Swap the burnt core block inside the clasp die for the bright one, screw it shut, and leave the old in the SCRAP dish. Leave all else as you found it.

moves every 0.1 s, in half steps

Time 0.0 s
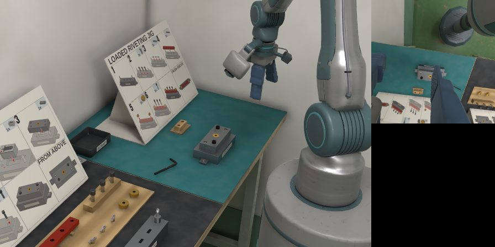C530 R563707657500600500446500416090e586577591

R501498497
B500504500
B501513500
B503526500
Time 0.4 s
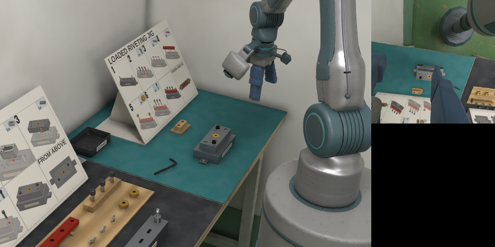C530 R562707654500600499446499416090e585577589

B504539500
B505550500
B506559500
B507565500
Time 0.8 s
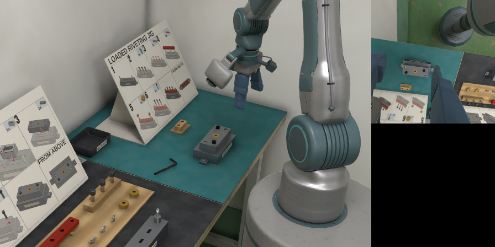C530 R548707638500600500446499416090e573577574

B507568500
B507568501
B507565501
B506559500
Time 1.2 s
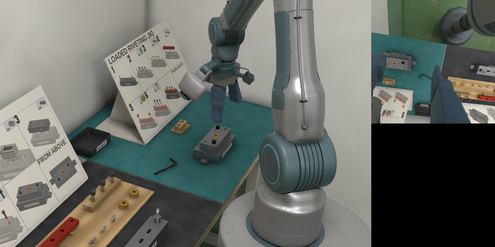C530 R531706616500600500446500416090e556577553

B505550500
B504538500
B503525500
B502512500
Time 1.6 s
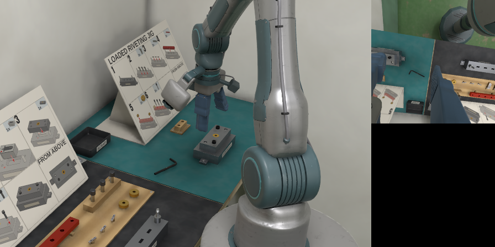C530 R522706605500600500446500416090e546577540

hold
hold
hold
hold
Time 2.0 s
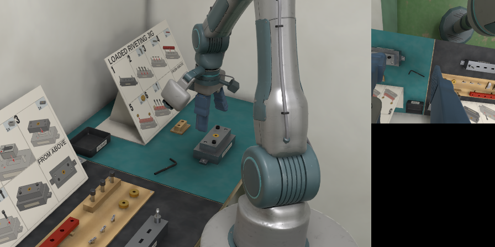C530 R522707606500600500446500416090e545577540

hold
hold
R501496497
Re501506494
Re504512491
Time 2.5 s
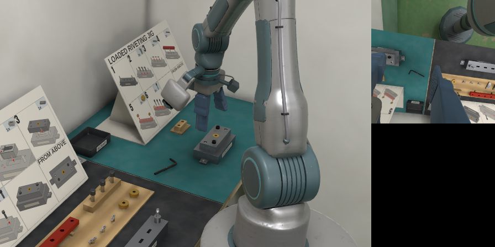C530 R522706606500600500446500416090e545577540

Re504516488
Re504518488
Re505522485
Re505526482
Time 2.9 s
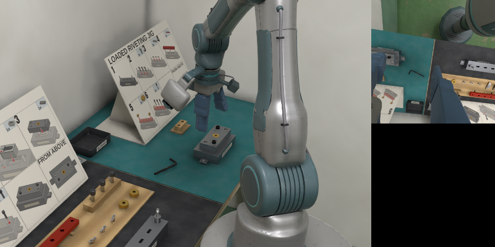C530 R522706606500600500446500416090e546581537

Re506530480
R501496497e506532480
Re508534479
Re508536479
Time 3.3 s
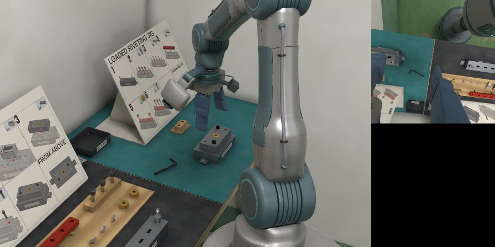C530 R522706605500600500446500416090e548587532

Re506538480
Re506538480
Re505538482
Re505538482
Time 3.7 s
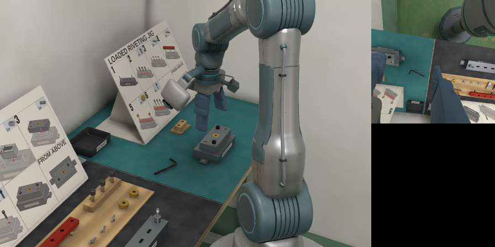C530 R522706606500600500446500416090e549594527

Re506540484
Re505542485
Re505542485
Re505542485
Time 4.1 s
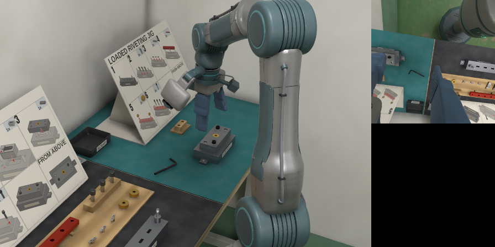C530 R522706605500600500446499416090e551602524

Re504542488
R501500497e504542488
Re502542489
Re502538492
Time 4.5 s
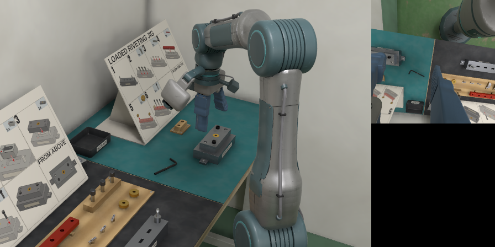C530 R522706605500600500446499416090e552611521

Re503530493
Re502522496
Re501518497
hold
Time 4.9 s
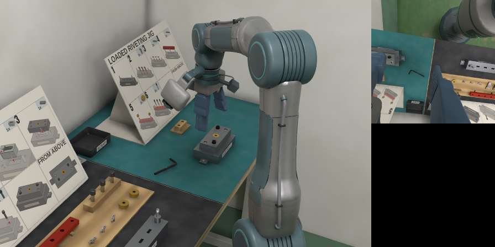C530 R522706605500600500446500416090e552616519

R501500497e500510500
hold
hold
hold
hold
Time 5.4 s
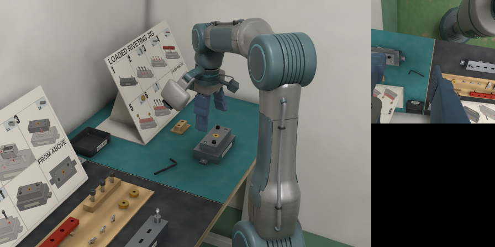C530 R522706606500600500446499416090e552617519

R507510526500524500477
R515522557500548500500
R521536588500568500500
R522540600501578499500
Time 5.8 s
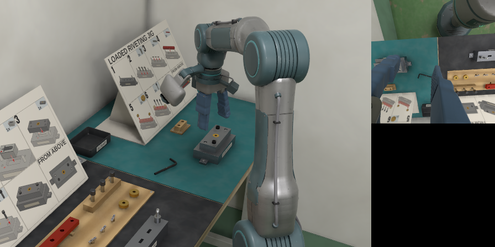C530 R524711616500600499425499434067e550619529

R524542606503586500500
R526542607503586499500
R525542605503586499500
R525544606502586499500
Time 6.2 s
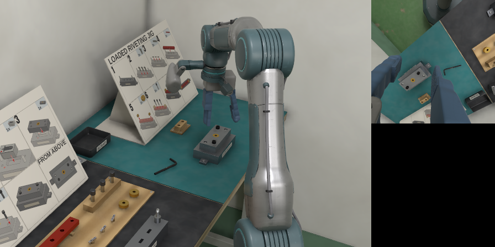C530 R529720638500600499401500488067e548627549

R524550604504584500500
R523554595504576500500
R516558564504552499500
R506556532504526499500
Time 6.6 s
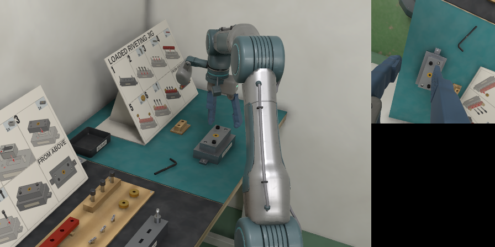C530 R534731657500600499408500538067e548638567

R500536506
hold
hold
hold
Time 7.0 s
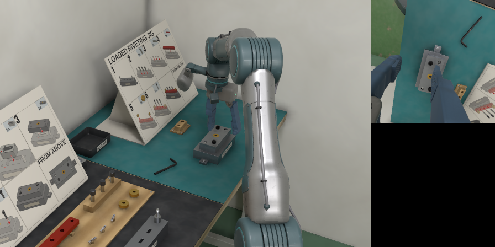C530 R534736658500600500409500541067e547639569

R501498497500500500500
R501512502
R504538509
R506554513
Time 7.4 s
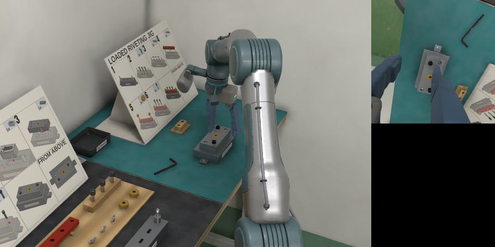C530 R534739659500600500409500541067e547641571

R508548512
R512526501
R520510491
R516500473
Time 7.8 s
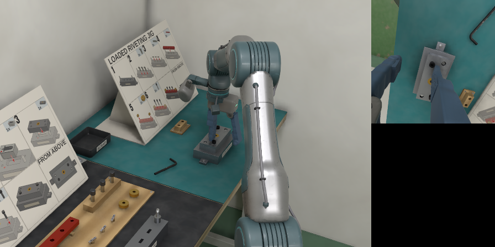C530 R535747660500600500409500541067e548643573

R500498447
R486498436
R479496450
R491498495
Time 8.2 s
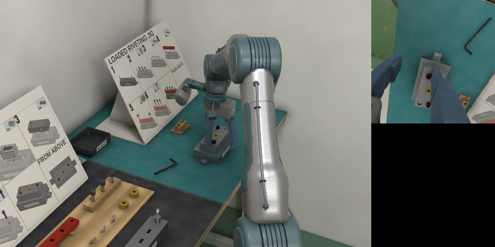C530 R532746652499600501409499541067e547639568

R512498545
R528500556
R534498526
R518494481
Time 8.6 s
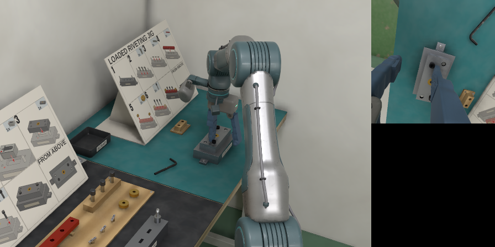C530 R536747660500600500409500541067e548644574

R500494447
R485494434
R479496450
R491496495
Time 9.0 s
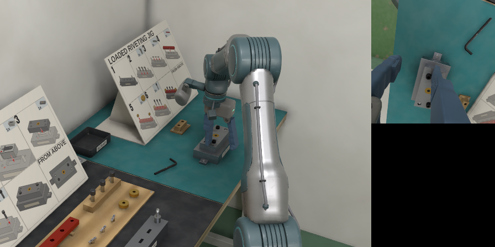C530 R532747653499600501409499541067e547639568

R512496545
R526500556
R528500529
R510494484
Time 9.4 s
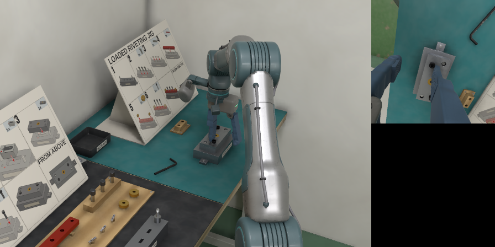C530 R535747660500600499409500542067e548644574

R492492449
R480494437
R478496453
R491496495
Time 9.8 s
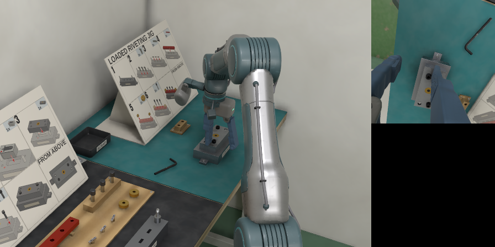C530 R532746653500600501409500541067e547639568

R513496543
R527498554
R530498528
R510496484
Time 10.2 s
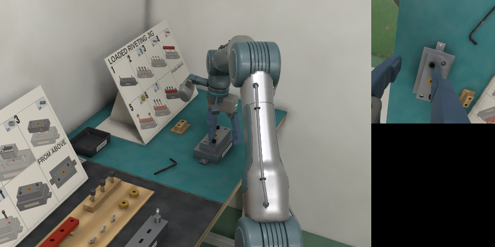C530 R536747661500600500409500541067e548644574

R492494449
R480494437
R476496454
R491496495
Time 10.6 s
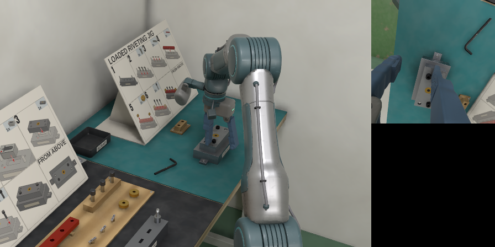C530 R532746653500600501409500541067e547639568

R514498544
R529500553
R529498526
R510494484
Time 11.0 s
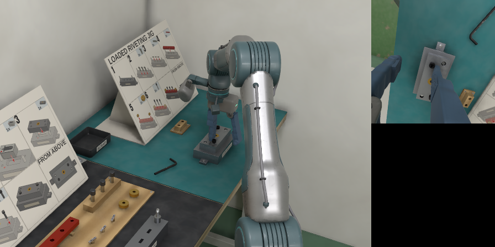C530 R535747660500600500409500541067e548644574

R492492449
R481494438
R478496453
R491496495
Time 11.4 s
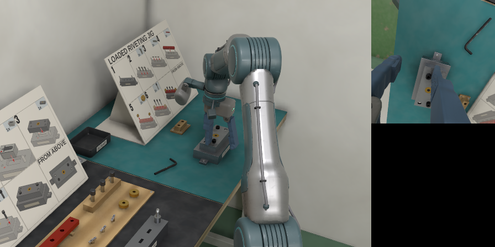C530 R532746653500600501409499541067e547639568

R513498543
R527500554
R530498528
R510494484
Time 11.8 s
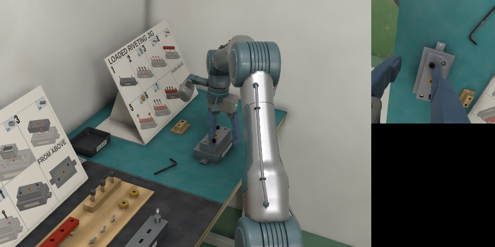C530 R536746661500600500409500541067e548644574

R492494449
R481494438
R478494453
R492496497
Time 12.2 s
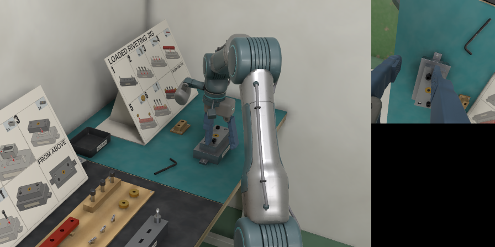C530 R532746653500600501409500541067e547639568

R512498545
R527502554
R528500527
R512496483
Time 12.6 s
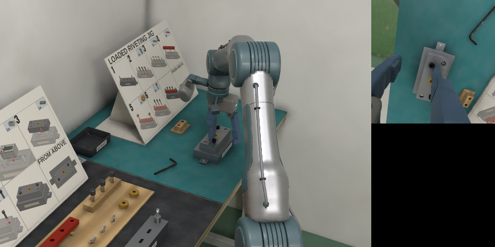C530 R536746661500600500409500541067e548644574

R492492449
R482494440
R478496457
R483498482
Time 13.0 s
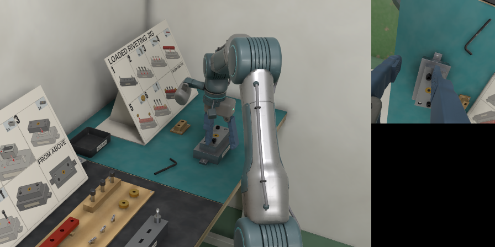C530 R532746652500600501409500541067e547639568

R489498494
hold
hold
hold
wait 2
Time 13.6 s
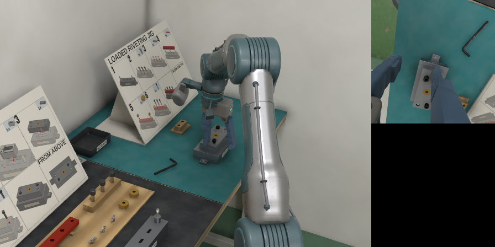C530 R531746652500600500409500541067e546639568

R499494494
hold
hold
hold
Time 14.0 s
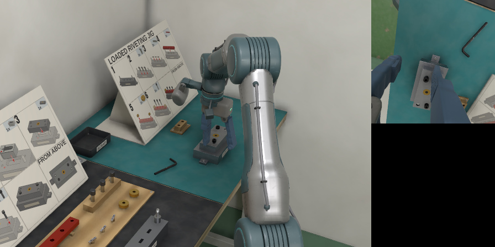C530 R531745652500600500409500541067e546639567

R510500522
R520500548
R523502571
R520500579
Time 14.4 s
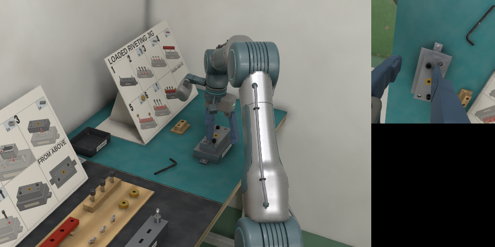C530 R534746662500600500409500541067e547644574

R508498582
R504498582
R509498568
R518500554
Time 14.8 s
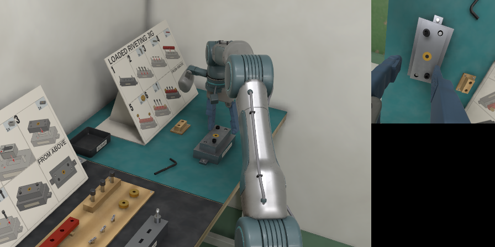C530 R536746678500600499409501541067e547657585

R523498540
R521498532
R524498513
R525498491
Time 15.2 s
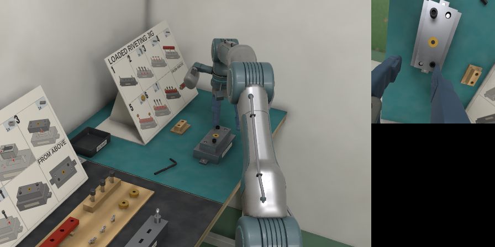C530 R539747683500600500409500541067e549664590

R508496459
R493496437
R479498437
R484498470496500497500
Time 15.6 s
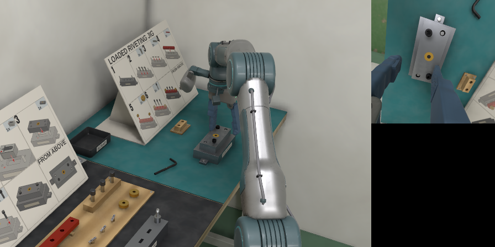C530 R536747675499600501409499541067e548655584

R504498522
R522498556
R534500544
R528498504
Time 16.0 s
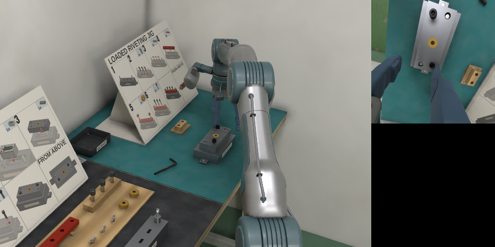C530 R539747683499600500409500542067e549663590

R511494462
R496494438
R483496440
R484496470
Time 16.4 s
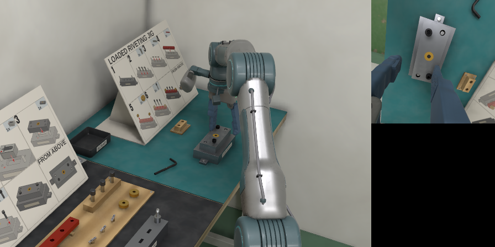C530 R536747676499600501409498541067e548655584

R503496521
R520498557
R531498548
R523498507
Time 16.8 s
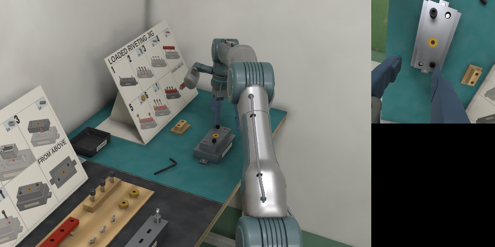C530 R539747683500600499409500542067e549664590

R501494464
R487494438
R479494441
R485496472
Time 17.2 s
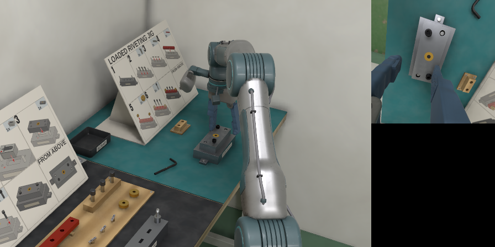C530 R536746676500600501409499542067e548655584

R506496522
R521498554
R529500544
R523498507
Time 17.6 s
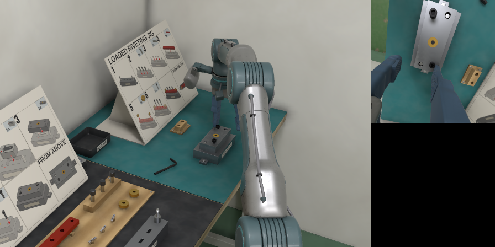C530 R539747684500600500409500542067e549663590

R501492464
R488494440
R480494443
R485494472
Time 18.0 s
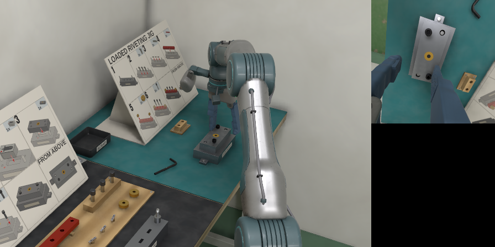C530 R536746676499600501409499542067e548655584

R505496520
R521498554
R529500544
R523498507
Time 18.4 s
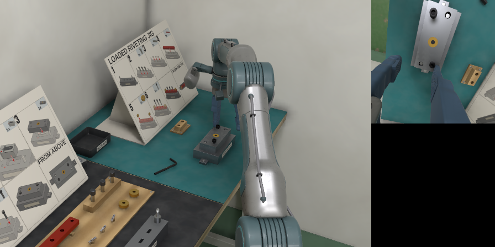C530 R540747684500600500409500542067e549663590

R501492464
R485492439
R479494441
R484494470
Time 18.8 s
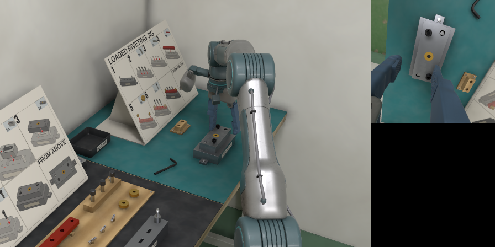C530 R536746676500600501409499542067e548655584

R505496520
R521498554
R529502544
R523498507
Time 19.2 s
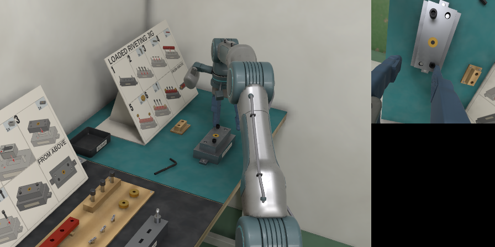C530 R539747683500600500409500542067e549663590

R501492464
R488492440
R480494443
R483494473
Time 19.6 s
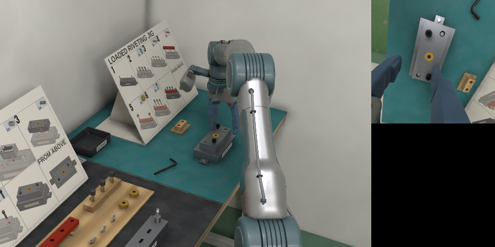C530 R536746675500600501409500542067e548655584

R504498522
R521500554
R529502544
R523498507
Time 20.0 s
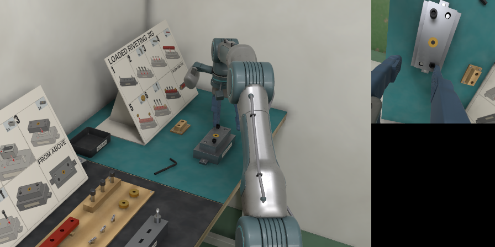C530 R540746684500600500409500542067e549663590

R501494464
R485494439
R479494446
R482494471
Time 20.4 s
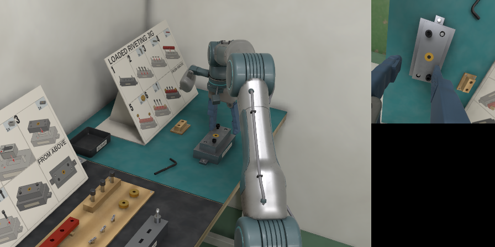C530 R536746675500600501409500542067e548655584

R489496490
hold
hold
hold
hold
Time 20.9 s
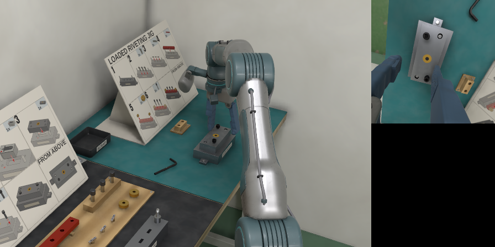C530 R535746675500600500409500542067e547655584

R481496482
R465498467
R469508470
R487522486
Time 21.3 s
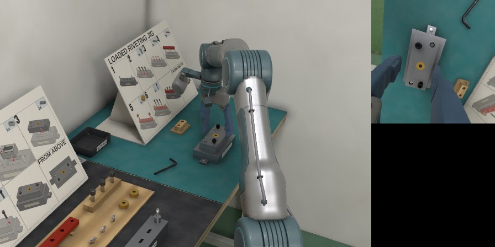C530 R530747671500600500409500542067e545652581

R501532497
R502530499500500500494
R505516496
R508506494
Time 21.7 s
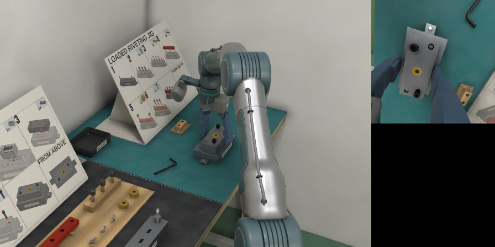C530 R530753671500600500409500542064e544654583

R508500494
hold
hold
R499496498500500500460
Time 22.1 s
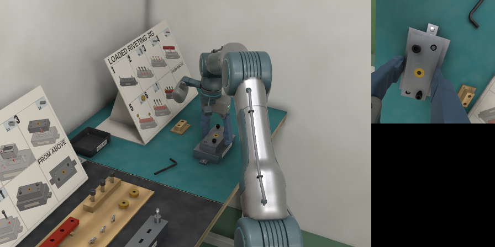C530 R531753670500600500409500542061e545654583

R501496497500500500460
R499496498500500500460
R499496498500500500490
R499496498500500500490
R499488498500500500490
R501482497
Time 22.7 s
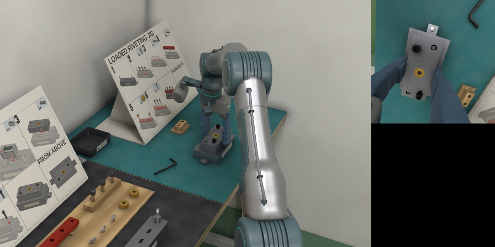C530 R531753670500600500409500542054e545654582

R501478497
R501478497
R499482498
R499480498
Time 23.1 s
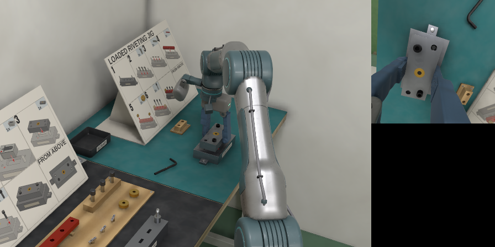C530 R531751670500600500409500542054e545653582

hold
R499482498
hold
R501488497
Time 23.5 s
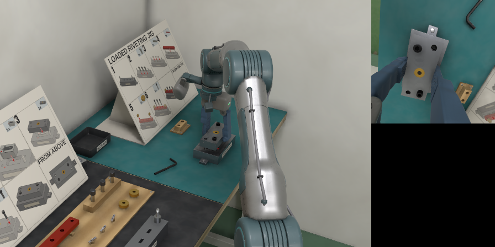C530 R531750670500600500409500541054e545652582

R501488497
hold
hold
hold
R499478498
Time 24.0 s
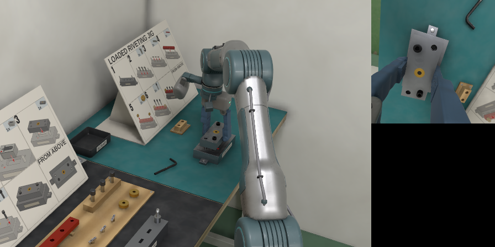C530 R531750670500600500409500541054e545652581

R499464498
R499452498
R502450495
R515454489
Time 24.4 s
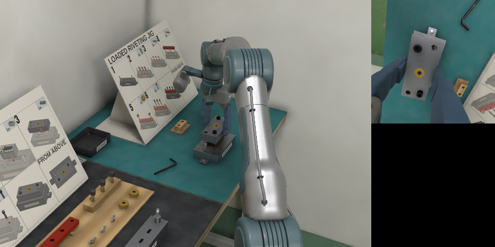C530 R531743670500600500409500542054e546651580

R532460483
R554476473
R572490465
R581496461
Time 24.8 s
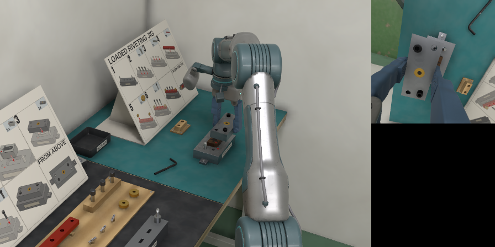C530 R540740666499600500409499541054e550645575

R579500461
R558516469
R536536479
R515550489
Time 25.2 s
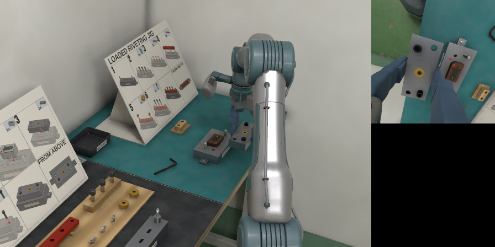C530 R553745661499600501409499542054e556642572

R506554495
R500552496
R501544497
R500532496
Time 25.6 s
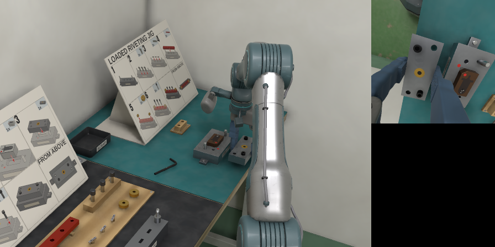C530 R553756660499600500409499542054e556646576

R501524497499500498510
R501508497499500498509
hold
hold
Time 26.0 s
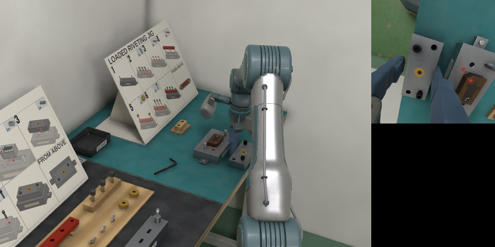C530 R553760660500600500409500542063e556647578

R500500496500500500500
R498498496
R496494500
hold
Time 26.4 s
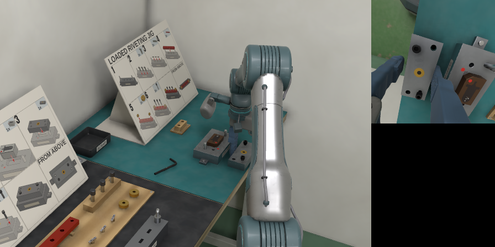C530 R553760660500600500409500542063e555647578

hold
hold
hold
R501464497
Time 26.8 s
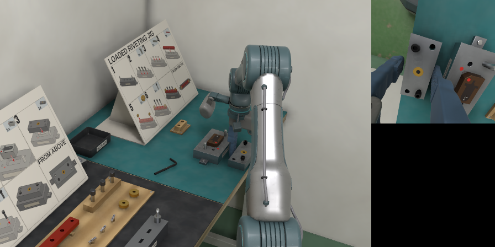C530 R553760661500600500409500542063e555648578

R499428498502500499500
R489402505511500495500
R473406512522500490500
R446432531545500477500
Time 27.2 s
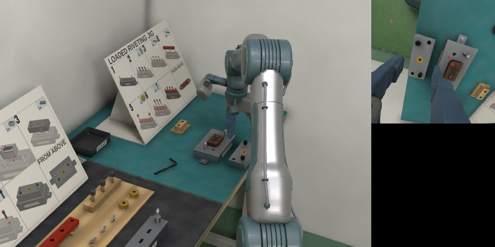C530 R549742663505599510409500542063e553640571

R424460546565500468489
R413478546567498469500
R423484539557498477500
R453490523537498486500
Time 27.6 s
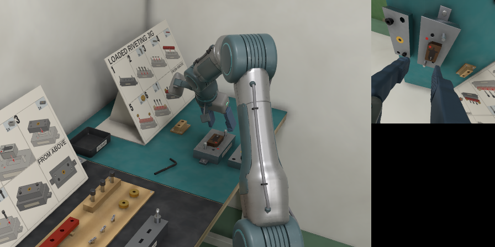C530 R534738672523584549409501542052e542635561

R480494509
hold
hold
hold
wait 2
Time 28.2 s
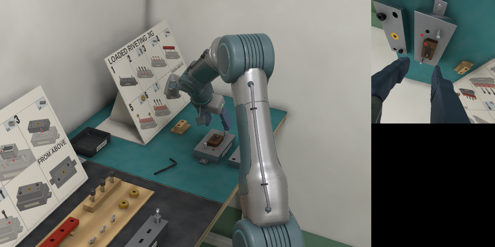C530 R533738672524582552409500542052e540635561

R505518498500500500494
R507536497
R505544498
R501536497
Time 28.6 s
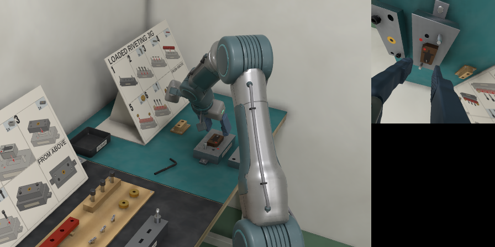C530 R534744672524582552409500542046e540637563

R500534496
R501530497501500502495
R505520496
R508510494
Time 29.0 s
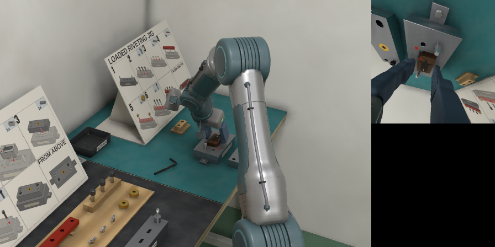C530 R534750672524582552409500542041e540639566

R506502493
hold
R501498497500500500460
hold
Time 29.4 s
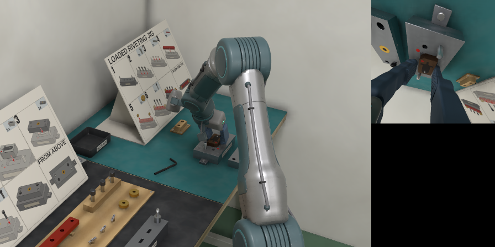C530 R535751672524582552409500542034e540639566

hold
hold
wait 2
R501480497
R501458497
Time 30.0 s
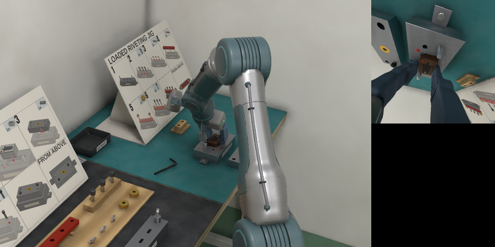C530 R535751672524582552409500542033e540638566

R499428498
R490414493502494499500
R453428484501472497500
R411456472500448500500
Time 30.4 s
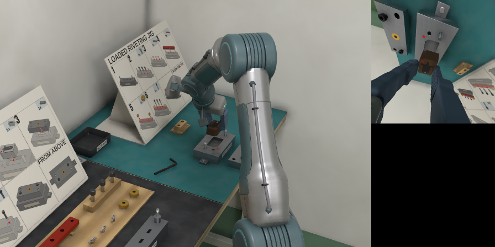C530 R531737671520582554406500535033e541633558

R382482464500432500500
R379494462500426500500
R389500463500432500500
R403498466500440500500
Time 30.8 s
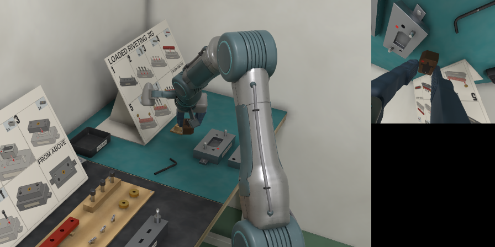C530 R511735665496582557400501493033e540630552

R409498469500444500500
R411498468500446500500
R411500469500446500500
R404500465500442500500
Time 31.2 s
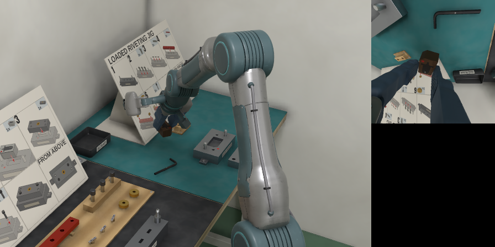C530 R490736658473582550412501452033e538630552

R393500461499432502500
R381500456499426502500
R375500455499424501500
R374500462500426500500
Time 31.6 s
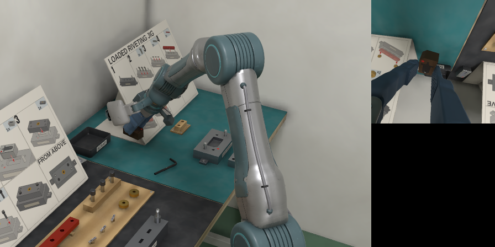C530 R470737651454582534440500420033e533634556

R376500477500430500500
R385498505501442502500
R403498544501462502500
R429504565500482502500
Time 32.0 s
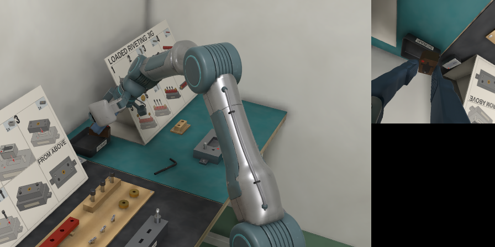C530 R445737649444582511481500402033e522646568

R455516560
R477520538
R492512515
hold
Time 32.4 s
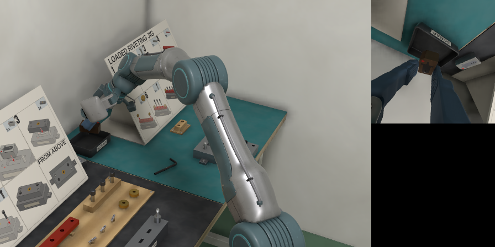C530 R437741660443582508486500401033e518656575

hold
hold
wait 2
R502496500
hold
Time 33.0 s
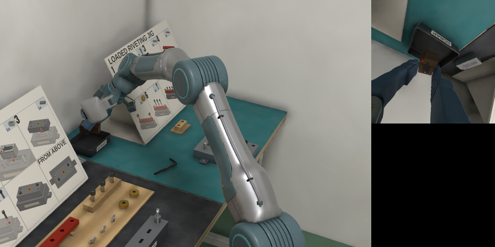C530 R437741660443582508485500401033e518656576

hold
hold
R495512495502496500500
R489530492502494500500
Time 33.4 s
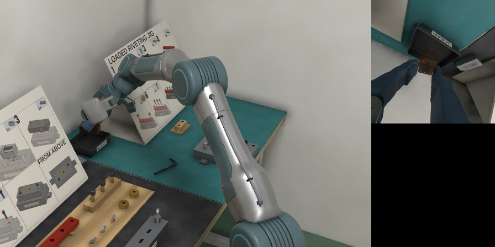C530 R437742660443582508486500401033e518657576

R489540493500494500500
R496530497
R502526498
R502524496
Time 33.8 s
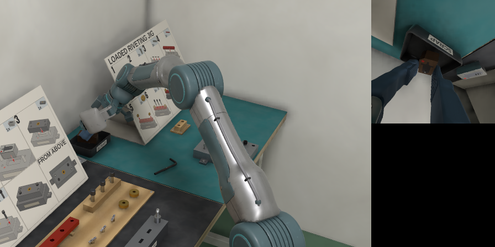C530 R435751659443582507489500401033e516661578

R502522496
R502516498500500500510
R502508498500500500508
hold
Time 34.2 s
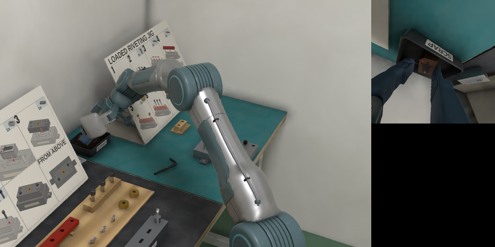C530 R435754659443582506489500401043e515663579

hold
hold
R499498494
R499496492
hold
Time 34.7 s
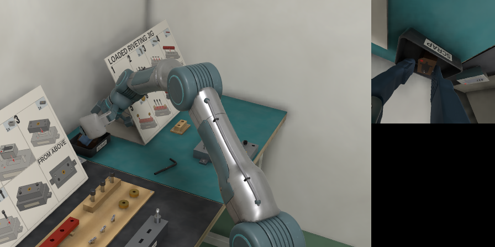C530 R435754659443582506489500401041e515662579

R502494496
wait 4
R502496496
hold
hold
hold
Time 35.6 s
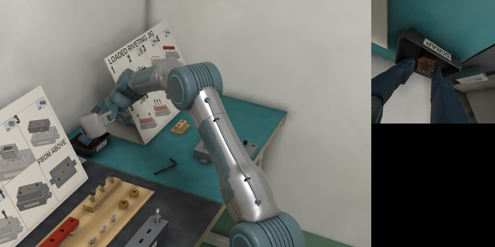C530 R435754658443582506489500401041e515662579

R500464496
R504430496500500500508
R514402486
R533404470
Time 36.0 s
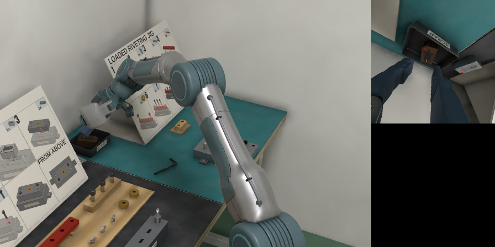C530 R436743658443582506489500401050e517657575

R560430447
R584462428500502500500
R597488417500506498500
R597494418500516496500
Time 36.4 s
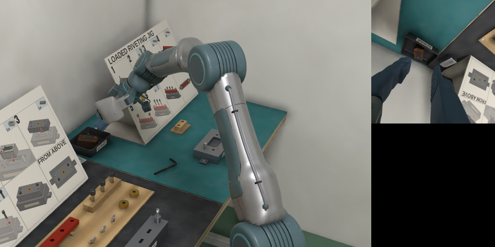C530 R451734645443582508486500401049e527640563

R582500433497542492500
R561502452496568488500
R532502473495574487500
R512500488493566488500
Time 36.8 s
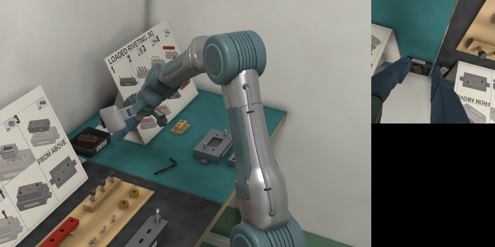C530 R464734635455585526450500413049e533629548

R503498501492560491500
R501498502494560492500
R501496499495562494500
R503498497491566495500
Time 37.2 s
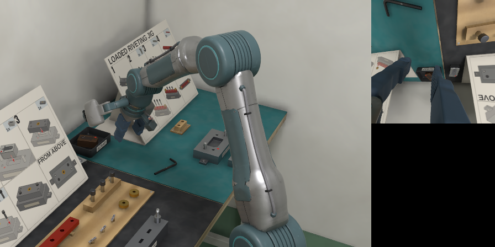C530 R464735635474589537419500442049e529629544

R504498498489574495500
R505500496487584495500
R504500495486590497500
R504498493486592499500
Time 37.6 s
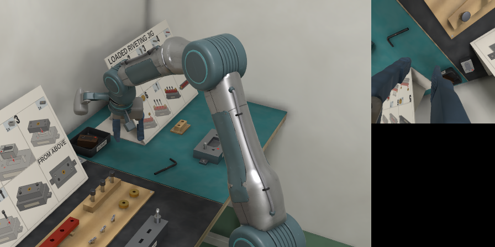C530 R465735635495593537401500486049e522632546

R502498492486590503500
R501500492486590505500
R500500492488590508500
R499500492488590508500
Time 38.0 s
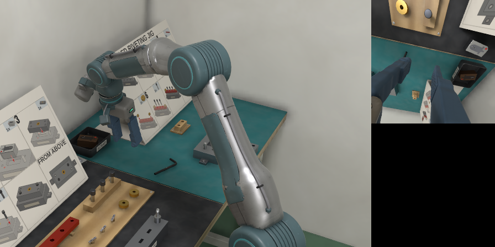C530 R465735634514597522417500555049e515639553

R499498491491588511500
R499498490492588512500
R497498490493588515500
R496500491494590515500
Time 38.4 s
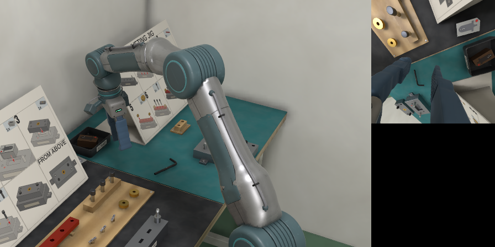C530 R465735632515598508458499591049e513643558

R494500493498590516500
R491498496501588516500
R478496501503588516500
R459498511504582514500
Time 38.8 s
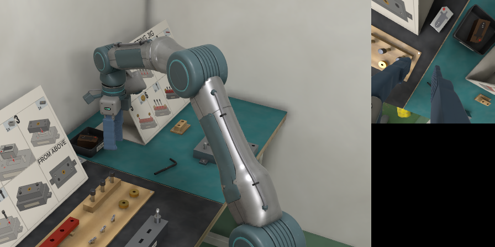C530 R462736632504600499527500596049e515644560

R425500528505558509500
R404506539502530505500
R408520536501510502500
R430532527
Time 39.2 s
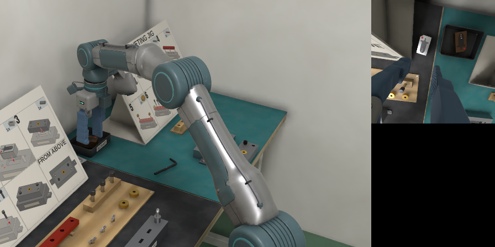C530 R447737638500600500553500585049e506656567

R449540516
R463540509
R482526505
R493508500
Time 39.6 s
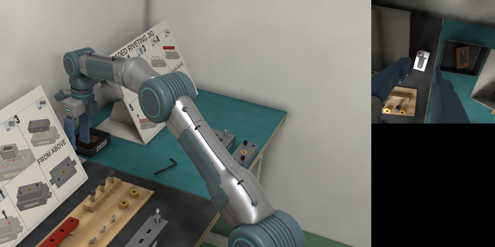C530 R437745642501600500553500585049e499667571

hold
hold
R500500496
R498518489500502500500
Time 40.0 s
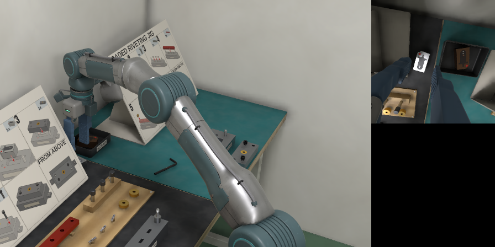C530 R437745642500600500553500585049e499666571

R495538484
R497546488500502500500
R498540494
R501534497
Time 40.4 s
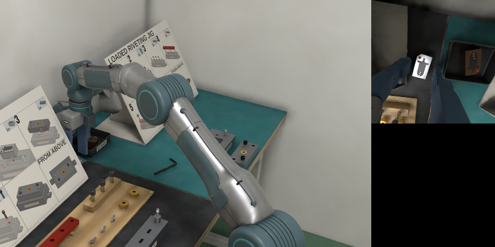C530 R436755640500600500554500584049e498668571

R501530497
R501518497
hold
hold
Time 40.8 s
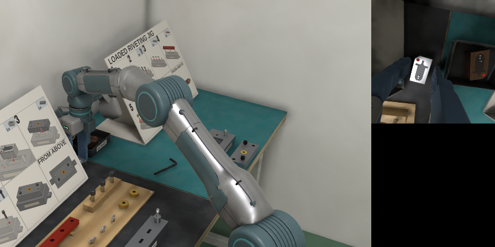C530 R436758640500600500554500584049e498669571

R501496497500500500492
hold
hold
hold
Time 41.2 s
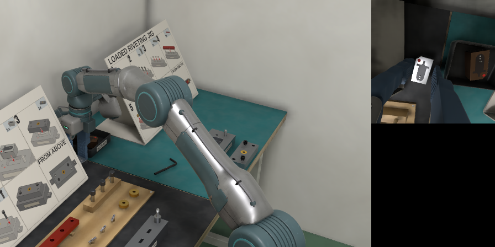C530 R436758640500600500554500584042e498669571

R502496496500500500460
hold
hold
hold
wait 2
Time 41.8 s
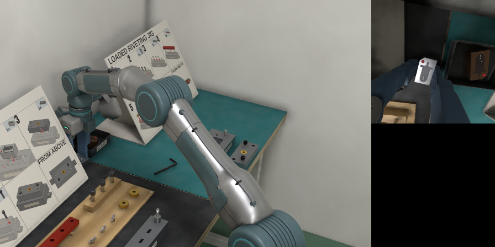C530 R436758640500600500554500584033e498669571

R501468497
R502438499
R507410503
R519404507
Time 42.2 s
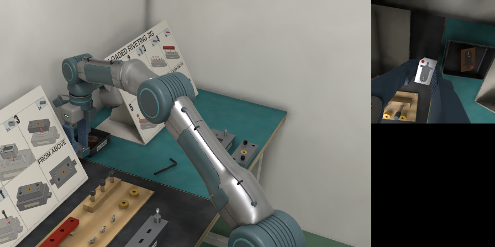C530 R437749640500600500554500584033e499666570

R550414508500496500500
R584434505500490500500
R612460501500488500500
R620476498500486500500
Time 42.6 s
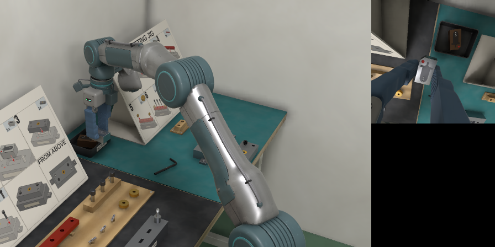C530 R451736642500600500549500587033e509654568

R621486498500482500500
R619488502499476498500
R620490512499464498500
R621492522499450498500
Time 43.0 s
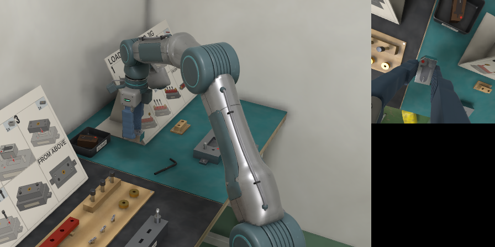C530 R478735644500600500529500596033e522643564

R620496532500436500500
R615498542500426500500
R612498547500418498500
R611500550500412498500
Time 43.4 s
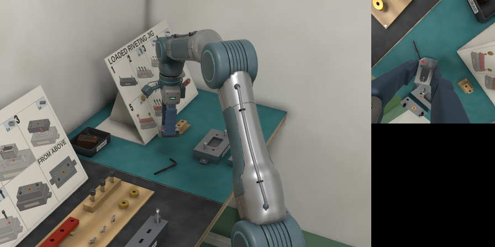C530 R502735653500600500476500597033e533642567

R609500551500410498500
R609500552500412500500
R609502551500412500500
R605506550500416500500
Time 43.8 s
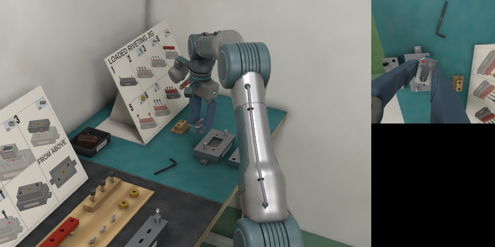C530 R524736664500600500423500564033e542645574

R582518537501434499500
R554528523502458499500
R523520508501478497500
R507504501
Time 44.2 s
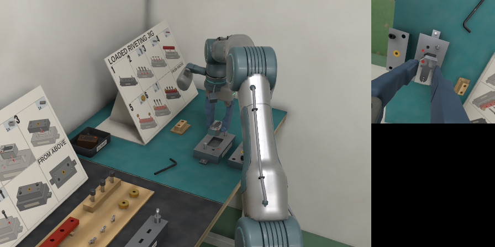C530 R533741669500600500409500541033e547649578

hold
hold
hold
R501510497495500498500
R500526496489500494500
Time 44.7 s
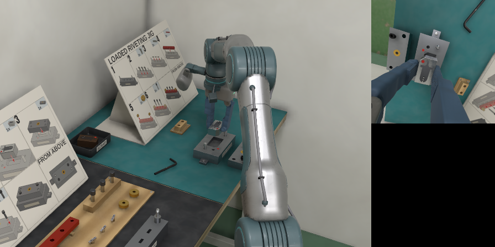C530 R534742669501600499409501541033e546650579

R500536496486500493500
R500532496486500493500
R500524496
R499518498
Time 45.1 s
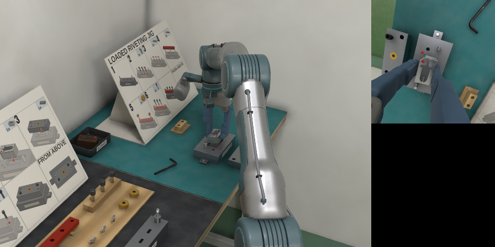C530 R533750669505599490409509541033e545657585

R499506503
R498500505
R500498504508500503500
R500498500516500507500
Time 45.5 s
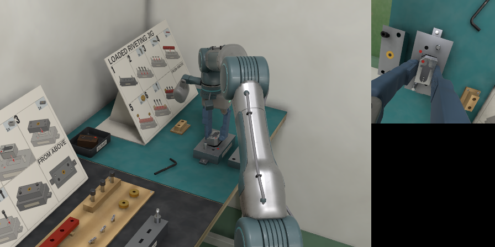C530 R533752670504600491409508541033e545658586

R501500497518500508500
R501502497513500505500
R500504496
R502502495
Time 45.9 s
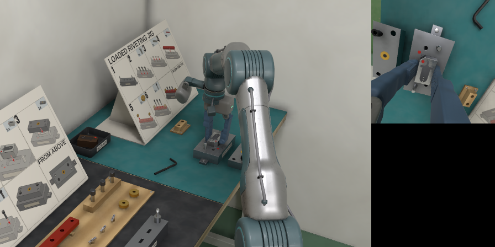C530 R533753670500600500409500541033e546652582

R502500495
hold
hold
R501500497500500500510
hold
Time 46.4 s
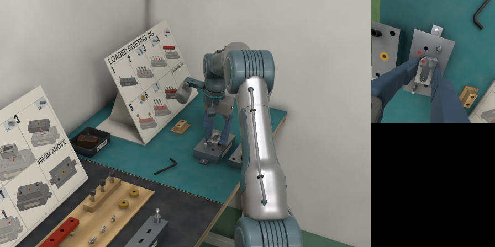C530 R533753669500600501409500541033e546652582

hold
hold
R499498498
R497496499
R499478498
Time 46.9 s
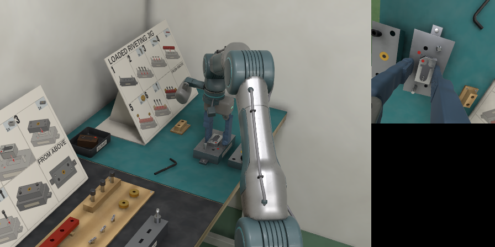C530 R533753670500600500409500541044e546653582

R505448496500500500500
R534436482500500500527
R574456464
R596480454
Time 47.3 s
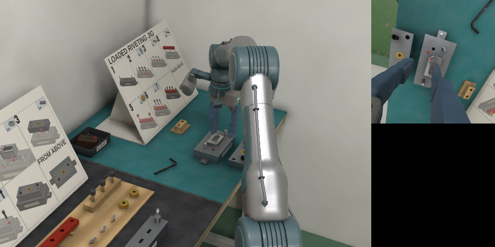C530 R537745668500600500409500541044e550647577

R588490458
R558494469
R526496484
R506498493
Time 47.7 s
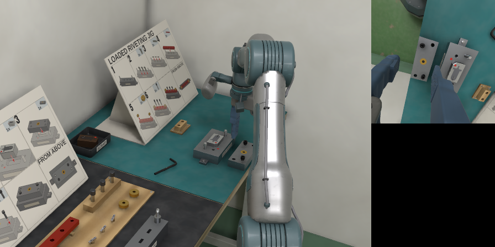C530 R553743661499600500409499541071e555642572

hold
hold
R500518500500500500497
R500538500
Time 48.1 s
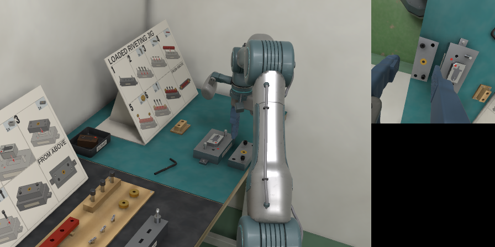C530 R553744661500600500409500541071e555642573

R499548498
R499538498
R500532496
R501532497
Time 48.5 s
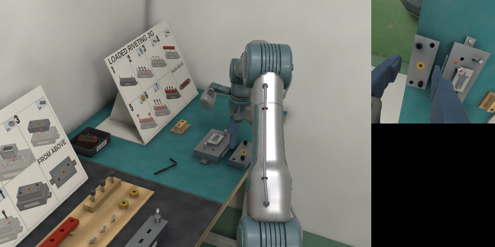C530 R552754661500600500409500541068e555645576

R501534497
R501530497502500499493
R503520497
R506508495
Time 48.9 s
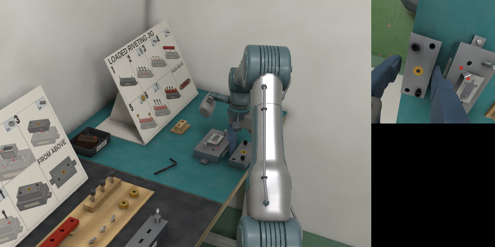C530 R553760661500600500409500541065e555647578

hold
R503498497
hold
R499498498500500500460
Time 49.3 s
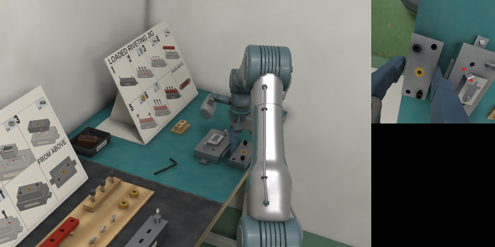C530 R553761661500600500409500541061e555647578

R501496497500500500460
R499496498500500500460
R501496497500500500490
R501496497500500500490
R501496497500500500490
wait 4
R501484497
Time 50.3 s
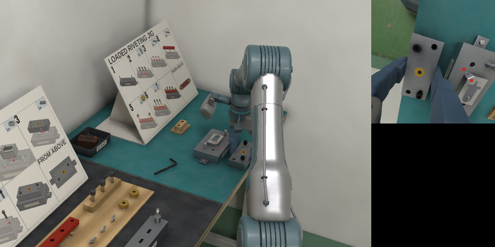C530 R553761661500600500409500541054e556647578

R501470497
R501448497
R501432497
R500412500
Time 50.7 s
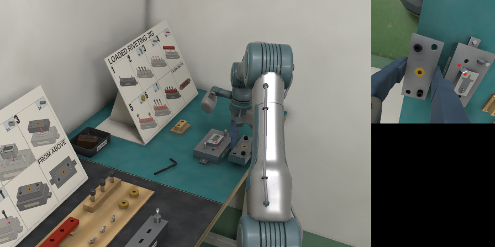C530 R553754661500600500409499542054e556645575

R494410501
R472428511
R446460522
R429482533
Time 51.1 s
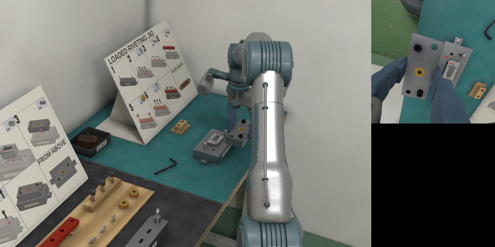C530 R548741663500600500409500542054e553643573

R426492532
R430496530
R437500526
R459514516
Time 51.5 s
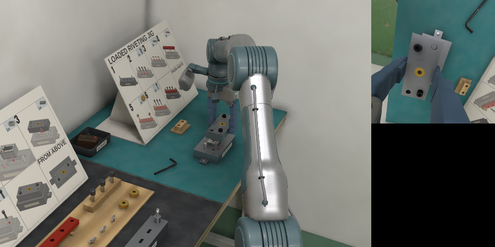C530 R533742670500600500409500541054e547649579

R483524506
R499518498
hold
hold
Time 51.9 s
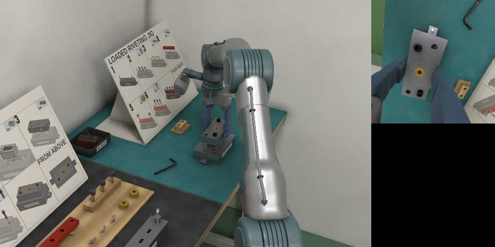C530 R531746671500600500409499541054e546651581

hold
hold
R500492496
R499494494
R499496494498500496500
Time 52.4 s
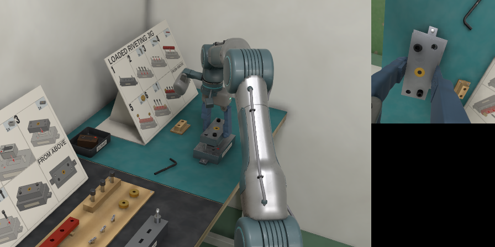C530 R531746671500600500409500541054e546651581

R500498496
R501502497
R501504497
R502504495
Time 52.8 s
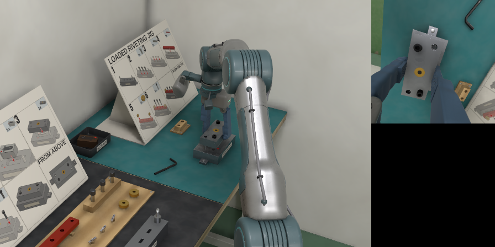C530 R531748671501600500409501541054e545652581

R500504496
R499504494
R500488496
hold
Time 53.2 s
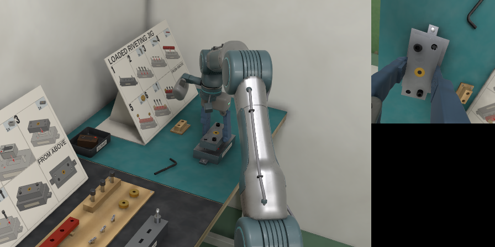C530 R531751671501600500409501541054e545652582

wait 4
R498492495
hold
hold
R499492492
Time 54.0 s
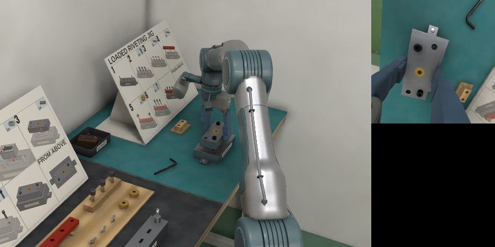C530 R531749671501600500409501541054e545652581

hold
R501492493
hold
R500492496
hold
R499492494
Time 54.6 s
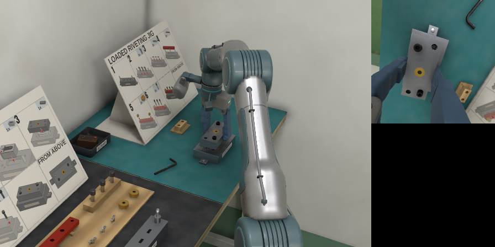C530 R531749671501600500409501541054e545652581

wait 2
R499494494
R499498494
R499502494
R499504494
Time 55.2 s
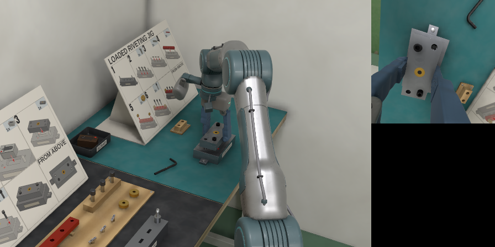C530 R531751671501600500409501541054e545652582

R499506494
R499506494
R499504494
R499504494
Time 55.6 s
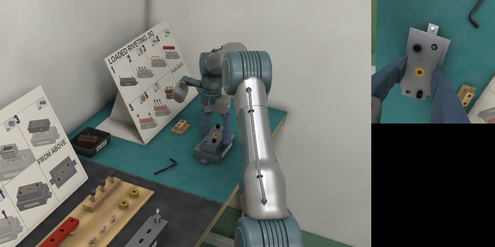C530 R531753671501600500409501541054e545653582

R499502494
hold
R500492496
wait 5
R501490497
hold
hold
hold
R501496497500500500513
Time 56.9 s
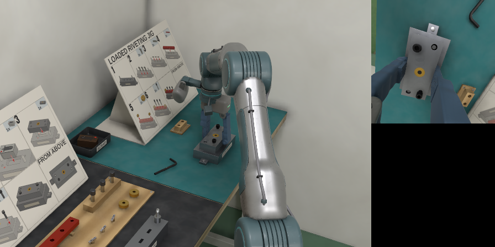C530 R531753671501600500409501541054e545654582

hold
hold
hold
R498500496
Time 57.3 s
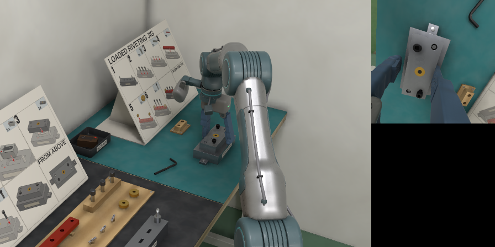C530 R531753671500600500409500541067e545654583

R497498497
R495488498
R495462498
R504446505
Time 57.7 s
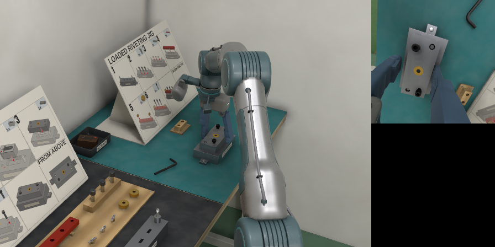C530 R530750671501600500409501541067e545653582

R523462522
R541488537
R538504522
R531500510
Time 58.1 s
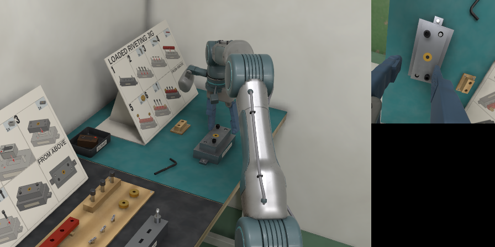C530 R536746676501600499409501541067e547656585

R526494523
R532494547502502499500
R524496549
R505498520
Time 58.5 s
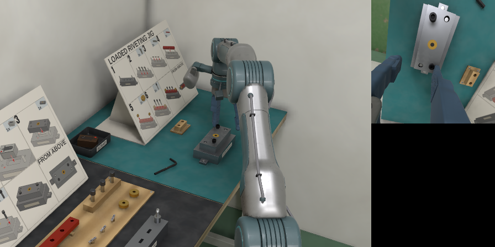C530 R539746683500600500409500542067e549663590

R480498470
R470496439
R486494447
R512496483
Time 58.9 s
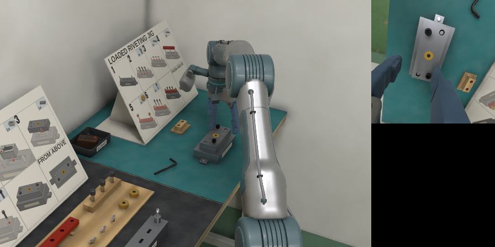C530 R536746676501600501409500542067e547656584

R528498527
R534498550
R525500550
R505498520
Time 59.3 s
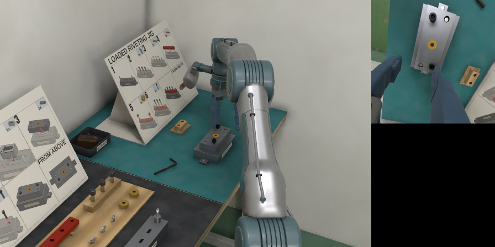C530 R539746683500600500409500542067e549663590

R480498472
R471494441
R489496448
R514498483
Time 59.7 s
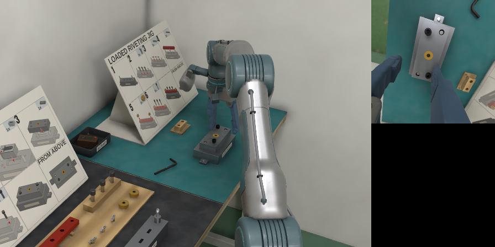C530 R536746676501600501409500542067e547656585

R528500527
R534500550
R525500550
R505500520
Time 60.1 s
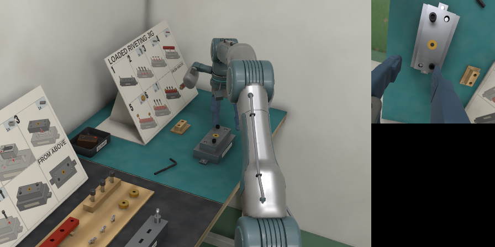C530 R539746683500600500409500542067e549663590

R480498472
R471496441
R489494448
R514498483
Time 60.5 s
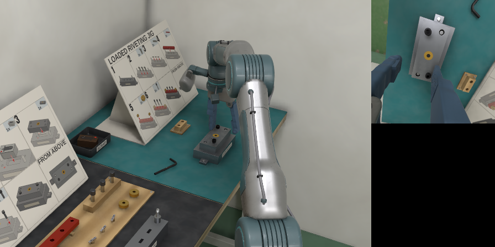C530 R536746677500600500409500542067e547656585

R528500527
R534500550
R524500548
R505500520
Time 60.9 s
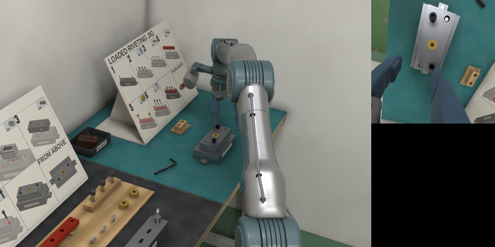C530 R539746683500600500409500542067e549663590

R480498472
R471494441
R489494448
R514498483
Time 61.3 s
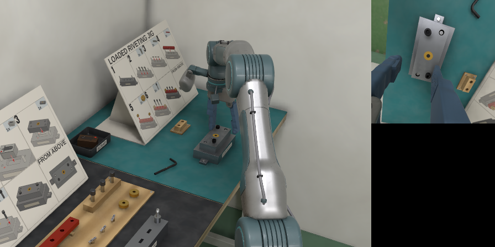C530 R536746676501600501409500542067e547656584

R528500527
R534500550
R526500552
R505500522
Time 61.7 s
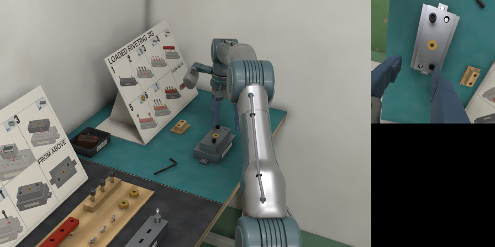C530 R539746683500600500409500541067e549663590

R481498473
R471496441
R486494447
R514498483
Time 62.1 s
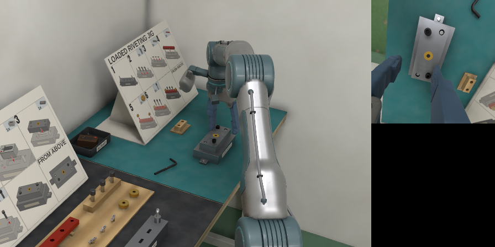C530 R536746677500600500409500542067e547656585

R530500526
R535500552
R526500552
R505498522
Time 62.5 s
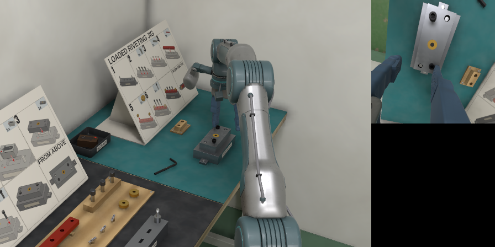C530 R539747683500600500409500542067e549663590

R480496472
R470494439
R486494447
R512498483
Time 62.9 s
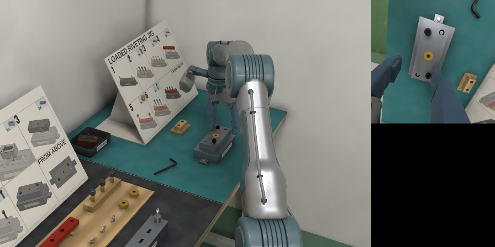C530 R536746676501600501409500542067e547656585

R529500529
R532500551
R525500550
R510498531
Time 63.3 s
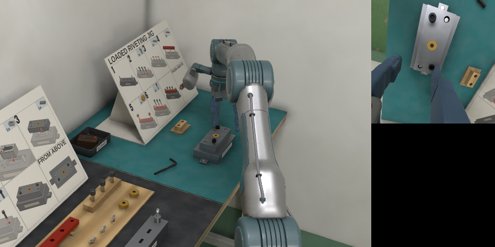C530 R539747683501600500409501542067e549663590

R500498515
R496496502
hold
hold
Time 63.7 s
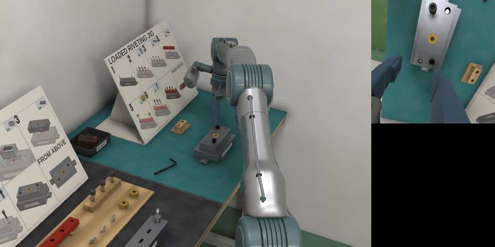C530 R539747685500600500409500542067e549666591

R488496475
R476496452
R471492427
R479494420
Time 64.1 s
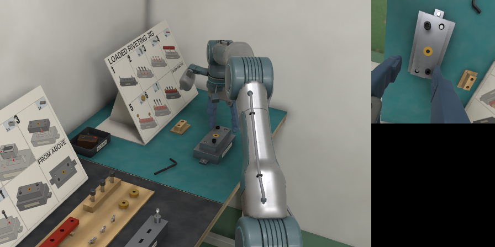C530 R535746677501600500409500542067e547657585

R491496414
R501496416
R500496428
R490496441
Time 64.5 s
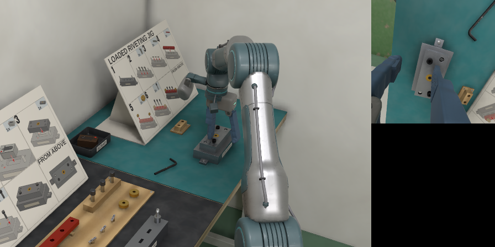C530 R534746661500600501409500542067e547644574

R483496453
R486496460
R500496471
R516496486
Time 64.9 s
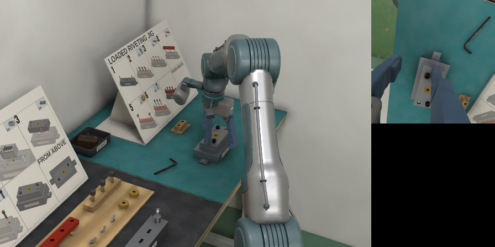C530 R532746653501600500409500542067e546640569

R526496519
R534496546
R527496549
R508498527
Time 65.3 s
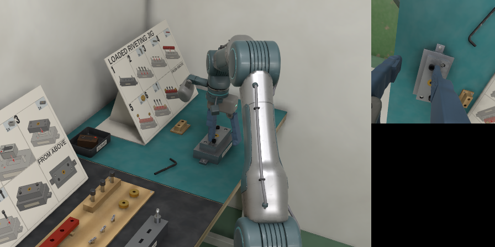C530 R535746660500600500409500542067e548643573

R485496481
R470496444
R483494444
R505496473
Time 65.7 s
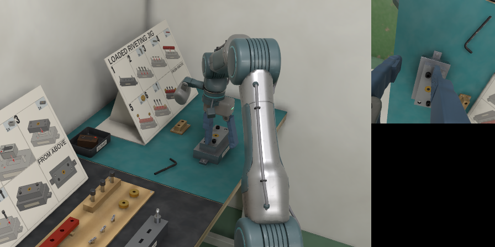C530 R532746653501600500409500542067e546639569

R527500521
R533500549
R528500553
R509498529
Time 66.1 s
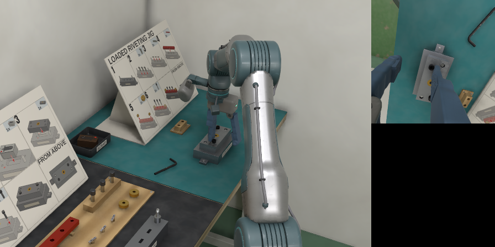C530 R535746659499600500409499541067e548643573

R485498481
R470496444
R483496444
R508496474
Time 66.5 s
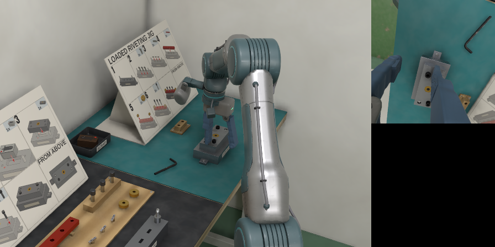C530 R532746653501600500409500542067e546640569

R527500521
R535498548
R528498553
R509498529
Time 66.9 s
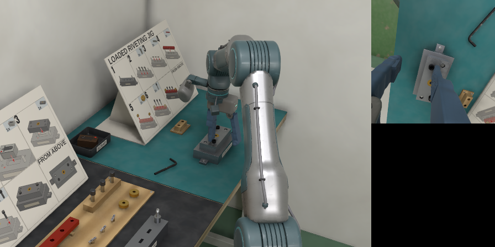C530 R535746660500600500409500542067e548643573

R485498481
R470496444
R483496444
R508498474
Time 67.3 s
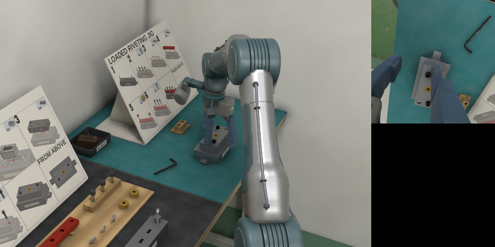C530 R532746653501600500409500542067e546640569

R527500521
R533500549
R528500551
R509498529
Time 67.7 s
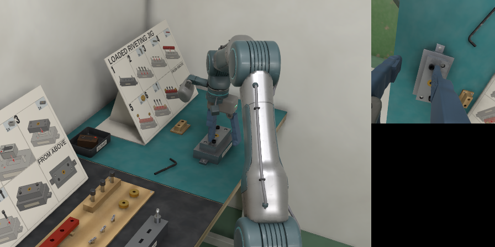C530 R535746659500600500409500541067e548643573

R485498481
R470496445
R483496444
R508498474
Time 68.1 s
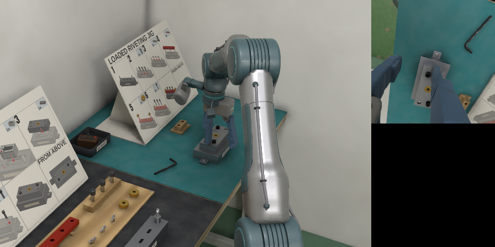C530 R532746653501600500409500542067e546640569

R526500519
R533500549
R527500554
R509500529
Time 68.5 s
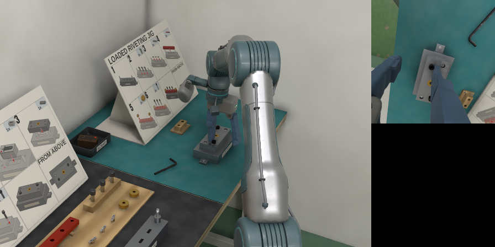C530 R535747660500600500409500542067e548644573

R485498481
R470496444
R483494444
R508496474
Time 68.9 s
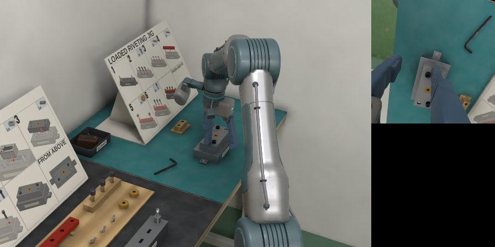C530 R532746653501600500409500542067e546640569

R527500521
R533500549
R527500554500500500500
R509498529
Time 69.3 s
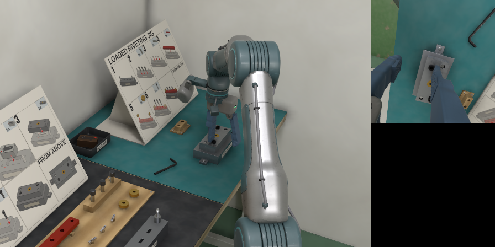C530 R535747660500600500409500541067e548643573

R486498484
R470496443
R481494443
R505496473
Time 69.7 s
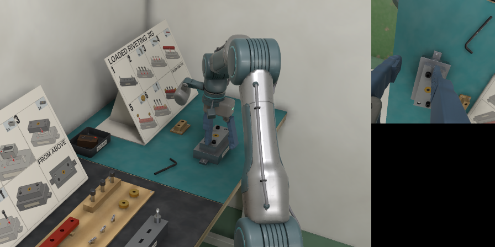C530 R532746653500600501409500541067e546640569

R527500521
R533500549
R527498556
R511498539
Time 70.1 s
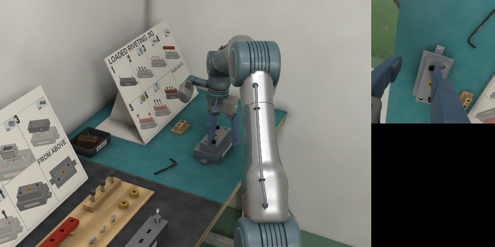C530 R535747660499600499409499541067e548644573

R499498518
hold
hold
hold
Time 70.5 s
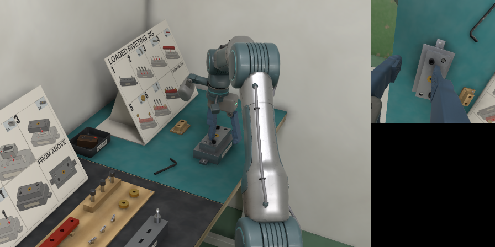C530 R535747662500600500409500541067e548645575

R502498499
R494496481
R479494448
R478492437
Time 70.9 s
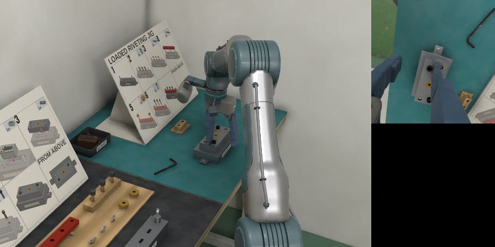C530 R534747658500600500409500541067e547642572

R495494456
R519500498
R530500537
R532500551
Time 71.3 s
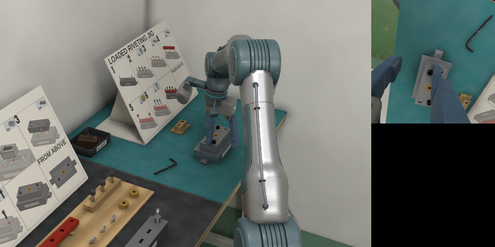C530 R534746657499600500409499541067e547641570

R520500548
R496498511
R475498461
R474496437
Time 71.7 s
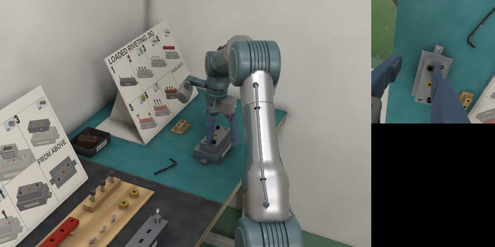C530 R533747656500600500409500541067e547643572

R494494454
R517498499
R530500537
R532498551
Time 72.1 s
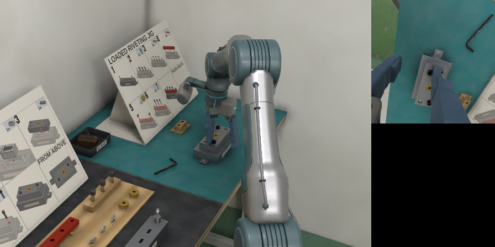C530 R533746656499600500409499541067e547641571

R519498546
R499500512
R475498463
R475496439
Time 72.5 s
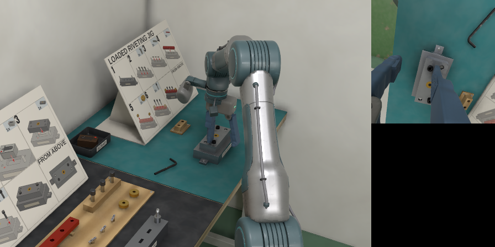C530 R533747656500600500409500541067e547643572

R495494454
R518498496
R530498537
R533498553
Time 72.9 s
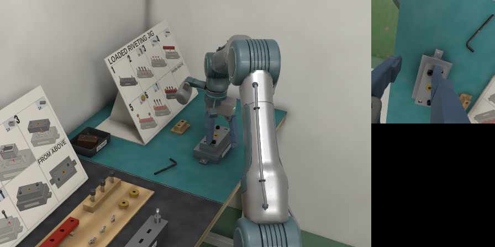C530 R534746657499600500409499541067e547641570

R519500546
R506498528
R499498512
hold
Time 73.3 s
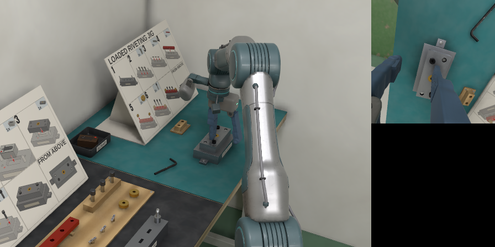C530 R536747662500600500409500541067e548645575

hold
hold
R483494464
R470494434
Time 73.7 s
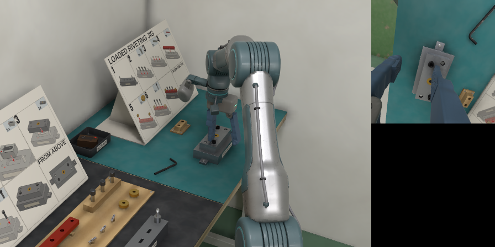C530 R534747658500600500409500541067e547644574

R481492438
R507496473
R527500521
R532500547
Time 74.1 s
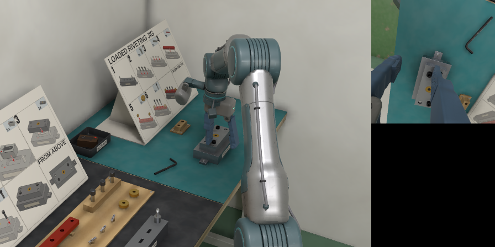C530 R533746655501600500409500541067e547640569

R525500550
R508500532
R484498485
R469496446
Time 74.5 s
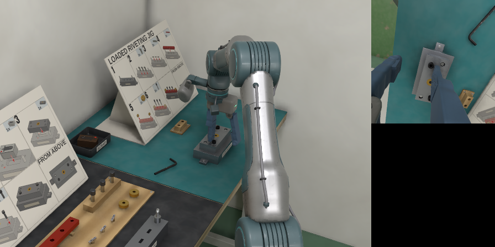C530 R534747658500600500409500542067e547644573

R483494444
R507496473
R526500519
R532500547
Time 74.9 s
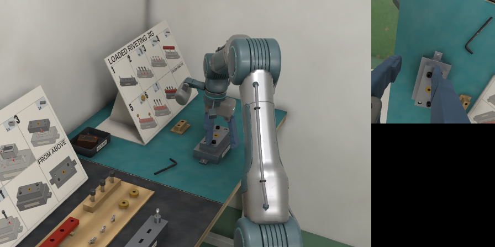C530 R533746655500600500409500541067e547640569

R526500552
R508498532
R484498485
R468498444
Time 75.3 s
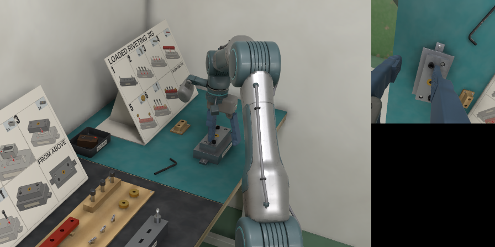C530 R534747658500600500409500542067e547644573

R482496442
R507496473
R527498521
R533498549
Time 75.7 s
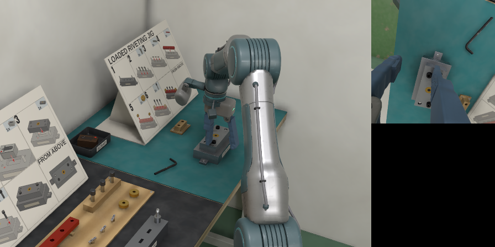C530 R533746655500600500409500541067e547640569

R526498552
R510498537
R499498518
hold
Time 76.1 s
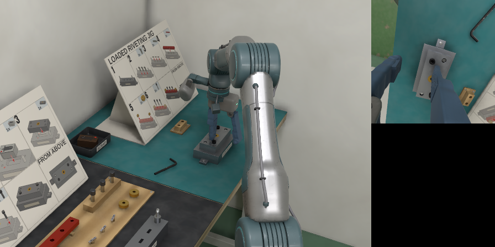C530 R536747662500600500409500542067e548645575

hold
hold
hold
R496470495500490500500
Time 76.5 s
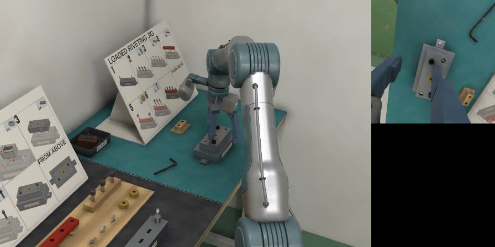C530 R535746662500600500409500541067e548645575

R490448492500476500500
R480454483500450500500
R470484477500428500478
R464502474500414500500
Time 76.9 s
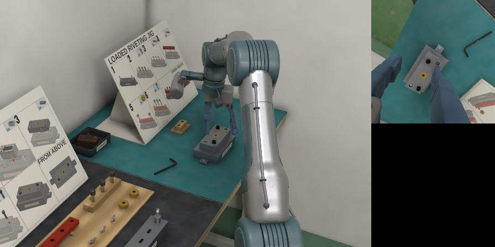C530 R532740659500600500401500511067e546642571

R463504474500412500500
R465504470498412500500
R465504472498412500500
R466504472498412499500
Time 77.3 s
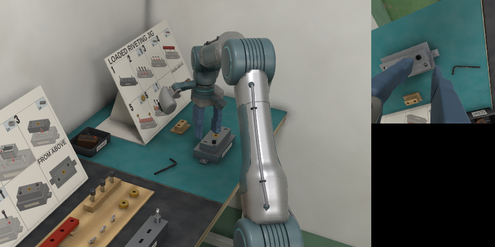C530 R523742654500600500417500444045e543640568

R463504472500412500500
R464504471500412500500
R463504471499412501500
R464504471498412501500
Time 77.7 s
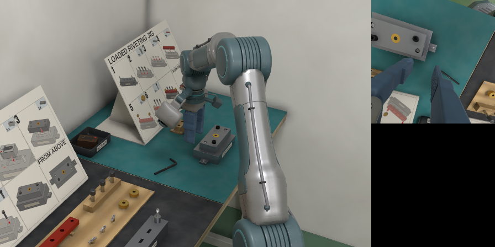C530 R516743649500600500465500406045e540638566

R465504472500412500500
R465504472500414500500
R464504472500414500500
R465504473498414500500
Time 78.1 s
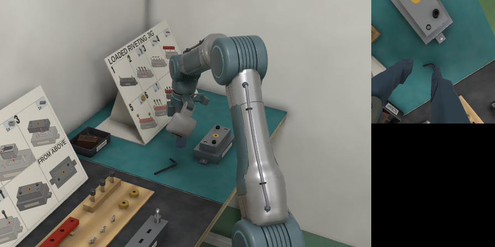C530 R508745643500600500526500403045e537637563

R466504473498416500500
R470504477500428500500
R476502481500442500500
R486498488500466500500
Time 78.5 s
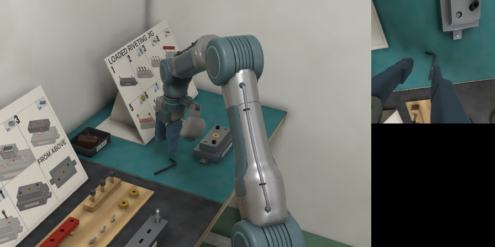C530 R503746639500600500568500426045e535636561

R497498495
hold
hold
hold
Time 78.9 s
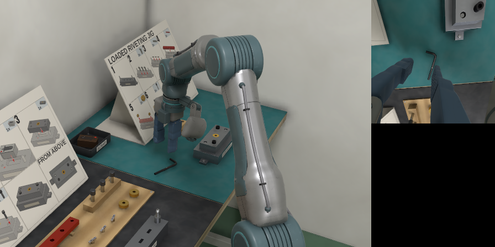C530 R503746639500600500569500428045e534636561

R501510496490502490464
R506526494477502478500
R505542494467500467500
R506544492463500463500
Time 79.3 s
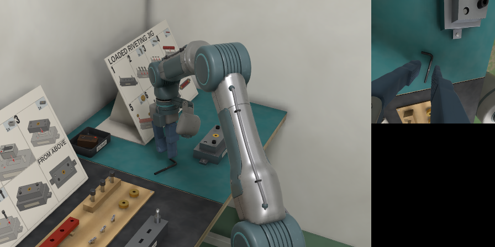C530 R503752639516597483567477429016e529645569

R506538492466500469500
R507530493474502474500
R506522494485500486500
R500520496
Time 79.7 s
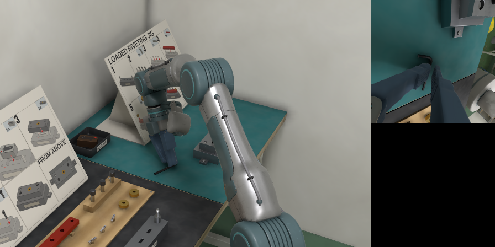C530 R504758638530590468561456434008e522659580

R499516497
R499516497
R501510498
hold
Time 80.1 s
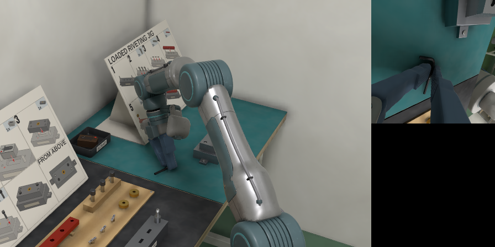C530 R504761638530590468562456435008e521661581

hold
R522500487500506500500
R544498477500512500500
R561498471501514498500
R562498470501514498500
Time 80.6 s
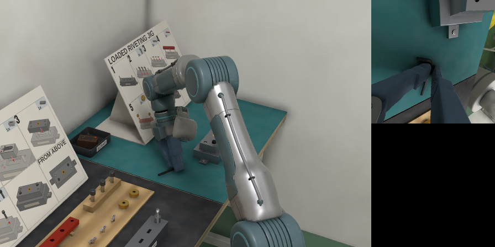C530 R509761636528590466558456432008e526657580

R559498468500514500500
R560498469500514500500
R561500468500514500500
R558500470499514497500
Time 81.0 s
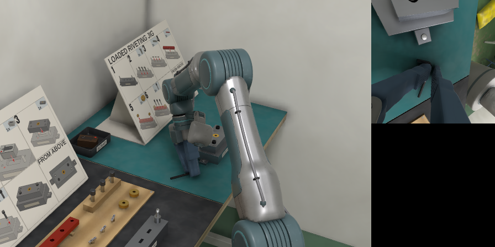C530 R522761630524590464550457425007e533651577

R559500470499514497500
R560502471499514497500
R561504470498514499500
R562504469498514499500
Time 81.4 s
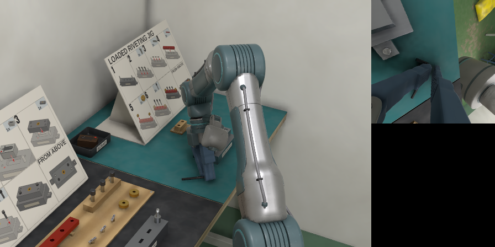C530 R534760625520590462543457421006e540646575

R563504468499516498500
R562504469501516498500
R558504470498514498500
R550502473498512498500
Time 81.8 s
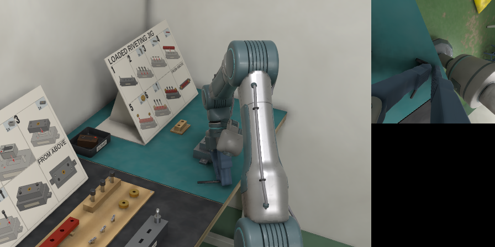C530 R545760619516590460534457416007e547642572

R534504482
hold
hold
hold
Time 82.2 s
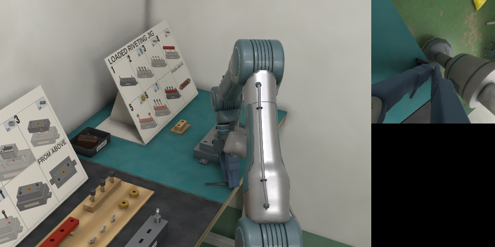C530 R549760617515590459531457416006e549641571

R513502492500502500500
R524502489500508500500
R521504491500524500500
R507504495498544500500
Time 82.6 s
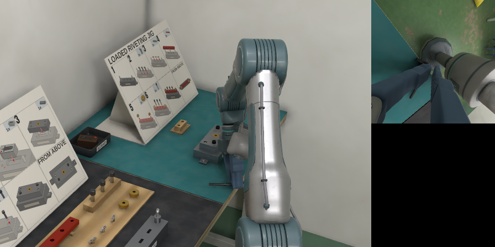C530 R552760616512590459525457413006e551641571

R498504496498554500500
R498502498500558498500
R498502496500560498500
R498502498500560500500
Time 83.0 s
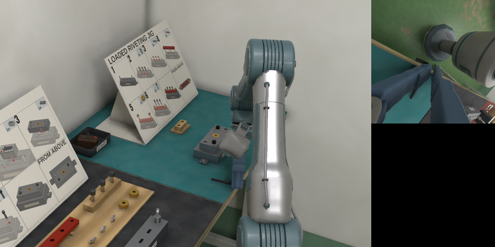C530 R552760616496590457490457410006e556641571

R497502499500560500500
R497502499500558500500
R497502499500556500500
R497502500500552500500
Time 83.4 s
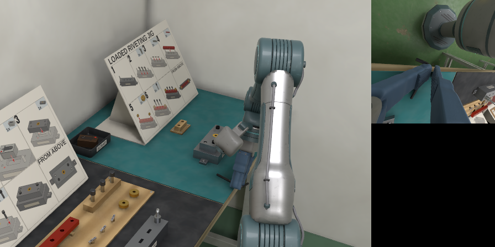C530 R551760616481590461460457419006e561640569

R499502498500534500500
R501502499
hold
hold
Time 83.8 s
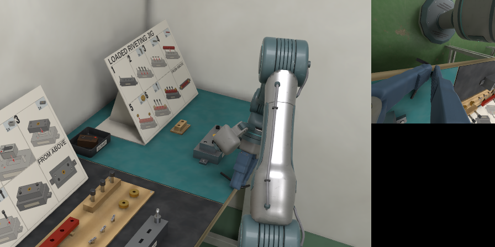C530 R551760617473590466445457429006e563639568

hold
hold
R503486497504498495506
R505472494511496491540
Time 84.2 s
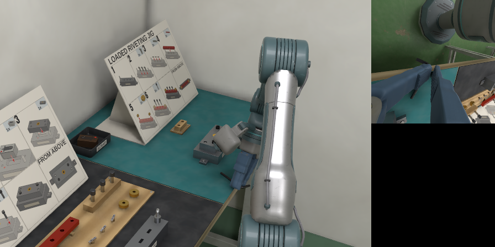C530 R551760617473590466445457429006e562638567

R509470492529490478540
R516480491546484469540
R517486491549484467540
R513488494540486473518
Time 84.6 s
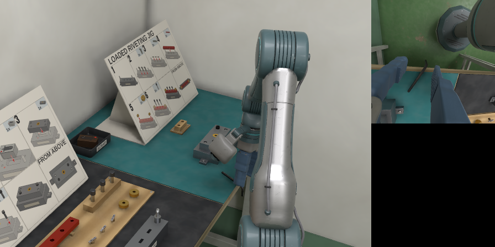C530 R554756615493599490446488416062e558628551

R506492498524492485500
hold
R502498499
hold
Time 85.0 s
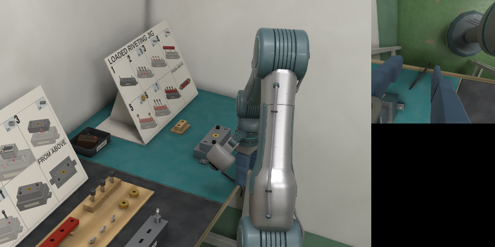C530 R555755615500600500449500414065e556625546

hold
hold
hold
hold
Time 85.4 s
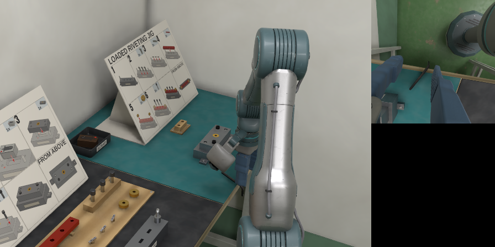C530 R555755615500600500449500414065e556625546

hold
hold
hold
hold
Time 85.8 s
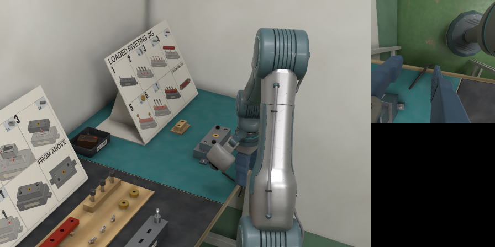C530 R555755615500600500449500414065e556625546

R504512502500532500460
R504526507500560500460
R505534507500550500460
R503530503500520500469
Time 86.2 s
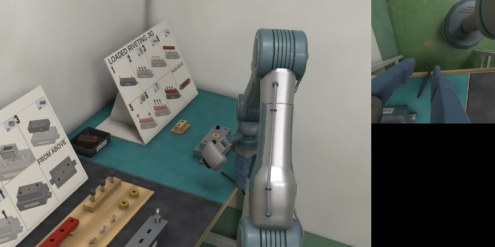C530 R555760617500600499427500431028e556627550

R501530499
R501526499501500501488
R503516500
R504504501501500499487
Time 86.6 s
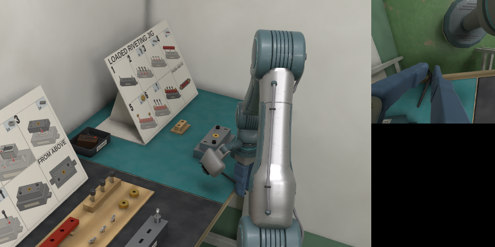C530 R555765617500600500426500433013e557629554

R504498501
hold
hold
R501498499
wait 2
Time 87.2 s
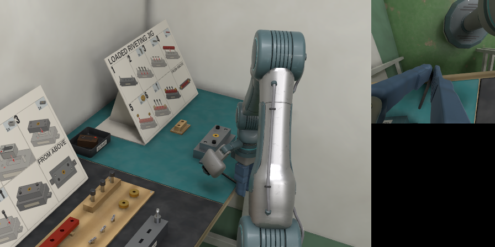C530 R556765617501600500426500432005e557629555

hold
R501468499
R501434499
R501404496
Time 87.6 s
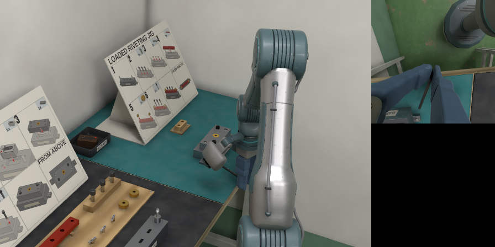C530 R556757617501600500426501432005e557627551

R500394497
R495394512
R485404527
R470436556
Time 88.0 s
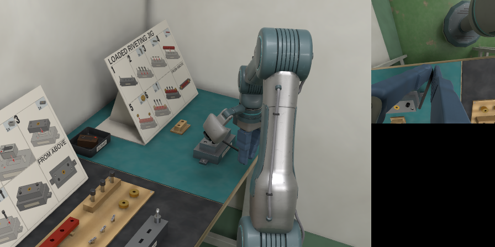C530 R554737621501600500426501432005e556622540

R455466581
R447490595
R445494599501500501500
R447494596
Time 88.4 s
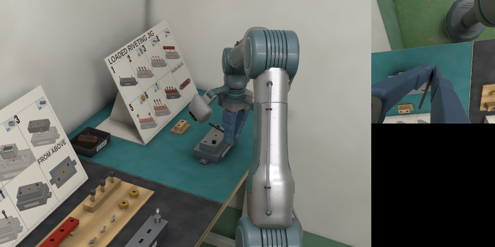C530 R545735638501600499426500432005e553628553

R449494591
R457496580
R466496561
R482496532
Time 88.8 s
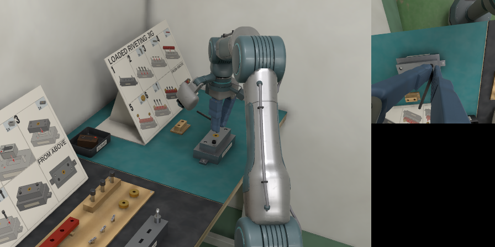C530 R535734655501600499426500432005e549637566

hold
R500496497
hold
hold
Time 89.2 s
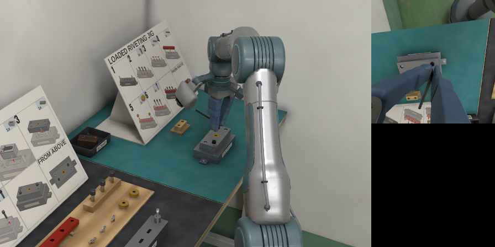C530 R535734656500600500426500432005e548638567

R499520499489500512500
R499540499481500521500
R500546500484500518500
R500530497
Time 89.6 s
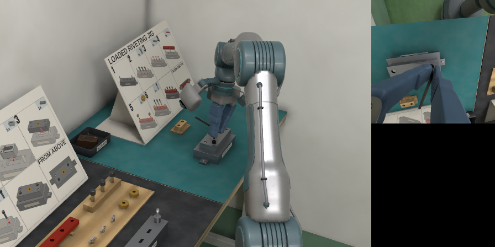C530 R535742656490599491427486433005e550643573

R499516494
R501510496
R503506500
R506506502
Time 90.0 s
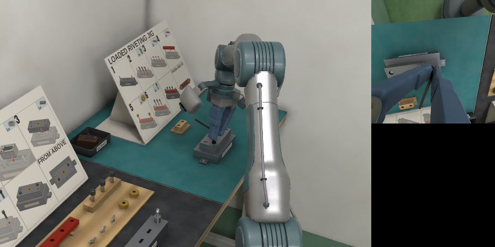C530 R535743656490599491427487433005e550643574

hold
R504506501500500500500
hold
hold
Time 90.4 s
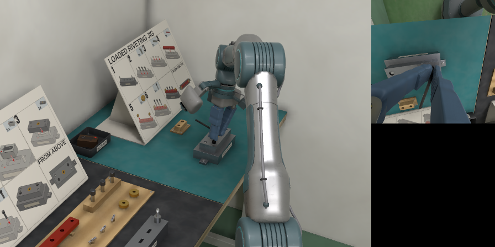C530 R535743656490599490427486433005e551644574

R500504500501516498500
R500504500501532498500
R500504500502542501500
R500500500502542501500
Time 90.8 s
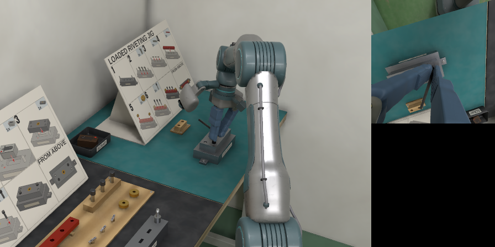C530 R535744656489599492417486446005e551643574

R501496498500500500500
hold
hold
hold
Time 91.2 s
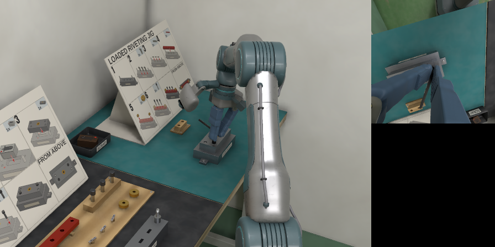C530 R535744656489599492417486446005e551643574

hold
R501498498503500499500
R499498497506500494500
R499498497510502487500
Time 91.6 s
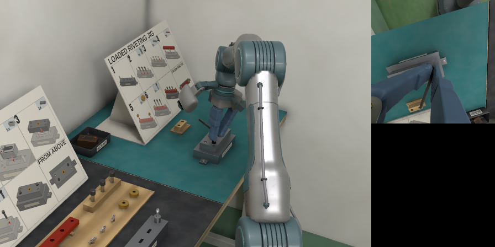C530 R535744656491599494416489446005e551643573

R500500496512502484500
R500500496511500485500
R499498497508500491500
R499498497502500497500
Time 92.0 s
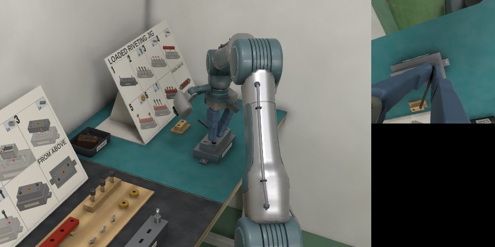C530 R535744656500600501415501447005e548640570

hold
hold
R499498497500510500500
R499498497500518500500
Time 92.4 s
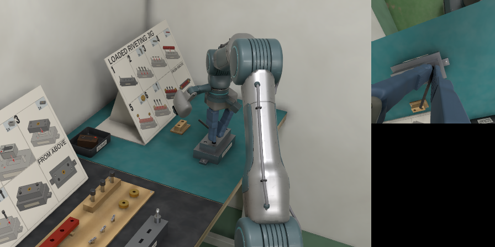C530 R535744656500600500413500450005e548640570

R499498497500522500500
R499498497502522501500
R499498497500524500500
R499498497500524500500
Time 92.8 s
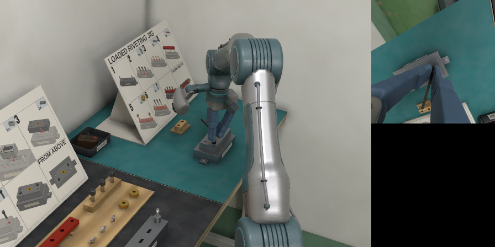C530 R535744656500600501407501463005e548640569

R501498498500494500500
hold
hold
hold
hold
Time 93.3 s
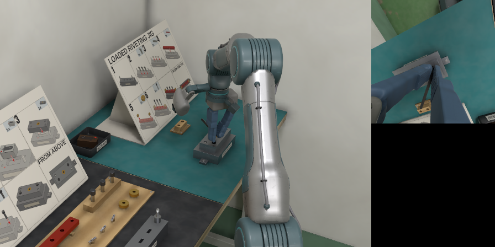C530 R535744656500600501409500459005e548640570

R501498498500498500500
R501496498500494500500
R501486498500498500500
R500472500500504500500
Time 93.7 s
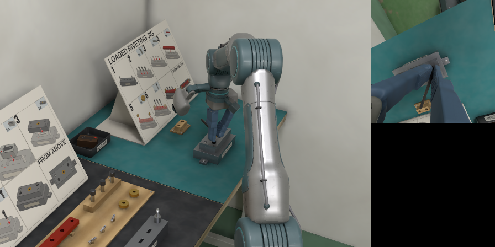C530 R535744656500600500410500457005e548640570

R503456512502506501500
R505442531
R512460565
R516480595
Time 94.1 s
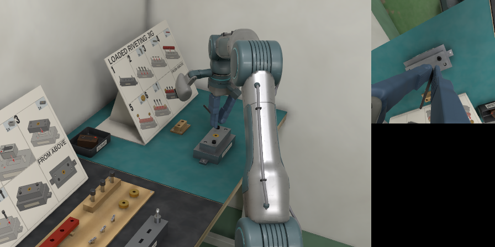C530 R536735663500600501409500459005e548642572

R517492598
R514492576500500500500
R507492538
R503496512
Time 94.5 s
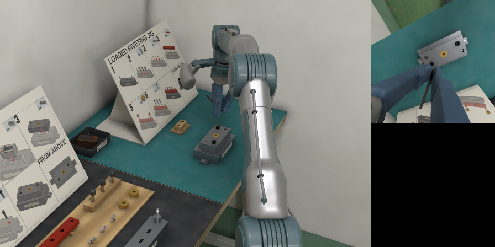C530 R538734679500600500409500459005e549656585

hold
hold
R501520498494500513500
R501540498489500526500
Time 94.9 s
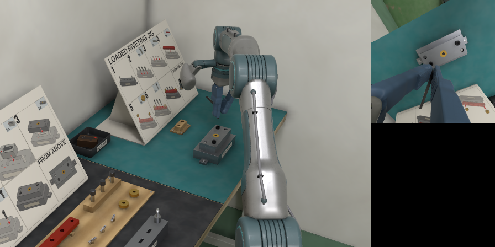C530 R538737679495600498409494459005e549657585

R504546500490500522500
R501530498
R498514495
R500508496
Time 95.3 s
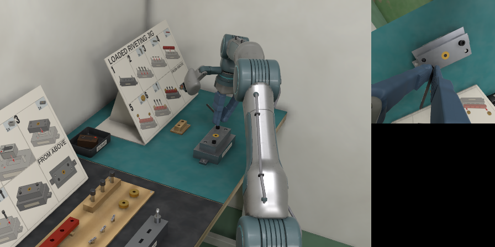C530 R538743679488599495410487459005e552661589

R503506499
R506506500
hold
R504506500500500500500
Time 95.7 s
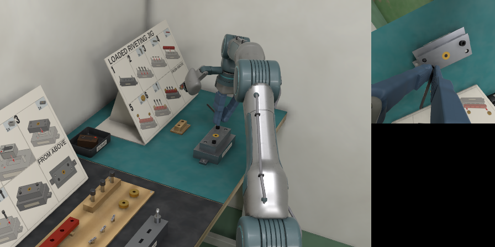C530 R539743679487599495410486459005e553661589

hold
hold
R503504499500516500500
R503502499500532500500
R503502499500542500500
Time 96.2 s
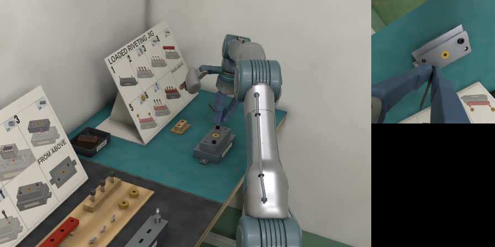C530 R539743679486599496406486469005e553661589

R502502499502542499500
R502502498502542498500
R504502496500542500500
R504502496500542500500
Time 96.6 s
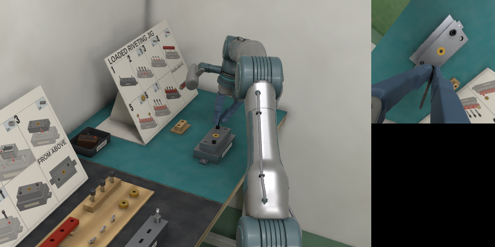C530 R539743679486599500401486493005e553658587

R504502498500542500500
R502498498502542498500
R502498498500540500500
R501496496500486502500
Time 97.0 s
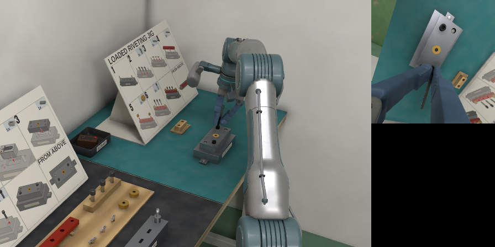C530 R539743679487599504403486521005e553655585

hold
hold
hold
hold
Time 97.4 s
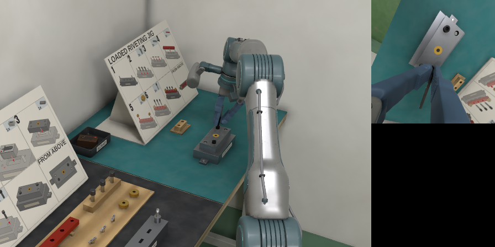C530 R539743679485599502402485512005e553656585

R500496498498500490500
R500498498496502482500
R498498498496502478500
R498500498499500482500
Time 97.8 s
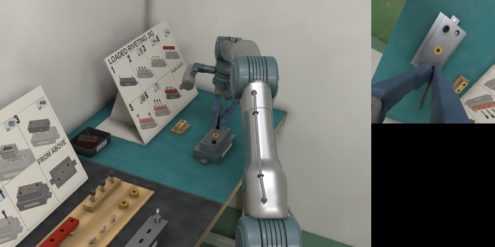C530 R539744679497600500401497513005e550658586

R500500498500500488500
hold
hold
hold
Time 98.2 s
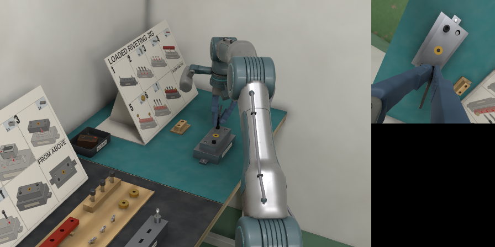C530 R538744679501600500401501513005e548659587

R500498498500508500500
R500498498500518500500
R500496498500522500500
R500496498502522500500
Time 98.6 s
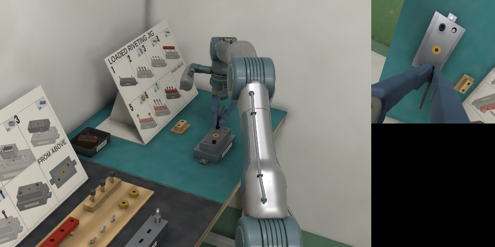C530 R538744679501600499403501525005e548659587

R500496498502522500500
R499496498500524500500
R499496498501524502500
R501496497500498500500
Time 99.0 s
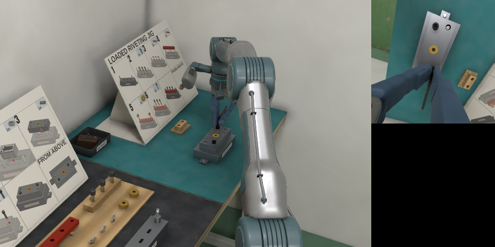C530 R538744679501600500407501538005e548659587

hold
hold
hold
hold
R501496497503496501500
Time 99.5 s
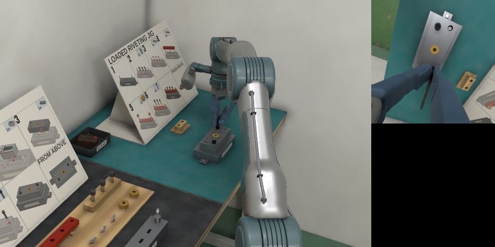C530 R539744679501600500405501532005e548659587

R501494497503494501500
R501486497
R499472496500496500500
R498452494500492500500
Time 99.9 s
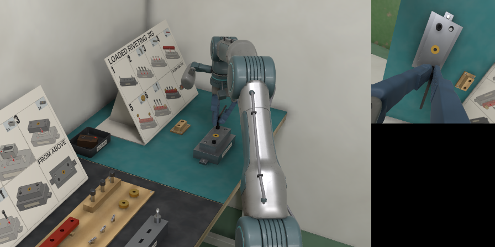C530 R538743680500600500404500529005e549658586

R493442490500484500500
R482464480496458499500
R470488470493434496500
R464502463491418495500
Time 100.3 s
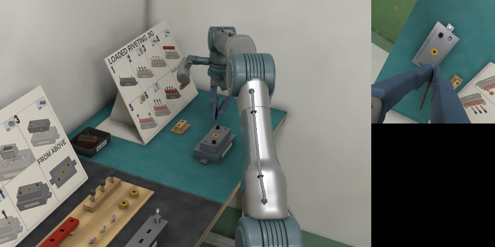C530 R535735676501600499400501502005e547655584

R463502462492416494500
R467504461493416495500
R465504462494416494500
R466502464494416493500
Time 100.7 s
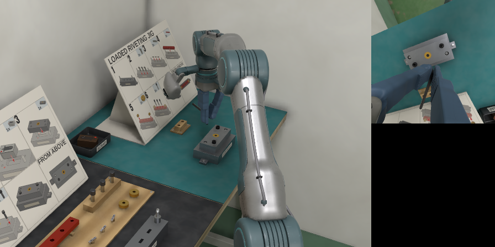C530 R528737669507600496416504445005e542651580

R465504466497416491500
R466504466498416490500
R465504466498416491500
R464502465501416493500
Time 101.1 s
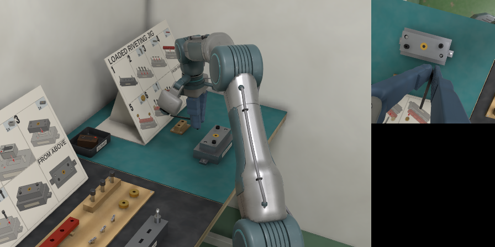C530 R521738663515599502462507408005e537646574

R464502467502416493500
R464502467503416493500
R464502466503416492500
R463504467505416492500
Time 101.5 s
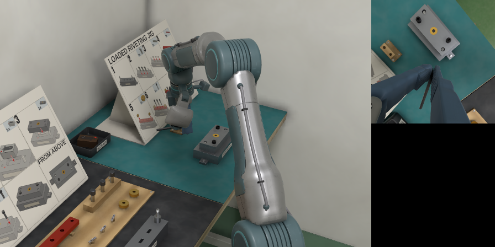C530 R513740657516598513521509403005e534640566

R461504466505416495500
R461506469506416496500
R463512468508420498500
R472536474512438505500
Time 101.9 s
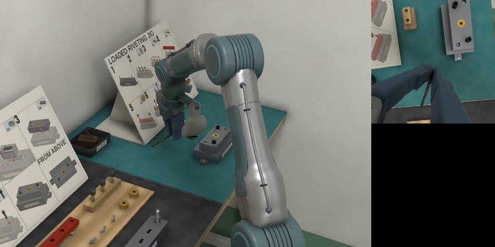C530 R506742651508596525572512431005e534634557

R482560484512460511500
R494568492511482515500
R498562497508494512500
R501544497505498509500
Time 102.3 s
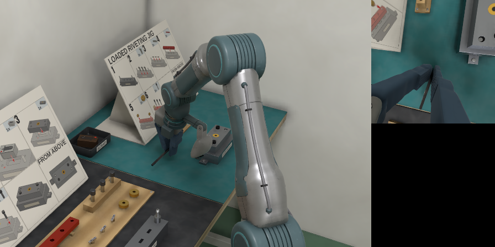C530 R503754649496594533582522447005e535634558

R501528497502500503524
R501510497
R501502497
hold
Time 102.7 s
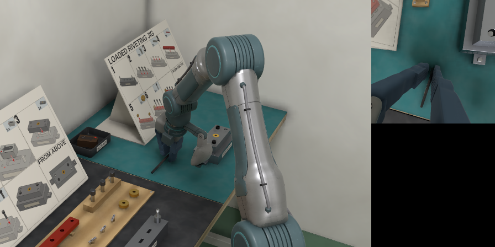C530 R503759649494594534582524447022e535636560

hold
R501496497
hold
hold
R502496496499500498500
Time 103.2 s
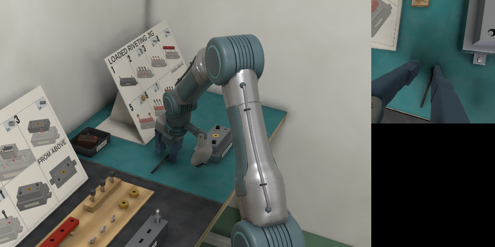C530 R503759649494594534581524447030e535636560

R508496493496500493500
R513498490492502486500
R518500487488502484500
R520500483487504482500
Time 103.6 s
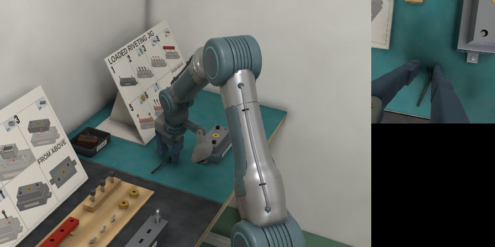C530 R506759647503596527583513445030e533636561

R523500481486504481500
R521498482487502480500
R514498488491502487500
hold
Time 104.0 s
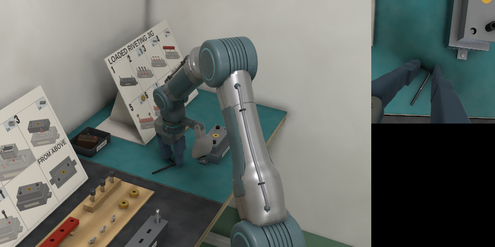C530 R509759645514597520582500443030e531638562

hold
hold
R504474495
R509448492498500501500
R514422488493500505500
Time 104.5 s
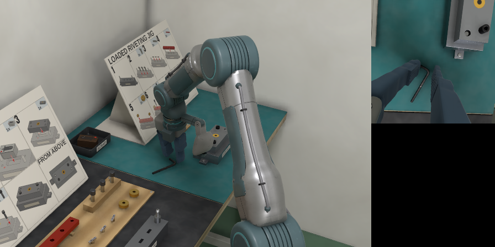C530 R510756644514597520582500443030e533636560

R515414487487500509540
R515408487480500514540
R517410486477500516540
R514422485479500515540
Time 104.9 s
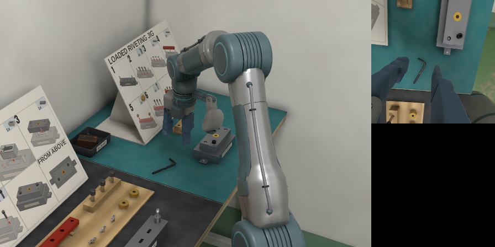C530 R513737642506600508582500443068e539632555

R509440489484500511523
R504466492490500507500
hold
hold
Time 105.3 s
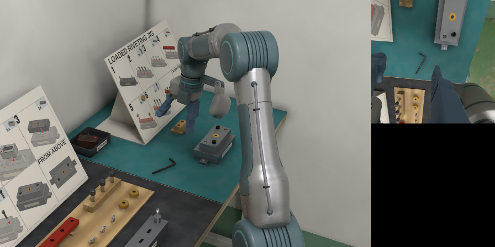C530 R514729640500600500582500443090e541631555

hold
hold
hold
hold
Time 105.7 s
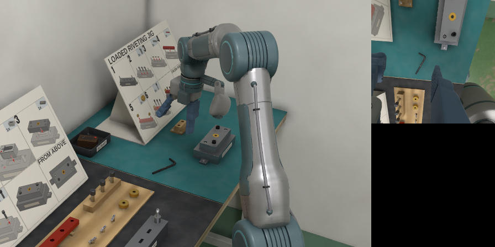C530 R514729640500600500582500443090e541631555

hold
hold
hold
hold
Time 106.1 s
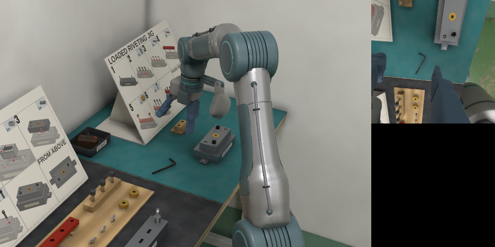C530 R514729640500600500582500443090e541631555

done
